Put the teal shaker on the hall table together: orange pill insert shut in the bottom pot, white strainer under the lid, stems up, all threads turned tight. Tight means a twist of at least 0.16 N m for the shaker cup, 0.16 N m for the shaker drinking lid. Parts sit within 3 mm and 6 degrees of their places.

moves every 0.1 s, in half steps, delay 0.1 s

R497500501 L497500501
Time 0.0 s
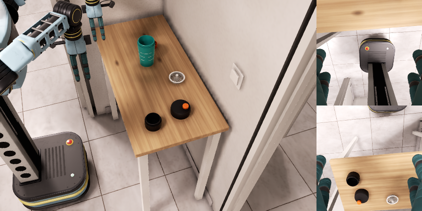C550 R425696462500600500477500597112t519434631i519566631m481566631r481434631e387643396 L429715540500600500524500403112t519566631i519434631m481434631r481566631e378672595

B501498500
B504492501
B508483502
R502500494 L502498494 B512475503
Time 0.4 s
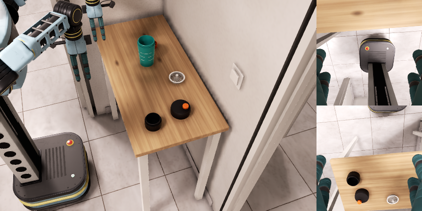C550 R426696462500600500476500597112t519434631i519566631m481566631r481434631e388643395 L430715539500600500524500403112t519566631i519434631m481434631r481566631e379672595

B516467504
B519460505
B522453506
B525448506
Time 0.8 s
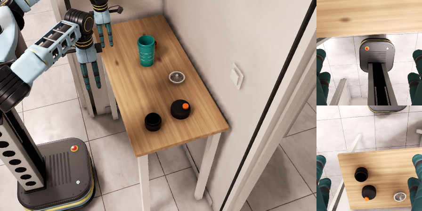C550 R438696450500600500475500597112t519434631i519566631m481566631r481434631e399643384 L440715527500600500525500403112t519566631i519434631m481434631r481566631e387672584

B527444506
B529440507
L499500497 B530437508
B531436508
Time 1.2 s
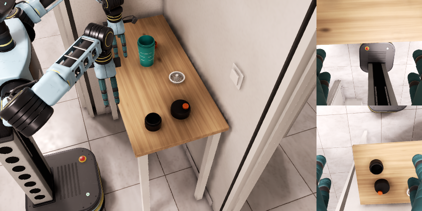C550 R455696431500600500473500596112t519434631i519566631m481566631r481434631e417643366 L456714508500600500527500404112t519566631i519434631m481434631r481566631e402672565

B531436507
B531437507
B529438507
B528441507
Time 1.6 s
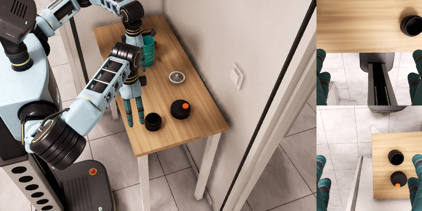C550 R476696410500600500471500596112t519434631i519566631m481566631r481434631e439643345 L475715488500600500529500404112t519566631i519434631m481434631r481566631e419672543

B526445507
B524451506
B521457505
R494498504 B518464504
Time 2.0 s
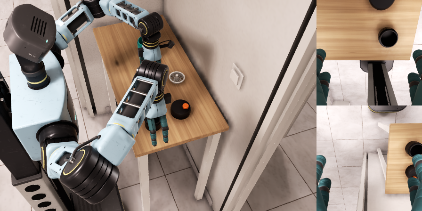C550 R494696393499600501469499595112t519434631i519566631m481566631r481434631e458643327 L491715471500600500531500405112t519566631i519434631m481434631r481566631e434672525

B514471504
B510478503
B506487502
hold
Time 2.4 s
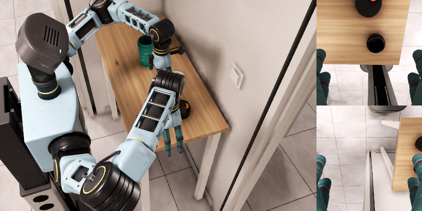C550 R503696385499600500468499595112t519434631i519566631m481566631r481434631e469643317 L500715463500600500532500405112t519566631i519434631m481434631r481566631e443672515

hold
B500500500
R498498499
R504498489502502501500
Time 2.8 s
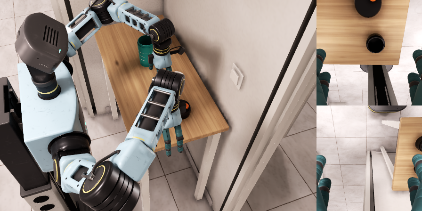C550 R502696386500600500468500595112t519434631i519566631m481566631r481434631e470643316 L499714463500600500532500405112t519566631i519434631m481434631r481566631e444672514

R506494477504504499500
R505486468507508498500e480508474
R506480455510510495500e468514461
R505476444512512496500e458520451
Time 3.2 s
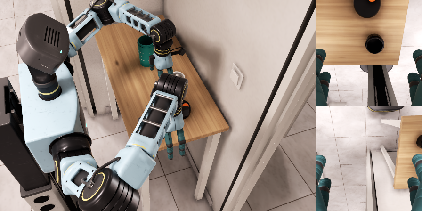C550 R504695382500600503471497596112t519434631i519566631m481566631r481434631e469645313 L500715463500600500532500405112t519566631i519434631m481434631r481566631e444672514

R505476434517514495500e455534441
R503478427522512497500e453546436
R499482427526510499500e453562430
R493488431532506501500e458578429
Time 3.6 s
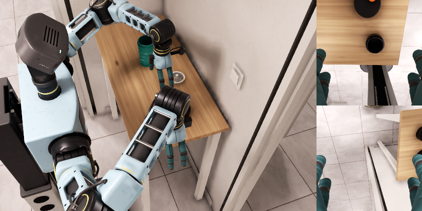C550 R505691372502599513477488597112t519434631i519566631m481566631r481434631e462649304 L500715463500600500532500405112t519566631i519434631m481434631r481566631e444672514

R486496444535500502500e466592435
R480502461537490503500e481606442
R475508482539480504500e499614455
R469512508538468501500e521616471
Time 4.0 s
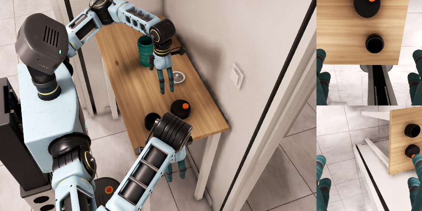C550 R504691364501595532477469592112t519434631i519566631m481566631r481434631e456664293 L500714463500600500532500405112t519566631i519434631m481434631r481566631e444672514

R465512532536458500500e543616486
R459510555533446497500e564606506
R452506574525438494500e584590526 Le501500498
R443500586519430490500e601572543
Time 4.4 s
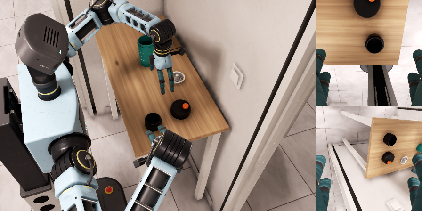C550 R498692369492586550458452577112t519434631i519566631m481566631r481434631e461682289 L500714463500600500532500405112t519566631i519434631m481434631r481566631e444672514

R435496591508424484500e612546562 Le501496498
R430492594499420478500e613516575 Le501496498
R423494589492420474500e606486583 Le501498498
R422496580484424469500e596460588
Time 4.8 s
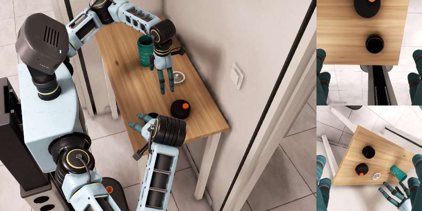C550 R489692383479585548427453551112t519434631i519566631m481566631r481434631e477691297 L500715463500600500532500405112t519566631i519434631m481434631r481566631e444671514

R424502568478430467500e578440584
R430508553472436464500e563426585
R439512539468444465500e548420579
R447514528467452467500e533418574
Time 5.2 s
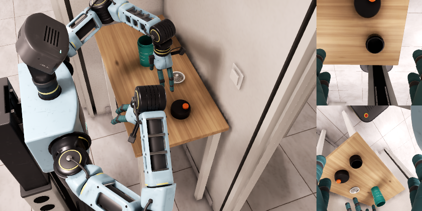C550 R477693393480594528406473522112t519434631i519566631m481566631r481434631e491684311 L500715463500600500532500405112t519566631i519434631m481434631r481566631e444671514

R459514519469460469500e519420564
R469514510470468472500e509428552
R477512504475476476500e501438543
R483510500480482480500e497450533
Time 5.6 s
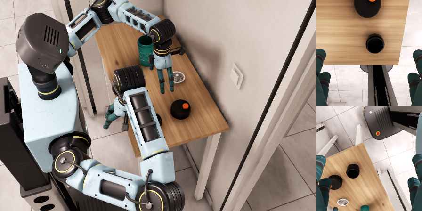C550 R471695395492599508400492504112t519434631i519566631m481566631r481434631e495671322 L500715463500600500532500405112t519566631i519434631m481434631r481566631e444671514

R489508500486488486500e496466522
R494504500493494491500e498482512
hold
hold
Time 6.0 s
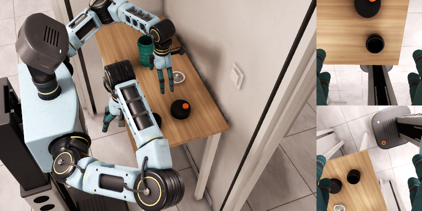C550 R470697395500600500400500498112t519434631i519566631m481566631r481434631e495664326 L500715463500600500532500405112t519566631i519434631m481434631r481566631e444671514

hold
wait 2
R494498498
hold
hold
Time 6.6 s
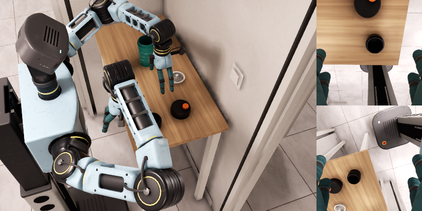C550 R470697395500600500400500498112t519434631i519566631m481566631r481434631e495664327 L500715463500600500532500405112t519566631i519434631m481434631r481566631e444671514

hold
hold
R505498508511474500500 L496498535501498496500t500493500i500507500m500507500r500493500
R514498516522446497500 L493496572505496493500t500488500i500512500m500512500r500488500
R522500523532420493500 L490494616506494489500t500488500i500512500m500512500r500488500
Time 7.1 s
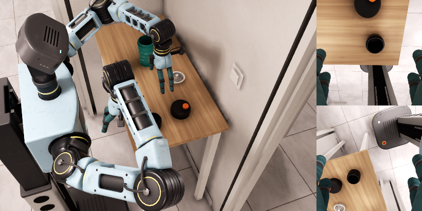C550 R470696395500600501400500495112t519434631i519566631m481566631r481434631e495664326 L500715464500600500532500405112t519565631i519435631m481435631r481565631e444671514

R526500527536408488500 L488494645507494488500t500489500i500511500m500511500r500489500
R530504530539402480500 L486496661507492486500t500489500i500511500m500511500r500489500
R530504530541402475500 L485500669509492486500t500489500i500511500m500511500r500489500
R530508528543402471500 L485504671509492486500t500489500i500511500m500511500r500489500
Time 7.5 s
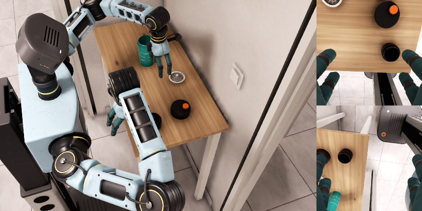C550 R474697400500598520413509452112t519434631i519566631m481566631r481434631e495672322 L499714484506600503535500406084t519550631i519449631m481449631r481551631e432674523

R531510526543404464500e479556448 L485506671510492484500t500489500i500511500m500511500r500489500
R531514526541406457500 L487510672510492484500t500489500i500511500m500511500r500489500
R531516526542408454500 L487514672510490484500t500488500i500511500m500511500r500489500
R530518528543412447500 L486518674510490484500t500488500i500512500m500512500r500488500
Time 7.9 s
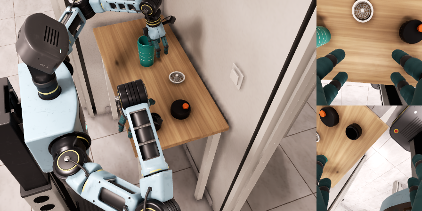C550 R479698405499591542451536420112t519434631i519566631m481566631r481434631e493681315 L497715511514599507539501408058t519536631i519462632m481462632r481539631e418678530

R532522529542414443500 L486524674510490484500t500488500i500512500m500512500r500488500
R530526528542418437500 L487530672510492484500t500494500i500512500m500512500r500488500e452516510
R531530526542420432500 L485536669510492484500t500495500i500506500m500506500r500494500
R531534526543426428500 L484544667508492484500i500502499m500502499r500498499
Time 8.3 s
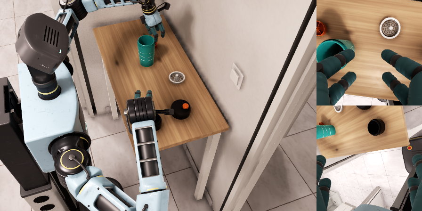C550 R484701410499579561505561421112t519434631i519566631m481566631r481434631e488689307 L495718538522597512544501410032t519523631i519475632m481475632r481526632e409682533

R531540526542428426500 L485552665508492484500t500493498i500508497m500508497r500493497
R532546529543434422500 L487564659508492484500t500499500i500502500m500502500r500497500
R532554529543438418500 L489574653510492484500
R530566528544444414500 L489592643509494486500i500499501m500499501
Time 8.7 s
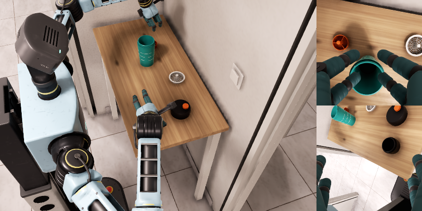C550 R489707415499563578557564449112t519434631i519566631m481566631r481434631e480695300 L494726564529594516547500412021t519518630i519481630m481481630r481520630e405685534

R530580528543450411500 L490608628507494486500
R529602525541456411500 L490624605507494488500
R529624525540462412500 L492630580
R525640520534472425500 L495616549
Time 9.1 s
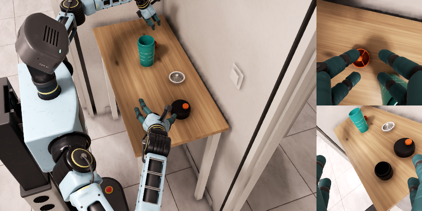C550 R495718421498543590592536484112t519434631i519566631m481566631r481434631e476700297 L492742585535592519550499414024t519520631i519480631m481480631r481520631e408690534

R519644513526482441500 L497592526
R511624506516490463500e489574519 L498556510503498497500
R502596501508496479500 L497528501
R499558497
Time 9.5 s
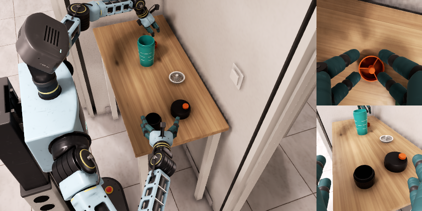C550 R498739424498528596600504501112t519434631i519566631m481566631r481434631e474712300 L492758592536591521551499414024t519520631i519480631m481480631r481520631e412695533

hold
hold
hold
hold
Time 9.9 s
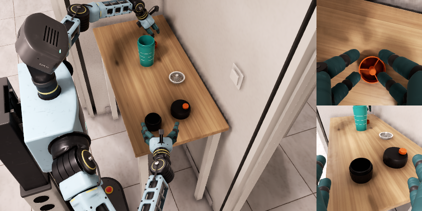C550 R498746424499527596600500501112t519434631i519566631m481566631r481434631e473716301 L492759592537590522552499414024t519520631i519480631m481480631r481520631e412696533

hold
hold
R499500497
L499496497
L498496495
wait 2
L499496497
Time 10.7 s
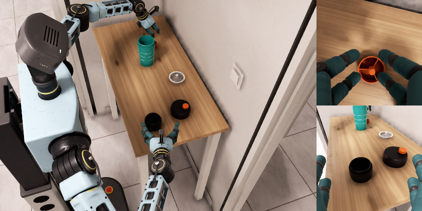C550 R498746424499527596600500501112t519434631i519566631m481566631r481434631e473716301 L492759591537590522552499414024t519520631i519480631m481480631r481520631e412695533

hold
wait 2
L501516496
L505536493
L505552493502502501500
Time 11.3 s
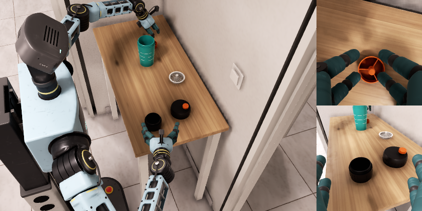C550 R498746424499527596600500501112t519434631i519566631m481566631r481434631e473716301 L492759591537590522552499414024t519520631i519480631m481480631r481520631e412696533

L504554495
L501538498
L499520497500500500500
hold
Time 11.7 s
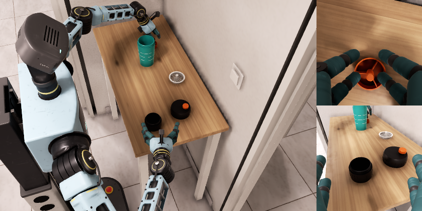C550 R498746424499527596600500501112t519434631i519566631m481566631r481434631e473716301 L493767591537590522551500414024t519520631i519480631m481480631r481520631e414699532

hold
hold
Lm500504501r500495500
Lm500509498r500491498
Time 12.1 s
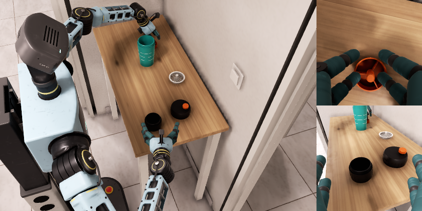C550 R498746424499527596600500501112t519434631i519566631m481566631r481434631e473716301 L493769591537590522551500414024t519520631i519480631m481480631r481520631e415699532

L499498497
Lm500509497r500491497
Lm500508497r500492497
Lm500508497r500492497
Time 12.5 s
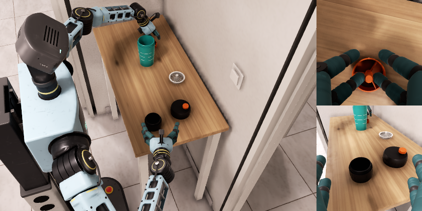C550 R498746424499527596600500501112t519434631i519566631m481566631r481434631e473716301 L493769591537590522551500414024t519520631i519480631m481487630r481513630e415699532

Lm500508497r500492497
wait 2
L499468497
L499434497
L498388495e478454509
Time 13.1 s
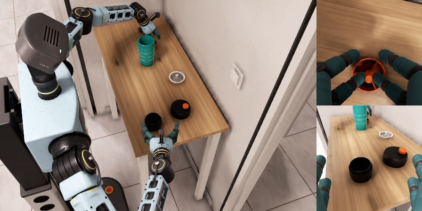C550 R498746424499527596600500501112t519434631i519566631m481566631r481434631e473716301 L493767591537590522551500414024t519520631i519480631m481487630r481512630e415699532

L497356490
L498338476
L499334457500498500500
L499344427500496500500
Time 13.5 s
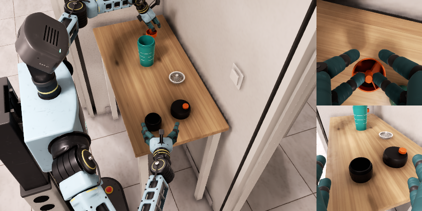C550 R498746424499527596600500501112t519434631i519566631m481566631r481434631e473716301 L493745589537590522551500414024t519520631i519480631m481487630r481512630e410691533

L498360399499494502500
L498386370499492502500
L498414348499490502500
L497446333500490500500
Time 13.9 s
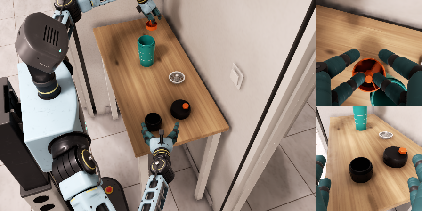C550 R498746424499527596600500501112t519434631i519566631m481566631r481434631e473716301 L493725574536590523554500416024t519520631i519480631m481487630r481512630e403686534

L498472325499490502500
L499492321497490501500
L500508319497490501500e509492499
L497524320497490501500
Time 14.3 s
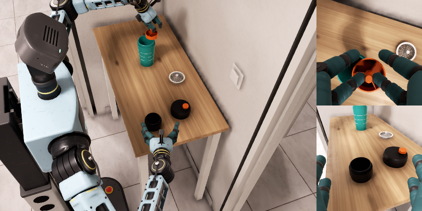C550 R498746424499527596600500501112t519434631i519566631m481566631r481434631e473716301 L493720547534590526559501419024t519520631i519480631m481487630r481512630e399685534

L497534320497490501500
L497542322497490501500
L498550325497490501500
L497556327497492501500
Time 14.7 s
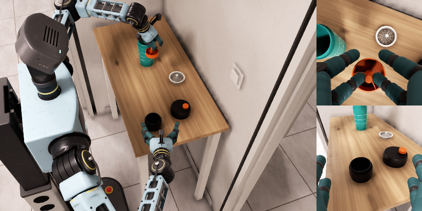C550 R498746424499527596600500501112t519434631i519566631m481566631r481434631e473716301 L493725520533590528563500423024t519520631i519480631m481487630r481512630e404684534

L497560327498492499500e601492479
L496564328498492499500
L498566331498490499500
L496570335498490499500
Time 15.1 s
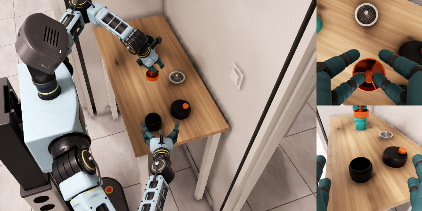C550 R498746424499527596600500501112t519434631i519566631m481566631r481434631e473716301 L494734493532590529567500426024t519520631i519480631m481487630r481512630e419683531

L497572339497492501500
L496568352498492499500
L496560371498494499500
L496548399e578520431
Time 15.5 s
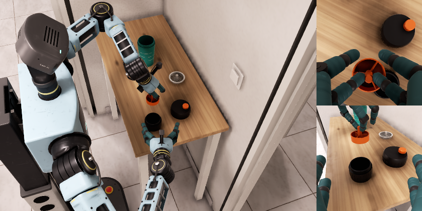C550 R498746424499527596600500501112t519434631i519566631m481566631r481434631e473716301 L494745469530590531571500430024t519520631i519480631m481487630r481512630e440686521

L496538424498496499500
L497524454
hold
hold
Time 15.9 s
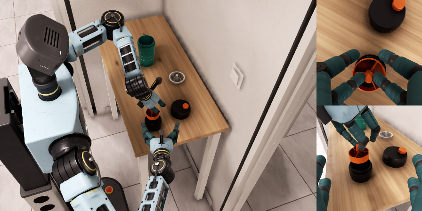C550 R498746424499527596600500501112t519434631i519566631m481566631r481434631e473716300 L494751457529590531573500431024t519520631i519480631m481487630r481512630e451689511

hold
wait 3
L497500503
hold
hold
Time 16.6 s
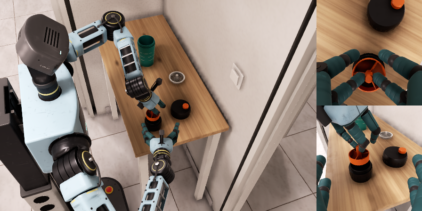C550 R498746424499527596600500501112t519434631i519566631m481566631r481434631e473716300 L494751456529590531573500431024t519520631i519480631m481487630r481512630e452689510

L497500503
hold
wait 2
L498516499
L500534500
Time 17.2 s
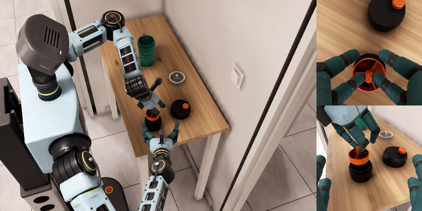C550 R498746424499527596600500501112t519434631i519566631m481566631r481434631e473716300 L493752457529590531573500431024t519520631i519480631m481487630r481512630e451689510

L500550500
L499556502
L497556501
L496554501
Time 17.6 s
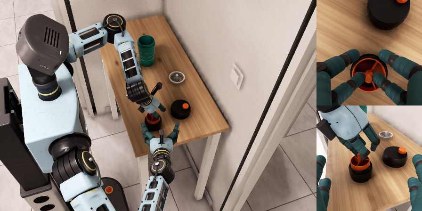C550 R498746424499527596600500501112t519434631i519566631m481566631r481434631e473716300 L494759457529590531573500431024t519520631i519480631m481487630r481512630e452692510

L496548501
L497538501
L498524499
hold
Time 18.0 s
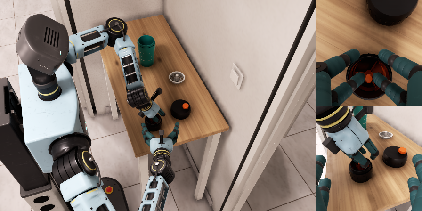C550 R498746424499527596600500501112t519434631i519566631m481566631r481434631e473716300 L494767457529590531573500431024t519520631i519480631m481487630r481512630e452696509

hold
L497500501
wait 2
Lm500504499r500496499
L497496501m500501500r500501500
Lt500502500i500498500m500498500r500502500
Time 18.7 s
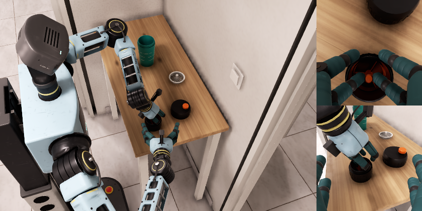C550 R498746424499527596600500501112t519434631i519566631m481566631r481434631e473716300 L494768457529590531573500431024t519520631i519480631m481487630r481512630e452697509

L498492499t500505500i500495500m500496500r500504500
L498484499t500504500i500497500m500495500r500504500
L498472499m500494500r500506500
L497458501m500494501r500506501
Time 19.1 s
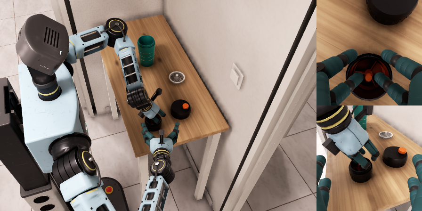C550 R498746424499527596600500501112t519434631i519566631m481566631r481434631e473716300 L494766456530590531573500431031t519524631i519476631m481483630r481516630e452696509

L497450501r500506501
L499458502t500499500m500497501
L497476501m500498500
hold
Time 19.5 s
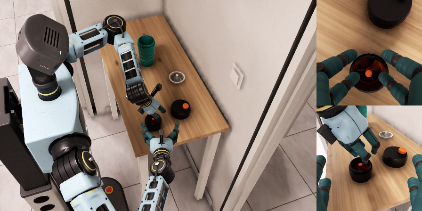C550 R498746424499527596600500501112t519434631i519566631m481566631r481434631e473716300 L494759457530590531573500431031t519524631i519476631m481478631r481522631e452693510

hold
Lm500499500r500501500
hold
L497496503t500505500i500495500m500494500r500506500
L497484520496494501500t500517500i500483500m500482500r500517500
L494468545492486499500t500529500i500472500m500471500r500528500
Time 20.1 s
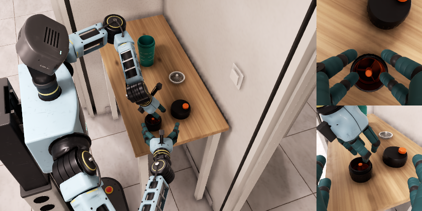C550 R498746424499527596600500501112t519434631i519566631m481566631r481434631e473716300 L494759457529590531573500431032t519524631i519476631m481476631r481524631e452693510

L491456584485472499500t500527500i500472500m500472500r500528500
L487448619479462499500t500518499
L483446645475452499500i500490499e375478591
L481448657473448499500
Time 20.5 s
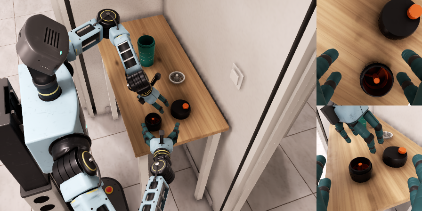C550 R498746424499527596600500501112t519434631i519566631m481566631r481434631e473716300 L493753467526592528580495440089t519553632i519448632m481448632r481552632e443691518

L480452661474446501500
L481454663474444501500
L481456663476442502500
L481458663477442504500
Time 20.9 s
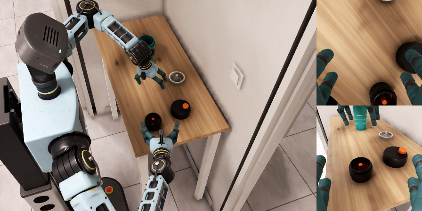C550 R498746424499527596600500501112t519434631i519566631m481566631r481434631e473716301 L490745492519596520594488467095t519556631i519444631m481445631r481555631e422688530

L481462663479442505500
L480464665478442507500
L480468665480442508500
L480468665482440508500
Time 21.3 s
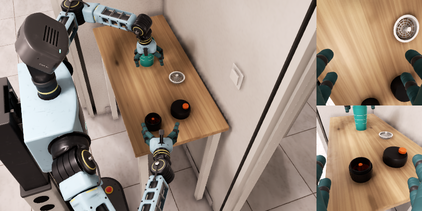C550 R498746424499527596600500501112t519434631i519566631m481566631r481434631e473716301 L487739517512599512599489499095t519556631i519444631m481444631r481556631e408688533

L481474663483440511500e501492498
L483480658485442512500e518490496
L484492632488452510500e529492496
L489502600493464508500
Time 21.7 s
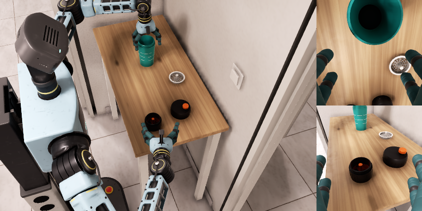C550 R498746424499527596600500501112t519434631i519566631m481566631r481434631e473716301 L484735543504600503595495532095t519556631i519444631m481444631r481556631e406687534

L493506561496478505500
hold
hold
hold
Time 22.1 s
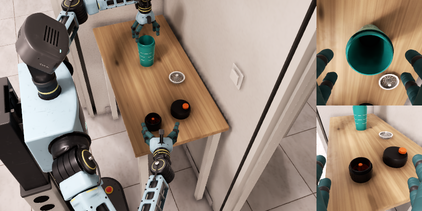C550 R498746424499527596600500501112t519434631i519566631m481566631r481434631e473716301 L483736556500600499588500547095t519556631i519444631m481444631r481556631e410687533

hold
hold
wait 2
L499498496
hold
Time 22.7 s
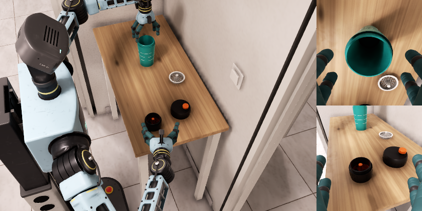C550 R498746424499527596600500501112t519434631i519566631m481566631r481434631e473716301 L483736557500600500588500547095t519556631i519444631m481444631r481556631e410687533

L499498496
hold
hold
L499524497
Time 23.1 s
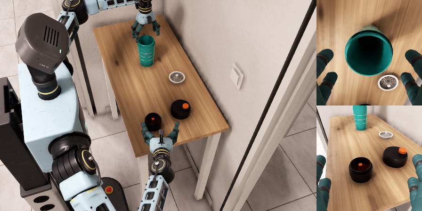C550 R498746424499527596600500501112t519434631i519566631m481566631r481434631e473716301 L483736556500600500588500547095t519556631i519444631m481444631r481556631e410687533

L497550497
L497572497
L496574499
L496554499
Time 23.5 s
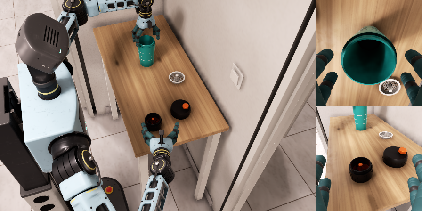C550 R498746424499527596600500501112t519434631i519566631m481566631r481434631e473716301 L483743556500600500588501547095t519556631i519444631m481444631r481556631e410689533

hold
L499510497
hold
hold
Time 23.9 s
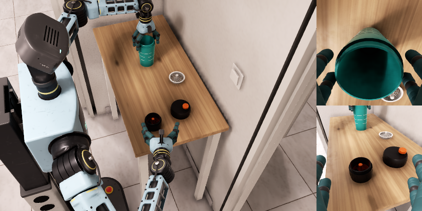C550 R498746424499527596600500501112t519434631i519566631m481566631r481434631e473716301 L483749556500600500588500547095t519556631i519444631m481444631r481556631e410690533

hold
L498498499502498501500t500494500i500506500m500506500r500495500
L498498499502496501500t500488500i500512500m500512500r500489500
Lt500488500i500512500m500512500
L499498497501494498500t500489500i500511500m500511500r500489500
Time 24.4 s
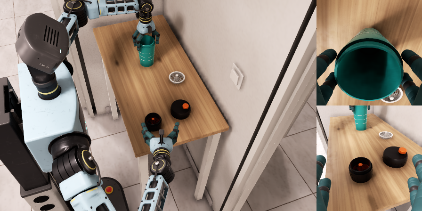C550 R498746424499527596600500501112t519434631i519566631m481566631r481434631e473716301 L483749556499600500588500548081t519548631i519451631m481451631r481550632e410690533

Lt500501500i500505500m500499500r500496500
R497502501 L498496495500494500500t500496500i500505500m500505500r500496500
R492518516501502498500 L499484478500494500500t500490500i500515500m500516500r500487500
R485538535500504500500 L501472456500492500500t500483499i500524498m500526498r500477498
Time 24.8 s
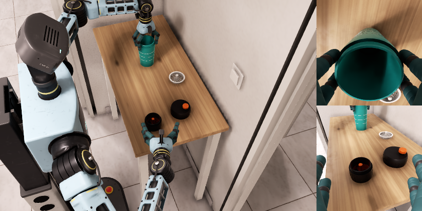C550 R498746424499527596600500501112t519434631i519566631m481566631r481434631e473716301 L483749556500600500586500550075t519546631i519454631m481453631r481546631e410690533

R481558553500508500500 L506460419500480500500t500482499i500526498m500526498r500475498
R475568563498510499500e540536555 L507454388500466500500t500483499
R474570567500510500500e521558559 L509454365500456500500
R471568568501508498500e488586562 L508458356498452499500
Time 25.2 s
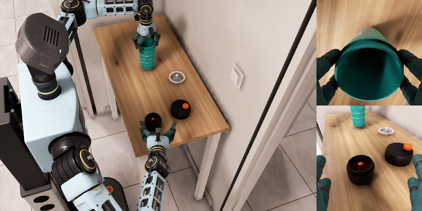C550 R496755433503528596600500497112t519434631i519566631m481566631r481434631e476721306 L484743544500600501580499560073t519544631i519455631m481455631r481545631e408689533

R474566571500508500500e456610567 L508462348498448499500
R477566575500510500500e441616574 L508464343498446499500
R484558573500512500500e442600577 L509466340497444501500e546482491
R490546569e452580574 L510468338497444501500
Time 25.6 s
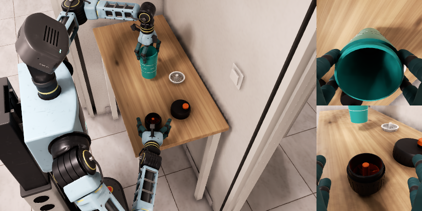C550 R492766445506527596600500493112t519434631i519566631m481566631r481434631e474735316 L486737521501600501560499580073t519544631i519455631m481455631r481545631e410688533

R494530551e467552556 L511470336497444501500
R498516529e481530534 L511472336497444501500
Re490514516 L509474333497444501500
L509476333498444499500
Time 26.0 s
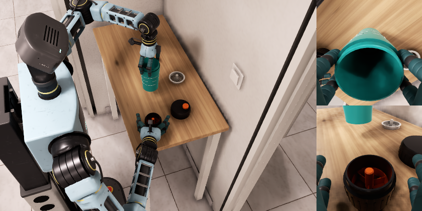C550 R491771453509527596600500490112t519434631i519566631m481566631r481434631e468745326 L488733496500600501533499594073t519544631i519455631m481455631r481545631e419685531

L509480335500444500500
L509484341500444500500
L508490356497450501500
L505494374498456499500
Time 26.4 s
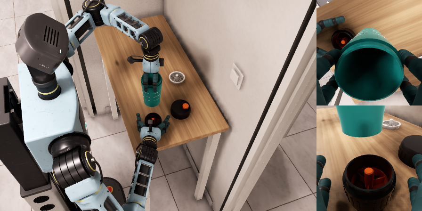C550 R491771453510527596599500490112t519434631i519566631m481566631r481434631e467746326 L490730471500600501504499600073t519544631i519455631m481455631r481545631e434682524

L504502401498466499500
L503508429498476499500
L501510456498486499500
hold
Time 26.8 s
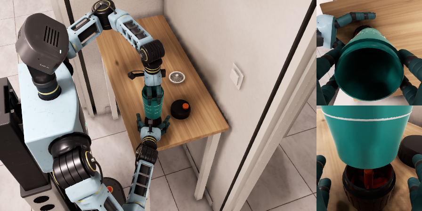C550 R491771453510527596599500490112t519434631i519566631m481566631r481434631e467746326 L491730456500600501486499599073t519544631i519455631m481455631r481545631e444680516

hold
hold
hold
hold
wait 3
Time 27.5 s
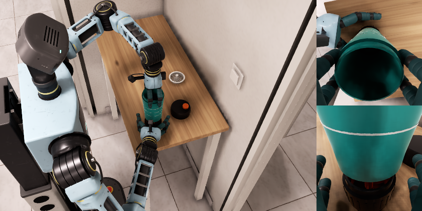C550 R491771453510527596599500490112t519434631i519566631m481566631r481434631e467746326 L491731454500600500484500599073t519544631i519455631m481455631r481545631e446680515

L496500501
hold
hold
L498498499
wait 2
Rm500498499r500502499
Rm500490503r500510503
Rm500480505r500520505
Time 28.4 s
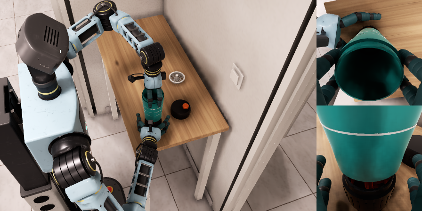C550 R491771453510527596600500490112t519434631i519566631m481565631r481435631e467746326 L491731454500600500484500599073t519544631i519455631m481455631r481545631e446680515

Rm500480504r500520504
Rm500480503r500520503
Rm500480501r500520501
Rm500480500r500520500
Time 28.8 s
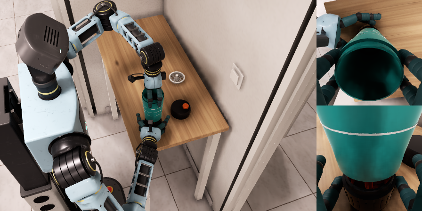C550 R491771453510527596600500490112t519434631i519566631m481544636r481456636e467746326 L491731454500600500484500599073t519544631i519455631m481455631r481545631e446680515

Rm500480499r500520499
Rr500520499
Rm500480499
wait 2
L487506500498496493500
L477514500497494484500t499484499i501525497m501525497r501476498
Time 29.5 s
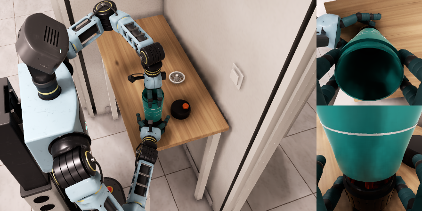C550 R491771453510527596600500490112t519434631i519566631m481542636r481458636e467746326 L491731454500600500484500599073t519544631i519455631m481455631r481545631e446680515

L467520503496492477500i501525497m501525497r501476498
L464522504496492477500i501525497m501525497r501476498e461504532
L473518503497494484500i501525497m501525497r501476498
L485514501499496491500i501525497m501525497r501476498
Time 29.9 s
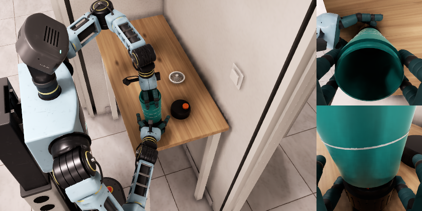C550 R491771453510527596600500490112t519434631i519566631m481542636r481458636e467746326 L488734454510600499480503598073t519544631i519455631m481455631r481545631e441681519

L498508499i501525497m501525497r501476498
L507504498i501525497m501525497r501476498
L516502497502500507500i501525497m501525497r501476498
L520504497501500515500i501525497m501525497r501476498
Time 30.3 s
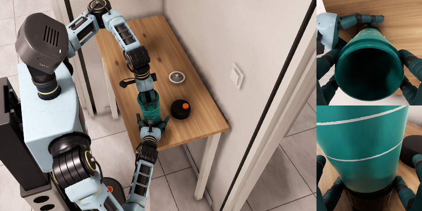C550 R491771453510527596600500490112t519434631i519566631m481542636r481458636e467746326 L487736454513599498479504598073t519544631i519456631m481455631r481545631e439682521

L525506496503500522500i501525497m501525497r501476498
L523508496503500522500i501525497m501525497r501476498
L515506495503500516500i501525497m501525497r501476498
Li501525497m501525497r501476498
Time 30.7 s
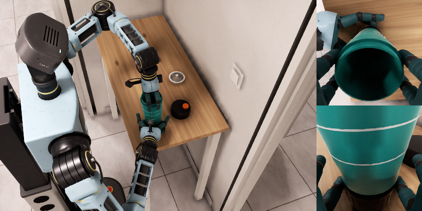C550 R491771453510527596599500490112t519434631i519566631m481542636r481458636e467746326 L490737454504600499479501598072t519544631i519456631m481455631r481545631e444682517

Li501525497m501525497r501476498
L498498499i501525497m501525497r501476498
Li501525498m501525498r501476498
Li501525497m501525497r501476498
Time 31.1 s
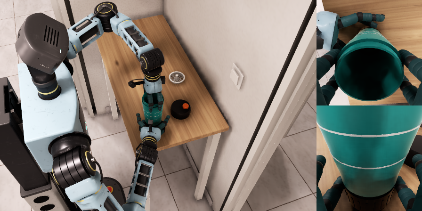C550 R491771453510527596599500490112t519434631i519566631m481542636r481458636e467746326 L491737454500600500478500598072t519544631i519456631m481455631r481545631e446682515

L498498499500508500500i501525497m501525497r501476498
L498500499500544500500i501525497m501525497r501476498
L498502499500588500500i501525497m501525497r501476498
L498502499500622500500i501525497m501525497r501476498
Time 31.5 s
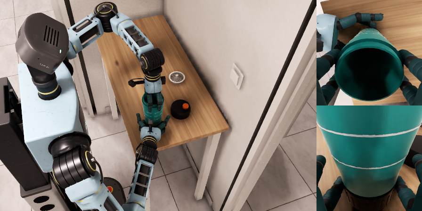C550 R491771453510527596599500490112t519434631i519566631m481542636r481458636e467746326 L491737454500600500489500599072t519544631i519456631m481455631r481545631e446682515

L498504499500640500500i501525497m501525497r501476498
L498504499501646498500i501525497m501525497r501476498
L498502499501648498500i501525498m501525498r501476498
L498502499501648498500i501525498m501525498r501476498
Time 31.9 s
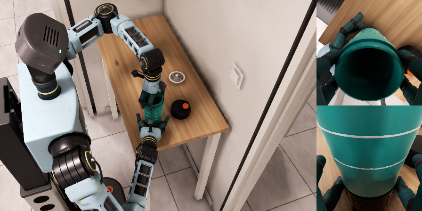C550 R491771453510527596599500490112t519434631i519566631m481543636r481458636e467746326 L491738454500600500559500581072t519544631i519456631m481455631r481545631e446684515

L498502499500648500500i501525497m501525497r501476498
L498502499500648500500i501525497m501525497r501476498
L498502499500650500500i501525497m501525497r501476498
L498502499501650498500i501525498m501525498r501476498
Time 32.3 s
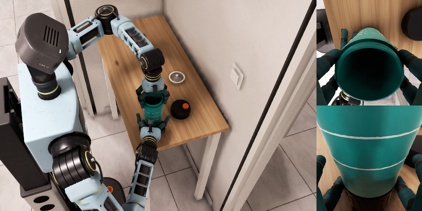C550 R491771453510527596599500490112t519434631i519566631m481542636r481458636e467746326 L491738454500600500599500513072t519544631i519456631m481455631r481545631e446685515

L496500499501650498500i501525498m501525498r501476498
L496500499501648498500i501525497m501525497r501476498
L498502499500648500500i501525497m501525497r501476498
L498502499500648500500i501525497m501525497r501476498
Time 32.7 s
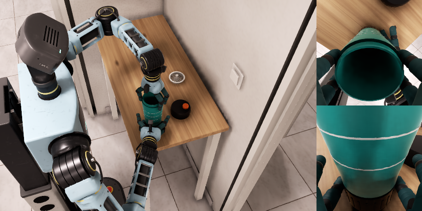C550 R491771453510527596599500490112t519434631i519566631m481542636r481458636e467746326 L491738454500600500578500437072t519544631i519456631m481455631r481545631e446687516

L498500499500648500500i501525497m501525497r501476498
L496500499500648500500i501525497m501525497r501476498
L496502499500648500500i501525497m501525497r501476498
L498502499500648500500i501525497m501525497r501476498
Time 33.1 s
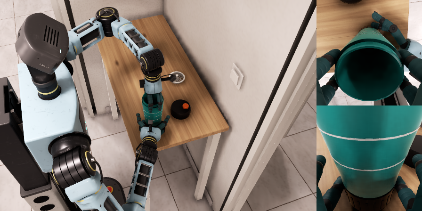C550 R491771453510527596599500490112t519434631i519566631m481542636r481458636e467746326 L491738454500600500509500400072t519544631i519456631m481455631r481545631e446688515

L498502499500650500500i501525497m501525497r501476498
L497502501500650500500i501525497m501525497r502476498
L497500501500648500500i501525497m501525497r502476498
L497500501500648500500i501525497m501525497r502476498
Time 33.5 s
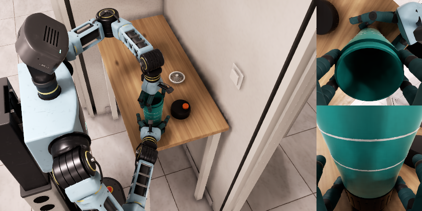C550 R491771453510527596599500490112t519434631i519566631m481542636r481458636e467746326 L491738454501600500434501425072t519544631i519456631m481455631r481545631e446689515

L498502499500648500500i501525497m502525497r502476498
L498502499500648500500i502525497m502525497r502476498
L498502499500648500500i502525497m502525497r502476498
L498500499502648501500i502525497m502525497r502476498
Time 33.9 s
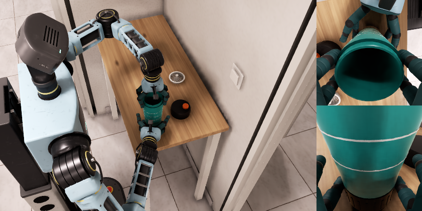C550 R491771453510527596599500490112t519434631i519566631m481542636r481458636e467746326 L491738454501600500400501495072t519544631i519456631m481455631r481545631e446690516

L497500501502642501500i502525497m502525497r502476498
L497500501502604501500i502525497m502525497r502476498
L498500499500560500500i502525497m502525497r502476498
L498500499500526500500i502525497m502525497r502476498
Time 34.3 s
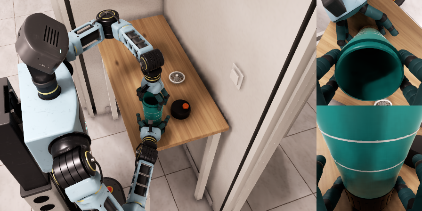C550 R491771453510527596599500490112t519434631i519566631m481542636r481458636e467746326 L491738454500600500421500561072t519544631i519456631m481455631r481545631e446691515

Li502525497m502525497r502476498
Li502525497m502525497r502476498
Li502525497m502525497r502476498
Lt499488500i501519499m501519499r501482499
L498500499500498500500t500496500i500506500m500506500r500494500
L498500499500490500500t500501500i500499500m500499500r500501500
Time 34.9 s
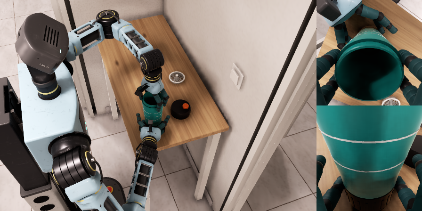C550 R491771453510527596599500490112t519434631i519566631m481542636r481458636e467746326 L491738454500600500425500566073t519544631i519455631m481455631r481545631e446691515

L497500501500450500500t500503500i500497500m500497500r500503500
L497500501499404502500t500505500i500495500m500495500r500505500
L498500499499368502500t500509500i500491500m500491500r500509500
L498500499500350500500t500507500i500493500m500494500r500507500
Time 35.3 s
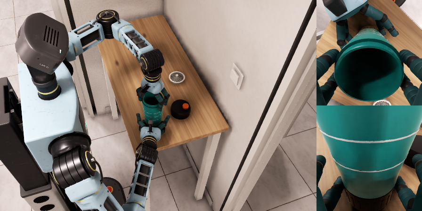C550 R491771453510527596600500490112t519434631i519566631m481542636r481458636e467746326 L491738454500600500413500549079t519548631i519452631m481452631r481548631e446691515

L498500499500342500500t500504500i500496500r500504500
L498500499500338500500e499494502
L498498499500338500500
L498498499500338500500
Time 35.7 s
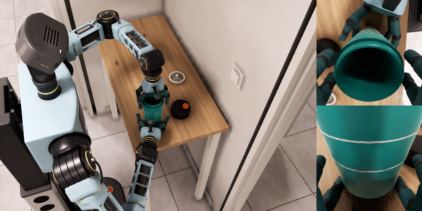C550 R491771453510527596600500490112t519434631i519566631m481542636r481458636e467746326 L491739454500600499405500469092t519554631i519446631m481446631r481554631e446691516

L498498499500338500500
L498498499500338500500
L498498499500338500500
L496500499500338500500
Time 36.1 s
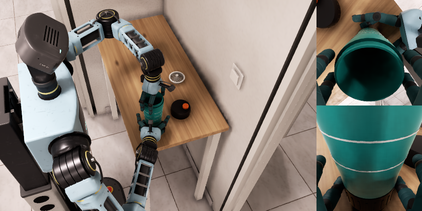C550 R491771453510527596600500490112t519434631i519566631m481542636r481458636e467746326 L491739454500600499464499407092t519554631i519446631m481446631r481554631e446690516

L496500499500338500500e498494499
L496500499500338500500
L498498499500338500500
L498498499500338500500
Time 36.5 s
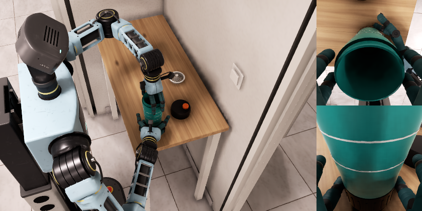C550 R491771453510527596600500490112t519434631i519566631m481542636r481458636e467746326 L491739454500600499548499413092t519554631i519446631m481446631r481554631e446690516

L498500499500338500500
L498500499500338500500
L498500499500338500500
L498498499500346500500
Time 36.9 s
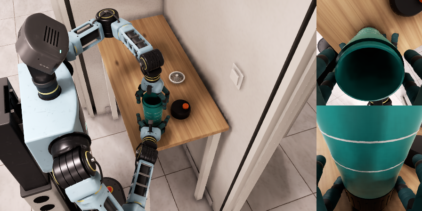C550 R491771453510527596600500490112t519434631i519566631m481542636r481458636e467746326 L491739454501600500598499482092t519554631i519446631m481446631r481554631e446690516

L498498499500386500500
hold
L498500499500472500500
hold
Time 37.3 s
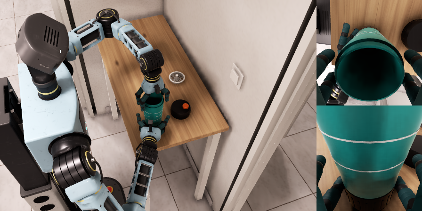C550 R491771453510527596600500490112t519434631i519566631m481542636r481458636e467746326 L491738454501600500588499548092t519554631i519446631m481446631r481554631e446690516

hold
hold
Lt500493500i500506500m500506500r500495500
L498498499500502500500t500487500i500512500m500512500r500489500
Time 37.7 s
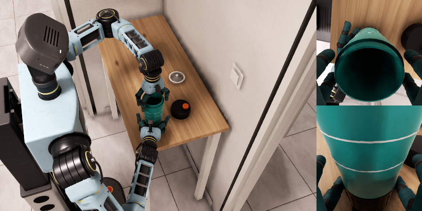C550 R491771453510527596600500490112t519434631i519566631m481542636r481458636e467746326 L491739454501600500586499551091t519554631i519446631m481446631r481554631e446690515

L498498499500504500500t500487500i500512500m500512500r500489500
Lt500495500i500505500m500505500r500490500
L498498499500506500500t500499500i500501500m500501500r500500499
L496500499500506500500t500493500i500511500m500511500r500491500
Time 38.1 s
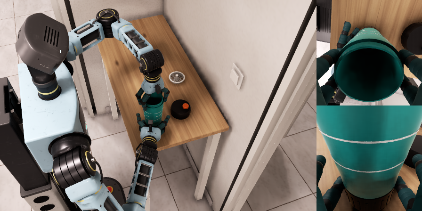C550 R491771453510527596599500490112t519434631i519566631m481542636r481458636e467746326 L491739454501600500587499550076t519545631i519453631m481453631r481546631e446690515

L496502499500514500500t500486499i500521499m500521499r500482499
L498502499500550500500t500482499i500527498m500528498r500475499
L497504501500592500500t500482499m500526498r500475498
L497504501500626500500
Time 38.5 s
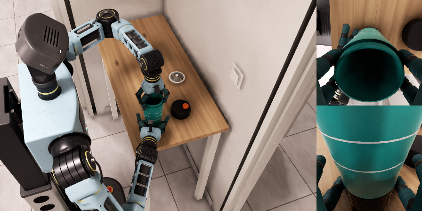C550 R491771453510527596599500490112t519434631i519566631m481542636r481458636e467746326 L491739454500600500593499537073t519544631i519455631m481455631r481545631e446690515

L497502501500642500500
L497502501500648500500
L497502501500650500500
L497502501500650500500
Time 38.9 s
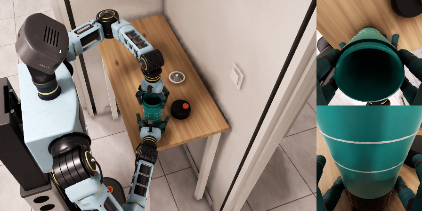C550 R491771453510527596599500490112t519434631i519566631m481542636r481458636e467746326 L491739454500600500593500464072t519544631i519455631m481455631r481545631e446691516

L499502502501650498500
L499502502501652498500
L499502502500652500500
L499502502500652500500
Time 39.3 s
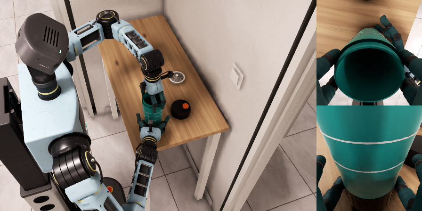C550 R491771453510527596599500490112t519434631i519566631m481542636r481458636e467746326 L491739454500600500537499407072t519544631i519455631m481455631r481545631e446691516

L500502500500650500500
L500502500500650500500
L498502499500652500500
L498500499500652500500
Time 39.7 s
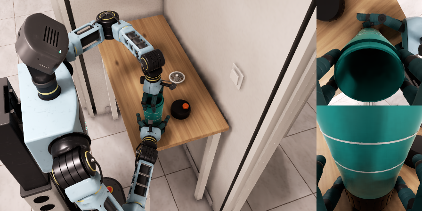C550 R491771453510527596599500490112t519434631i519566631m481542636r481458636e467746326 L491739454500600499458499409072t519544631i519455631m481455631r481545631e446692516

L498502499500648500500
L500502500500624500500
L498502499500598500500
L498500499500578500500
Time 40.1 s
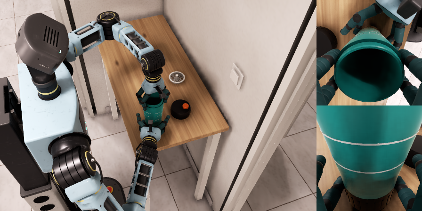C550 R491771453510527596599500490112t519434631i519566631m481542636r481458636e467746326 L491739454499600500407499463072t519544631i519455631m481455631r481545631e447692515

L498502499500568500500
L498502499500564500500
L498502499500562500500
L498502499500562500500
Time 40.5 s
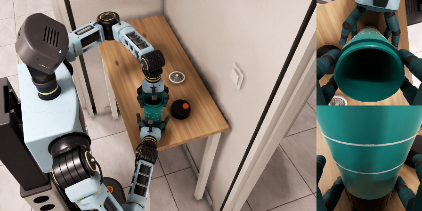C550 R491771453510527596599500490112t519434631i519566631m481542636r481458636e467746327 L491739454499600500400499500072t519544631i519455631m481455631r481545631e447693515

L498502499500560500500
L498502499500550500500
R498500499500500500500 L498500499500496500500
hold
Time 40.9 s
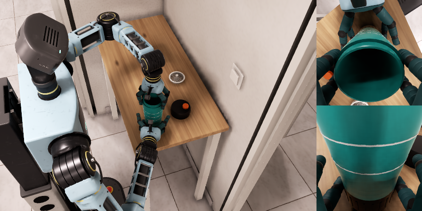C550 R491771453510527596599500489112t519434631i519566631m481542636r481458636e466747327 L491739454500600500404500529072t520544631i519455631m481455631r481545631e447693515

hold
hold
hold
L497498501t499485500i501521499m501522499r501479499
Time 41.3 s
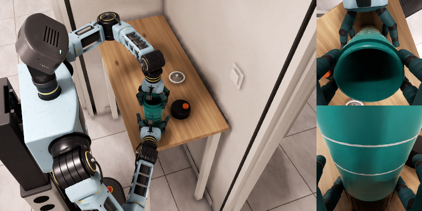C550 R491771453510527596599500490112t519434631i519566631m481542636r481458636e467746327 L491739454500600500402500520072t519544631i519455631m481455631r481545631e447693515

L497494501500496500500t500494500i500509500m500509500r500491500
L497478501500492500500t500501500i500499500m500499500r500501500
L498458499500482500500t500503500i500497500m500497500r500503500
L498434499500460500500t500505500i500496500m500496500r500505500
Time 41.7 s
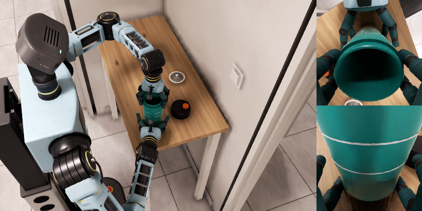C550 R491771453510527596600500490112t519434631i519566631m481542636r481458636e467746327 L491738454499600500402499518075t519545631i519454631m481453631r481546631e447693515

L499422497502440501500t500510500i500491500m500491500r500509500
L498440499502448501500t500508500i500493500m500494500r500507500
L498464499500466500500t500504500i500495500
L498486499i500499500r500501500
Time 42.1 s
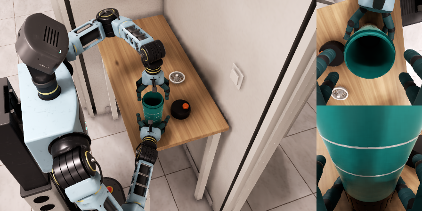C550 R491771453510527596599500490112t519434631i519566631m481542636r481458636e466747327 L491728454499600500400499492092t519554631i519446631m481446631r481553631e448688514

hold
hold
hold
L503478510501498498500t499493500i500505500m500506500r500495500
L510460525499494497500t499487500i500511500m500512500r500489500e485470512
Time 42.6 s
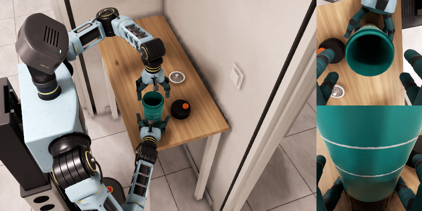C550 R491771453510527596599500489112t519434631i519566631m481542636r481458636e466747327 L491727454499600500401499488092t519554631i519446631m481446631r481554631e448687514

L524460558494484494500t500487500i500511500r500489500e467466526
L540478589487472489500t500487500i500511500m500511500r500489500e446480544
L553510619484464486500t500487500i500511500m500512500r500489500
L559536636481460482500t500488500i500511500m500512500r500489500
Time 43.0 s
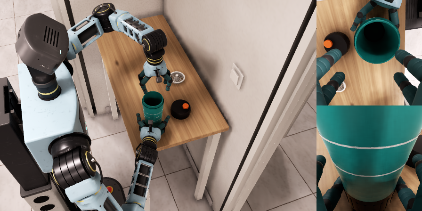C550 R491771453510527596599500490112t519434631i519566631m481542636r481458636e466747327 L495722461502600497402502481068t519540631i519456631m481457631r481544631e443684518

L563560642480458484500t500488500i500512500m500512500r500488500
L563574642478458484500t500490500i500512500m500512500r500488500
L562584640479460486500t500495500i500512500m500511500r500488500
L560590639479460486500t500496500i500506500m500506500r500494500
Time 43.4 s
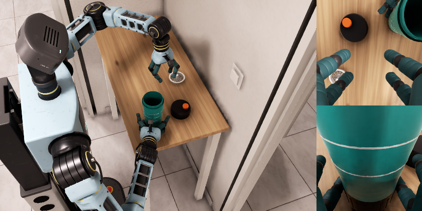C550 R491771453510527596599500489112t519434631i519566631m481542636r481458636e466747326 L505729482512598487409506460041t519526631i519469631m481470631r481531631e433689525

L559596636479460488500i500506499m500504499r500494499
L558602634477462487500t500495499i500506498m500506498r500494498
L555606629477464487500t500499500i500502500m500501500r500498500
L552608621478466490500i500501500r500499500
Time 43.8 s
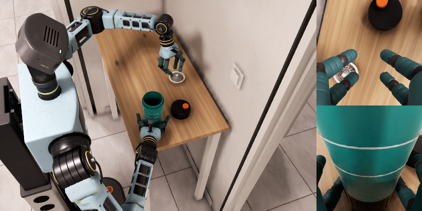C550 R491771453510527596599500489112t519434631i519566631m481542636r481458636e466747326 L515743503521595478420504441028t519521631i519477631m481478631r481523631e428696528

L543600599482470491500t500502501m500499501
L531586573488478493500
L518558543493486495500
hold
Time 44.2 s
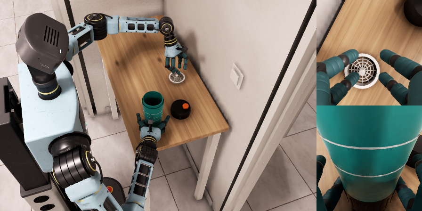C550 R491771453510527596599500489112t519434631i519566631m481542636r481458636e466747326 L523759520529591471431500428028t519522631i519478631m481478631r481522631e430702525

hold
L500504500
hold
hold
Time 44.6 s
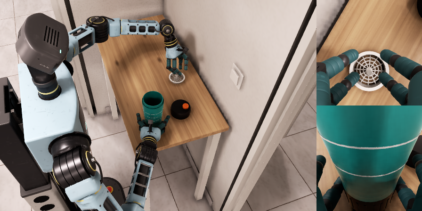C550 R491771453510527596599500489112t519434631i519566631m481542636r481458636e466747327 L524763523531591471433500426028t519522631i519478631m481478631r481522631e432704524

L499518497
L499534497
L499548497
L499550497
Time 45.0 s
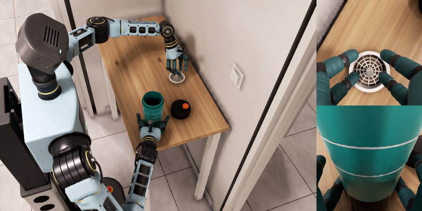C550 R491771453510527596599500489112t519434631i519566631m481542636r481458636e466747327 L524765523531591471433500426028t519522631i519478631m481478631r481522631e432705524

L497536497
hold
R498498499
hold
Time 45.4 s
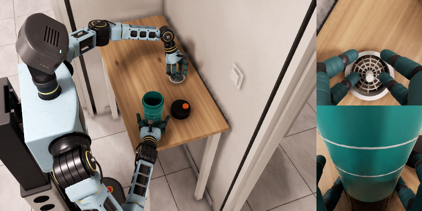C550 R491771453510527596599500489112t519434631i519566631m481542636r481458636e466747327 L524772523531591471433500426028t519522631i519478631m481478631r481522631e433708523

hold
Lm500505500r500496501
Lm500509497r500492498
Lr500492498
Lm500508497r500491497
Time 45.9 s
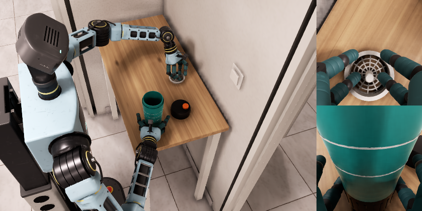C550 R491771453510527596599500489112t519434631i519566631m481542636r481458636e466747327 L524772523531591471433500426028t519522631i519478631m481481631r481519631e433708523

Lm500507498r500493498
Lr500494498
Lr500493498
Lm500505499
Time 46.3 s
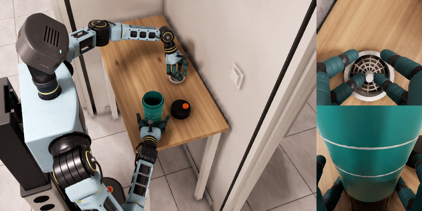C550 R491771453510527596599500489112t519434631i519566631m481542636r481458636e466747327 L524772523531591471433500426028t519522631i519478631m481487629r481513629e433708523

hold
Lm500506499
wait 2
L494472487500504500500
L488444474502508501500
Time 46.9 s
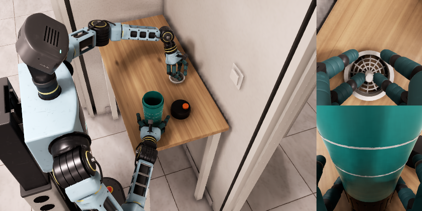C550 R491771453510527596599500489112t519434631i519566631m481542636r481458636e466747327 L524772523531591471433500426028t519522631i519478631m481487630r481512629e433708523

L478410449502516501500
L467392426504524501500
L457384408503530503500
L452382397503534503500
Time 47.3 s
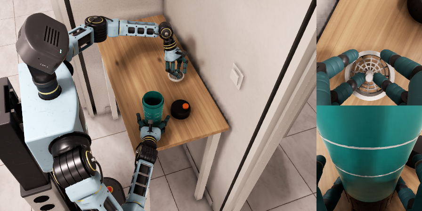C550 R491771453510527596599500489112t519434631i519566631m481542636r481458636e466747327 L522761517529591470428501431028t519522631i519478631m481487630r481512629e429704526

L449386390501536503500
L448388385501538503500
L445394382501540503500
L444398380501542503500
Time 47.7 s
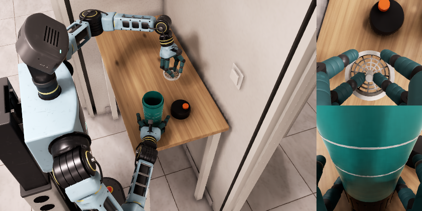C550 R491771453510527596599500489112t519434631i519566631m481542636r481458636e466747327 L514744500523592467417501445028t519522631i519478631m481487630r481512629e426698528

L443400377499542504500
L441404374497542503500
L441410370497544503500
L440418367496544501500
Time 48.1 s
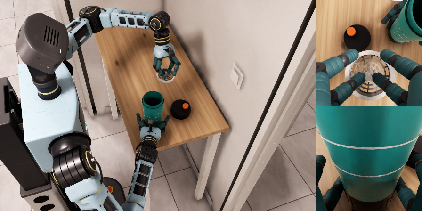C550 R491771453510527596599500489112t519434631i519566631m481542636r481458636e466747327 L506728482514592464407500464028t519522631i519478631m481487630r481512629e428694528

L441432370496544501500e540476476
L441450374494542500500
L450480392494538500500
L459506413496530501500
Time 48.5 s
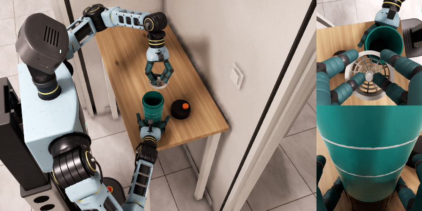C550 R491771453510527596599500489112t519434631i519566631m481542636r481458636e466747327 L497717462506592460401500486028t519522631i519478631m481487630r481512629e434690525

L472524443496520501500
L483530466
L490522486
hold
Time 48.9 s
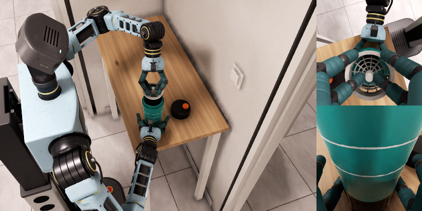C550 R491771453510527596599500489112t519434631i519566631m481542636r481458636e466747327 L492719451500591458400500499028t519522631i519478631m481487630r481512629e437691523

L497504497
hold
hold
hold
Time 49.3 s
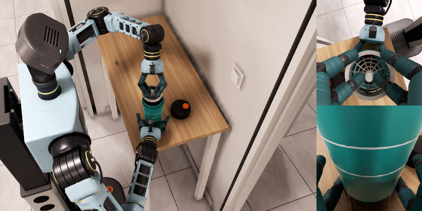C550 R491771453510527596599500489112t519434631i519566631m481542636r481458636e466747327 L491721450500590457400500500028t519522631i519478631m481487630r481512629e437692523

L500514500
L502528501
L502536501
L500532500
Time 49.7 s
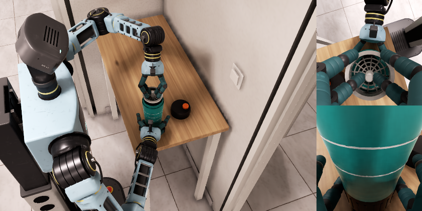C550 R491771453510527596599500489112t519434631i519566631m481542636r481458636e466747327 L491723450500590457400500500028t519522631i519478631m481487630r481512629e437693523

L498526499
L498522499
L498516499
hold
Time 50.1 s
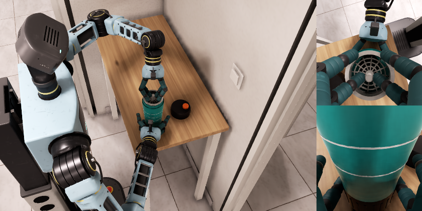C550 R491771453510527596599500489112t519434631i519566631m481542636r481458636e466747327 L492728450500590457400500500028t519522631i519478631m481487630r481512629e436695523

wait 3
Lm500503499r500497499
L496498499m500499500r500499500
L497496497t500502500i500498500m500498500r500502500
L499494497t500505500i500495500m500496500r500504500
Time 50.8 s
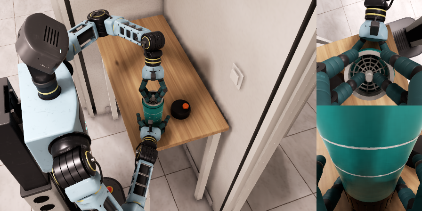C550 R491771453510527596599500489112t519434631i519566631m481542636r481458636e466747327 L492728450500590457400500500028t519522631i519478631m481486630r481513630e436695523

L499484497t500503500i500497500m500496500r500504500
L498472499i500499500m500493500r500507500
L498456499m500492501r500508501
L498450499
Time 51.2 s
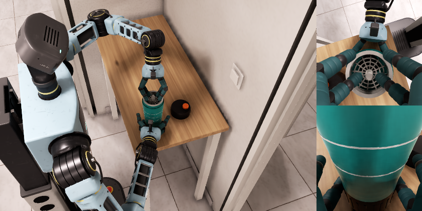C550 R491771453510527596599500489112t519434631i519566631m481542636r481458636e466747327 L492726450500591457400500500034t519526631i519475631m481481630r481518630e436695523

L498460499r500505501
hold
L496490499m500498500
hold
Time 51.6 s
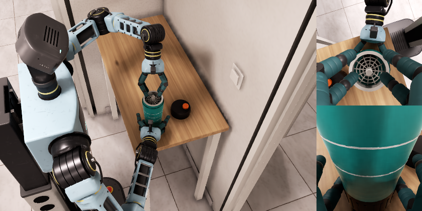C550 R491771453510527596599500489112t519434631i519566631m481542636r481458636e466747327 L492720450500590457400500500034t519526631i519475631m481476631r481524631e437692523

hold
hold
L509484505505480508500t500505500i500494500m500494500r500507500
L521472514510456519500t500517500i500482500m500482500r500518500e514470490
L536468524516424531500t500528500i500471500m500471500r500529500e523460483
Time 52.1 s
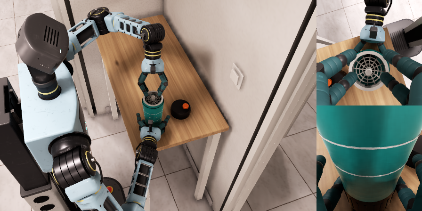C550 R491771453510527596599500489112t519434631i519566631m481542636r481458636e466747327 L492719450500591458400499498035t519526631i519475631m481474631r481525631e438692522

L548474532519398541500t500527499i500472500m500472500r500528500e527456478
L555484537522380544500t500517499e529456474
L558496540523370542500m500491499
L558508540524366539500
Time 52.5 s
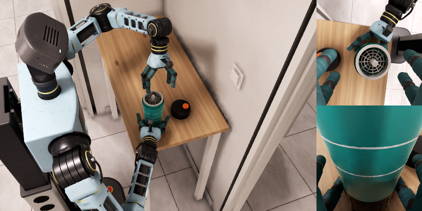C550 R491771453510527596599500489112t519434631i519566631m481542636r481458636e466746327 L498715455499594466414482452093t519555631i519446632m481446632r481554632e442685519

L560518541526364535500
L560532541526364529500
L560546541527362525500
L560568541527362520500
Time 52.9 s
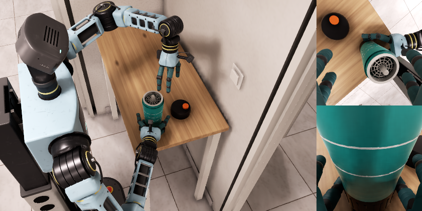C550 R491771453510527596599500489112t519434631i519566631m481542636r481458636e466747327 L508718462499598479473479406098t519557631i519443631m481443631r481557631e446681515

L558590540526364516500
L554618539524374511500
L547640534521388506500
L535652527516414502500
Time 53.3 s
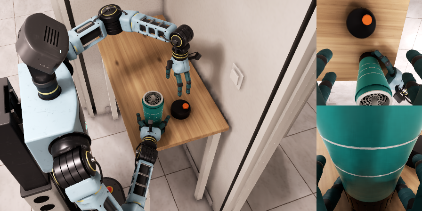C550 R491771453510527596599500489112t519434631i519566631m481542636r481458636e466747327 L518730468499600492545493411098t519557631i519443631m481443631r481557631e451682510

L523652519513440498500
L511630510507466498500
L503600503e509536488
L498560499
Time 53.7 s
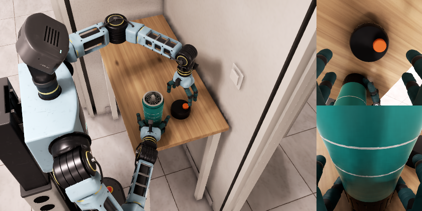C550 R491771453510527596599500489112t519434631i519566631m481542636r481458636e466747327 L523753472499600499576500435098t519557631i519443631m481443631r481557631e455691506

L498530499501498498500
hold
L498502499
hold
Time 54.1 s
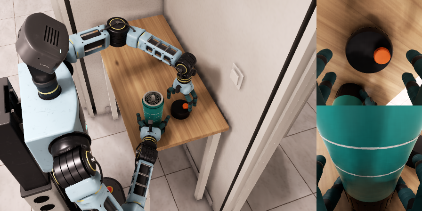C550 R491771453510527596599500489112t519434631i519566631m481542636r481458636e466746327 L523761472499600500578500438098t519557631i519443631m481443631r481557631e455693506

hold
L496516499
L496536499
L496554499
L498560499501500498500
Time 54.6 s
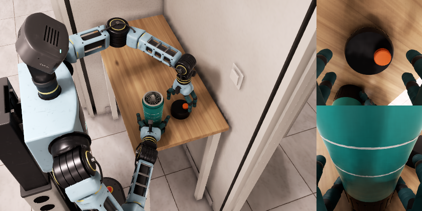C550 R491771453510527596599500489112t519434631i519566631m481542636r481458636e466746327 L523763472499600500578500438098t519557631i519443631m481443631r481557631e455694505

L498560499
L498552499
L497536501
hold
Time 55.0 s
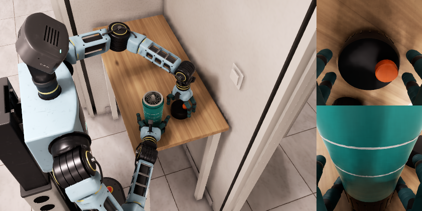C550 R491771453510527596599500489112t519434631i519566631m481542636r481458636e466746327 L523772472500600500578500438098t519557631i519443631m481443631r481557631e456698504

hold
hold
L498500499
hold
Lt500494500i500506500m500506500r500494500
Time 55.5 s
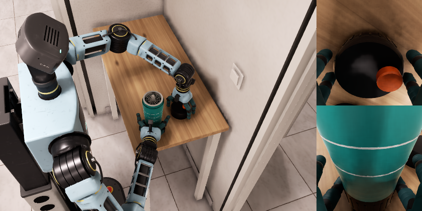C550 R491771453510527596599500489112t519434631i519566631m481542636r481458636e466746327 L523775473500600500578500438098t519557631i519443631m481443631r481557631e456700504

L498498499500498500500t500488500i500512500m500512500r500488500
Lt500488500m500512500r500488500
L498498499500496500500t500499500i500501500m500502500r500499500
L498498499500494500500t500496501i500507501m500509501r500493501
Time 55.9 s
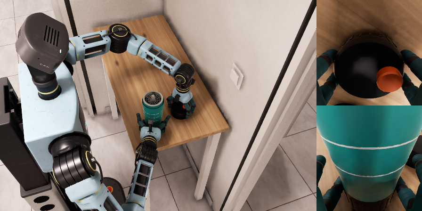C550 R491771453510527596599500489112t519434631i519566631m481542636r481458636e466746327 L523775472500600500579500438080t519548631i519451631m481451631r481548631e456700504

Lt500489500i500517500m500518500r500483500
L496494499500496500500t500483500i500526499m500527499r500474499
L496466499500502500500
L496432499500506500500
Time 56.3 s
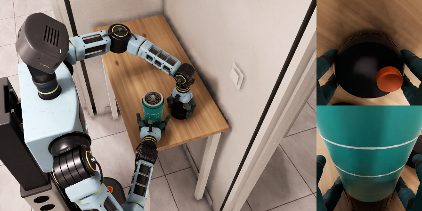C550 R491771453510527596599500489112t519434631i519566631m481542636r481458636e466746327 L523774472500600500580500440077t519547631i519453632m481453631r481547632e456700504

L496388499500502500500
L494358498500494500500
L488338493500480500500
L481330489500466500500
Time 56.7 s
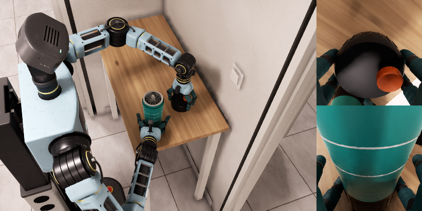C550 R491771453510527596599500489112t519434631i519566631m481542636r481458636e466746327 L523758472500600500580500440077t519547631i519453632m481453631r481547632e455693506

L472328483500444500500
L463332478499424502500
L451350471499398502500
L442372466499378502500e479434505
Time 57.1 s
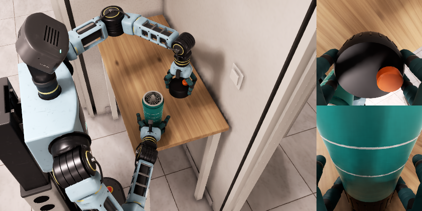C550 R491771453510527596599500489112t519434631i519566631m481542636r481458636e466746327 L519732470501600500594499467077t519547631i519453632m481453631r481547632e452682508

L435402463499366502500e479442505
L433430461499360502500
L433456461499356502500
L433476461499356502500
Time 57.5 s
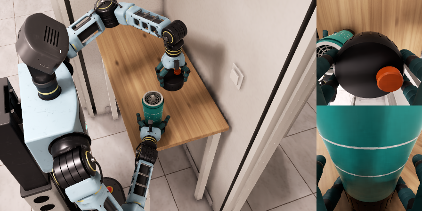C550 R491771453510527596599500490112t519434631i519566631m481542636r481458636e466747327 L509716464501600500593499537077t519547631i519453632m481453631r481547632e449673510

L433494461499354502500
L433508461499356502500
L437518462499364502500
L442524466499376502500e485484507
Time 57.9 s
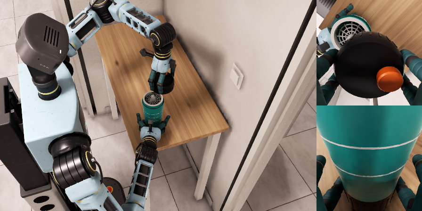C550 R491771453510527596599500490112t519434631i519566631m481542636r481458636e466747327 L499715458501600501541499591077t519547631i519453632m481453631r481547632e445669512

L453524472497400501500e488486504
L463522478497424501500
L477514487497452501500
hold
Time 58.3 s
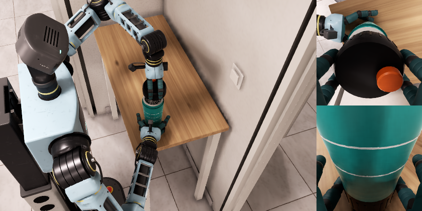C550 R491771453510527596599500489112t519434631i519566631m481542636r481458636e466747327 L492719454500600500488500599077t519547631i519453632m481453631r481547632e443666512

hold
L496500499
hold
hold
L494516500500496494500
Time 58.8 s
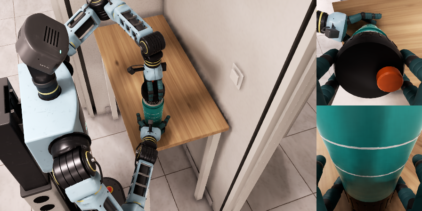C550 R491771453510527596599500489112t519434631i519566631m481542636r481458636e466747327 L491720453500600500481500598077t519547631i519453632m481453631r481547632e443666513

L489530500499492485500
L485538499497488478500
L485534501496488477500
L489526500496492482500
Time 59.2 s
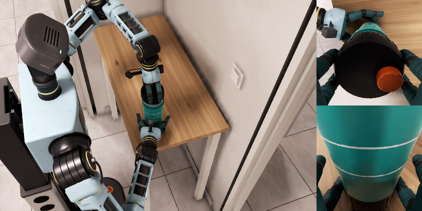C550 R491771453510527596599500489112t519434631i519566631m481542636r481458636e466747327 L491724453508600499477503597077t519547631i519453632m481453631r481547632e441667515

L494518500
L501510498
L505506498500500500500
L510504497502500507500
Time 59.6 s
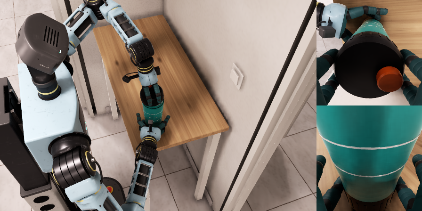C550 R491771453510527596599500489112t519434631i519566631m481542636r481458636e466747327 L490727453514599498474505597077t519547631i519453632m481453631r481547632e439668517

L510506497503500516500
L505510498503500520500
L501512498503500522500
L498510499503500516500
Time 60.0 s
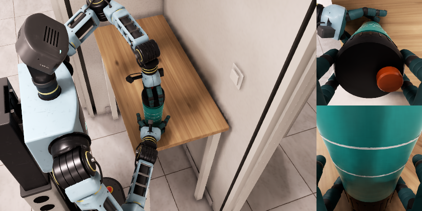C550 R491771453510527596599500489112t519434631i519566631m481542636r481458636e466747327 L491728453506600499474502597077t519547631i519453632m481453631r481547632e442669515

hold
hold
hold
L498500499
hold
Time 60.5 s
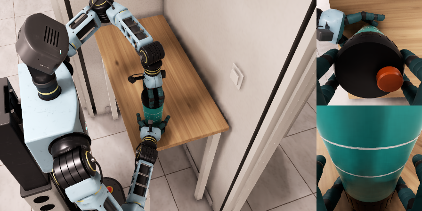C550 R491771453510527596599500489112t519434631i519566631m481542636r481458636e466747327 L491729453500600500474500597077t519547631i519453632m481453631r481547632e444670513

L498500499500506500500
L498500499500544500500
L498500499500588500500
L498502499500624500500
L498502499500640500500
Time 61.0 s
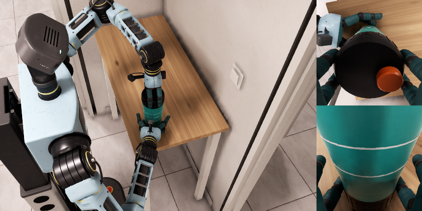C550 R491771453510527596599500489112t519434631i519566631m481542636r481458636e466747327 L491729453500600500492500600077t519547631i519453632m481453631r481547632e444670513

L498502499500646500500
L498502499500648500500
L498500499500648500500
L498502499500648500500
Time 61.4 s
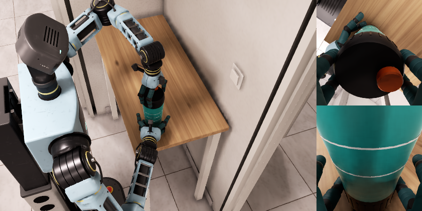C550 R491771453510527596599500489112t519434631i519566631m481542636r481458636e466747327 L491730453500600500564500577077t519547631i519453632m481453631r481547632e445674514

L498502499501648498500
L498502499501648498500
L498500499501650498500
L498500499500650500500
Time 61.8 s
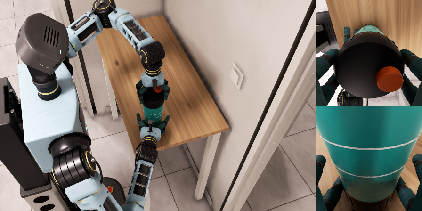C550 R491771453510527596599500489112t519434631i519566631m481542636r481458636e466747327 L491730453500600500600500508077t519547631i519453632m481453631r481547632e445677514

L498502499500650500500
L498502499500648500500
L498502499501648498500
L498502499501648498500
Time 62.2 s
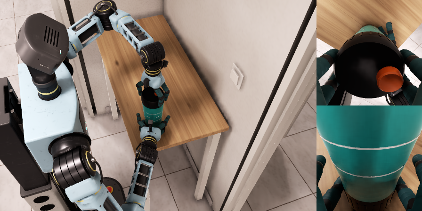C550 R491771453510527596599500489112t519434631i519566631m481542636r481458636e466747327 L491730453499600500574500433077t519547631i519453632m481453631r481547632e446680515

L498500499500650500500i501524499m501524499r501476499
L498500499500650500500i501523499m501524499r501476499
L498502499500650500500i501523499m501524499r501476499
L498502499498648499500i501523499m501524499r501476499
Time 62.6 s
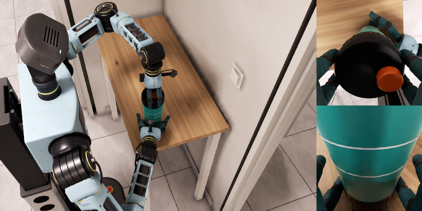C550 R491771453510527596599500489112t519434631i519566631m481542636r481458636e466747327 L491730453500600500503500400077t519547631i519453632m481453631r481547632e447682514

L496500499500648500500i501523499m501524499r501476499
L498500499500648500500i501524499m501524499r501476499
L498502499500648500500i501523499m501524499r501476499
L498502499500650500500i501523499m501524499r501476499
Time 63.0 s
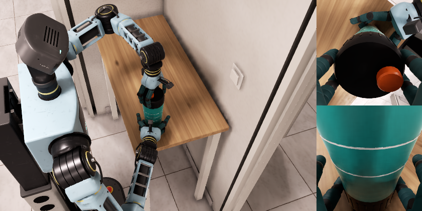C550 R491771453510527596599500489112t519434631i519566631m481542636r481458636e466747327 L491730453500600500430500429077t519547631i519453632m481453631r481547632e447684514

L498500499500650500500i501523499m501524499r501476499
L498500499500650500500i501523499m501524499r501476499
L498502499500648500500i501523499m501524499r501476499
L498502499500640500500i501523499m501524499r501476499
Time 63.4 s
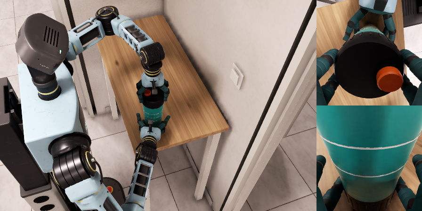C550 R491771453510527596599500489112t519434631i519566631m481542636r481458636e466747327 L491730453500600500400500502077t519547631i519453632m481453631r481547632e447686514

L498502499500604500500t499485500i501523499m501524499r501476499
Li501523499m501524499r501476499
L498500499500526500500i501523499m501524499r501476499
Li501523499m501524499r501476499
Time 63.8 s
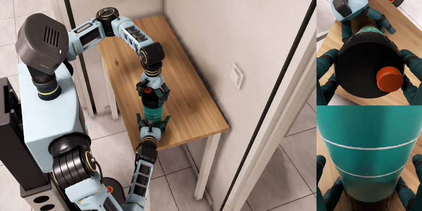C550 R491771453510527596599500489112t519434631i519566631m481542636r481458636e466747327 L491730453500600500420500560077t519547631i519453632m481453631r481547632e447687514

Li501523499m501524499r501476499
Li501523499m501524499r501476499
Lt500488500i501518500m501518500r501482500
L498502499500498500500t500496500i500506500m500506500r500494500
L498502499500490500500t500501500i500499500m500499500r500501500
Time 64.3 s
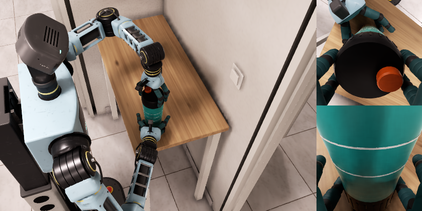C550 R491771453510527596599500489112t519434631i519566631m481542636r481458636e466747327 L491730453500600500422500563077t519547631i519453632m481453631r481547632e447688514

L498500499500450500500t500503500i500497500m500497500r500503500
L498500499500406500500t500505500i500495500m500495500r500505500
L498500499500370500500t500508500i500492500m500493500r500508500
L498500499500350500500t500506500i500494500e497488503
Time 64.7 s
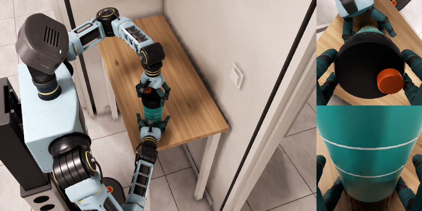C550 R491771453510527596599500489112t519434631i519566631m481542636r481458636e466747327 L491731453500600500407500538085t519551631i519449632m481449631r481551631e447687514

L497500501500344500500r500504500
L497498501500340500500
L498498499498340499500
L496498499498340499500
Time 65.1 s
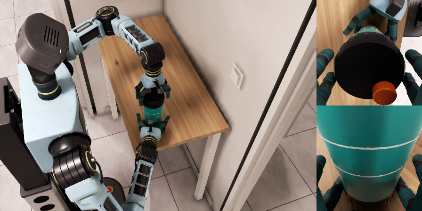C550 R491771453510527596599500489112t519434631i519566631m481542636r481458636e466747327 L491731453500600500410500456095t519556631i519445632m481444631r481556631e447686515

L496500499500340500500
L496500499500340500500
L498500499500340500500
L498498499500340500500e497488501
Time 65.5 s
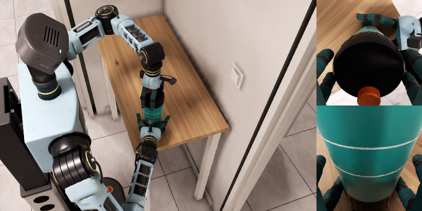C550 R491771453510527596599500489112t519434631i519566631m481542636r481458636e466747327 L491731453500600500475500403095t519556631i519445632m481444631r481556631e447685515

L498498499500340500500
L498498499500340500500
L498500499500340500500
L498500499500340500500
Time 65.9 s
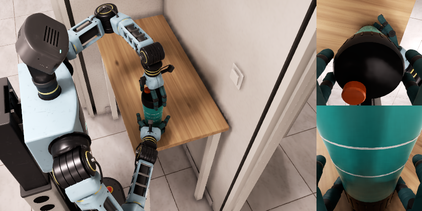C550 R491771453510527596599500489112t519434631i519566631m481542636r481458636e466747327 L491731453500600499558499419095t519556631i519445632m481444631r481556631e447683515

L498498499500340500500
L498498499500340500500e498484499
L498498499500340500500
L498500499500348500500
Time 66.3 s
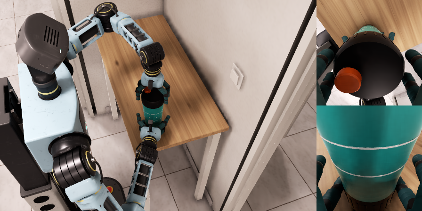C550 R491771453510527596599500489112t519434631i519566631m481542636r481458636e466747327 L491731453501600500600499492095t519556631i519445632m481444631r481556631e446682515

L496498499500388500500
hold
L496498499499472502500
L498500499
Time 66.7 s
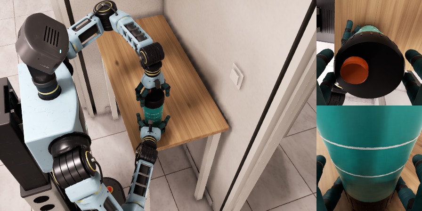C550 R491771453510527596599500489112t519434631i519566631m481542636r481458636e466747327 L491731453501600500588499548095t519556631i519445632m481444631r481556631e446680515

hold
hold
Lt500495500i500504500m500505500r500495500
L498498499501502498500t500489500i500510500m500511500r500489500
L498498499501504498500t500489500i500510500m500511500
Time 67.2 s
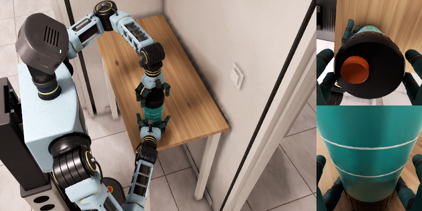C550 R491771453510527596599500489112t519434631i519566631m481542636r481458636e466747327 L491731453500600500587500550094t519555631i519445632m481445631r481555631e446680515

L498498499500506500500t500498500i500505500m500505500r500495500
L498500499500506500500t500497501i500504501m500506501r500496501
L496500499500506500500t500491501i500514501m500516501r500487501
L496502499500512500500t500483500i500523500m500524500r500477500
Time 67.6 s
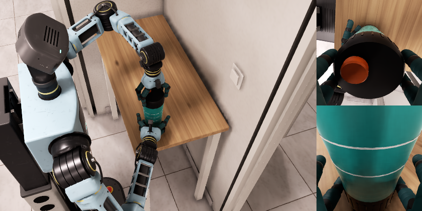C550 R491771453510527596599500489112t519434631i519566631m481542636r481458636e466747327 L491731453500600500588500548082t519549631i519451632m481451631r481549631e446680515

L498504499500548500500m500524499r500477499
L498504499500592500500
L498504499500626500500i500522499
L498504499500642500500t499486500
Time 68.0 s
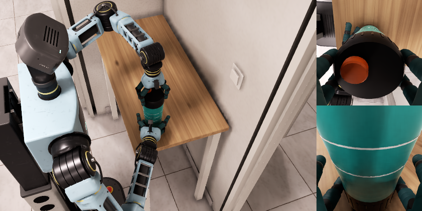C550 R491771453510527596599500489112t519434631i519566631m481542636r481458636e466747327 L491731453500600500596500529078t519547631i519452632m481453632r481547632e446681515

L497502501501648498500
L497502501501650498500
L497502501501652498500
L498502499500652500500
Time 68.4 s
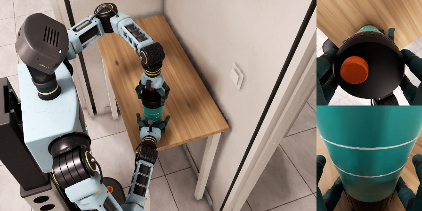C550 R491771453510527596599500489112t519434631i519566631m481542636r481458636e466747327 L491731453500600500589500454078t519547631i519453632m481453632r481547632e446683515

L498502499500652500500
L498502499500652500500
L498502499501652498500
L498502499500652500500
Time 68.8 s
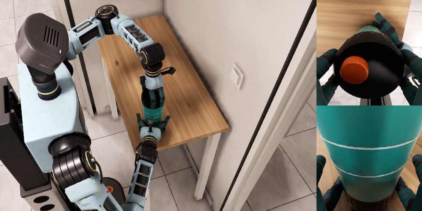C550 R491771453510527596599500489112t519434631i519566631m481542636r481458636e466747327 L491731453500600500527500404078t519547631i519453632m481453632r481547632e447685515

L498502499500652500500
L498502499500652500500
L498502499498652499500
L498502499498646499500
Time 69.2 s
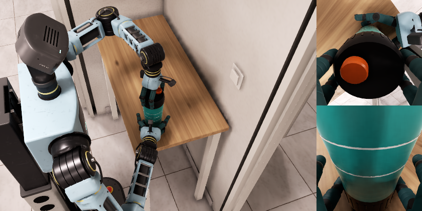C550 R491771453510527596599500489112t519434631i519566631m481542636r481458636e466747327 L491731453500600500448500414078t519547631i519453632m481453632r481547632e447687514

L498502499500624500500
L498502499500598500500
L498502499500578500500
L498502499500568500500
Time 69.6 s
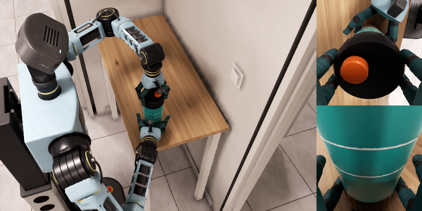C550 R491771453510527596599500489112t519434631i519566631m481542636r481458636e466747327 L491731453500600500405500468078t519547631i519453632m481453632r481547632e447688515

L498502499500564500500
L498502499500564500500
L498502499500562500500
L498502499500560500500
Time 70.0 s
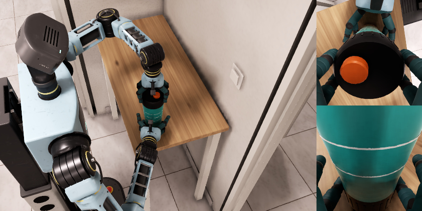C550 R491771453511527596599500489112t519434631i519566631m481542636r481458636e466747327 L491731453500600500400500503078t519547631i519453632m481453632r481547632e447689514

L498502499500550500500
L498502499499540502500
L498502499499530502500
R498500499500500500500 L498500499500492500500
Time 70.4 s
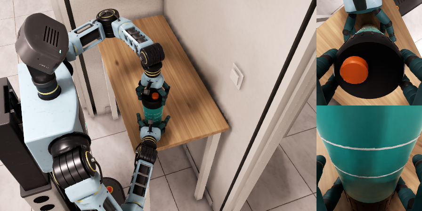C550 R491771453511527596599500489112t519434631i519566631m481542636r481458636e466747327 L491731453500600500405500531078t519547631i519452632m481453632r481547632e447689514

hold
hold
hold
hold
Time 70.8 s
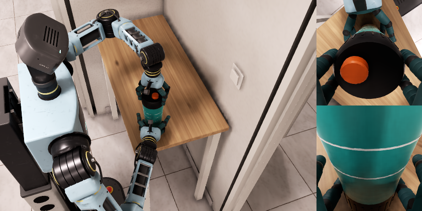C550 R491771453511527596599500489112t519434631i519566631m481542636r481458636e466747327 L491731453500600500404500528078t519547631i519453632m481453632r481547632e447689514

Rm500510499r500490499
Rm500506501r500494501
hold
Rm500507500r500492500
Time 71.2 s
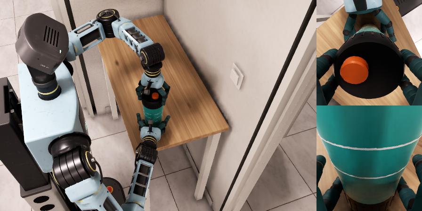C550 R491771453510527596599500489112t519434631i519566631m481546636r481454636e466747327 L491731453500600500404500528078t519547631i519453632m481453632r481547632e447689514

Rm500514497r500486497
Rm500517495r500483495
hold
Rr500492497
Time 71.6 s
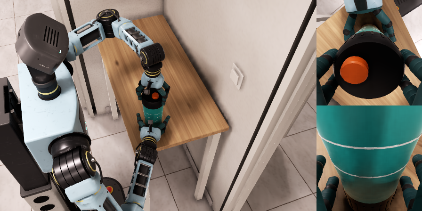C550 R491771453511527596599500489112t519434631i519566631m481558634r481442634e466747327 L491731453500600500404500527078t519547631i519453632m481453632r481547632e447689514

hold
Rm500502499r500498499
hold
hold
R496496475 L497498501t500493500i500511500m500512500r500489500
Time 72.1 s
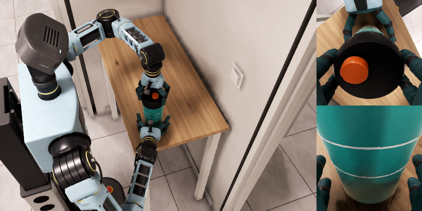C550 R491771453511527596599500489112t519434631i519566631m481566631r481434631e466747327 L491731453500600500404500527078t519547631i519453632m481453632r481547632e447689514

R493492449 Lt500501500i500501500m500501500r500501500
R490484422 L498496499t500502500i500498500m500498500r500502500
R489476407 L496492499t500504500i500496500m500496500r500504500
R489466402 L494466498t500511500i500489500m500489500r500510500
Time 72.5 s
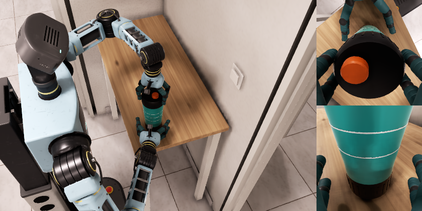C550 R490770445511527596599500489112t519434631i519566631m481566631r481434631e466744321 L491731453500600500404500527082t519549631i519451632m481451631r481549632e447689515

R488460404 L489436500t500512500i500487500m500488500r500512500e499458497
R488456415 L471398504t500508499i500492499m500492499r500509499e489432502
R490458428 L450376508e471406509
R492468452 L433384510e460416517
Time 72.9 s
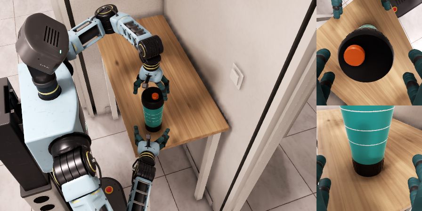C550 R489764430511527596599500489112t519434631i519566631m481566631r481434631e467731307 L489721453500600500404500527105t519560631i519440632m481440631r481559632e447684515

L428408510e458430517
L446444508e467456514
R496498499 L468472505
hold
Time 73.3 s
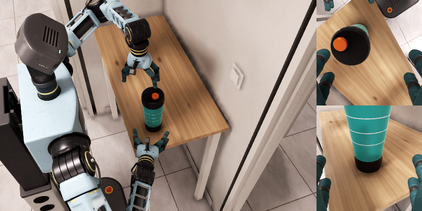C550 R489761426511527596599500489112t519434631i519566631m481566631r481434631e468723301 L480707455501600500404501527104t519560631i519440631m481440631r481560631e441672517

hold
hold
hold
hold
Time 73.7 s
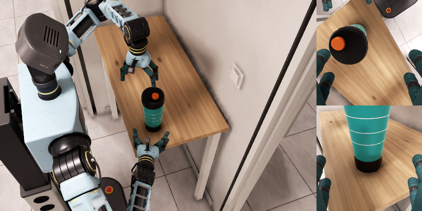C550 R489761425511527596599500489112t519434631i519566631m481566631r481434631e468723301 L479706455500600500404500527104t519560631i519440631m481440631r481560631e440671517

hold
hold
hold
hold
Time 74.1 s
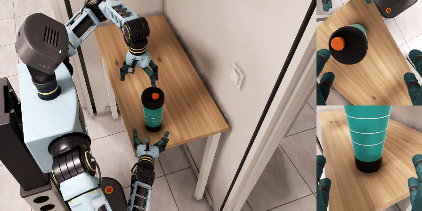C550 R489761426511527596599500489112t519434631i519566631m481566631r481434631e468723301 L479706455500600500404500527104t519560631i519440631m481440631r481560631e440671517

hold
hold
hold
hold
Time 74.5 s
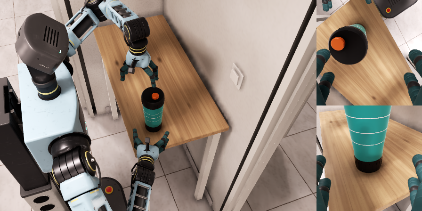C550 R489761426511527596599500489112t519434631i519566631m481566631r481434631e468723301 L479706455500600500404500527104t519560631i519440631m481440631r481560631e440671517

done
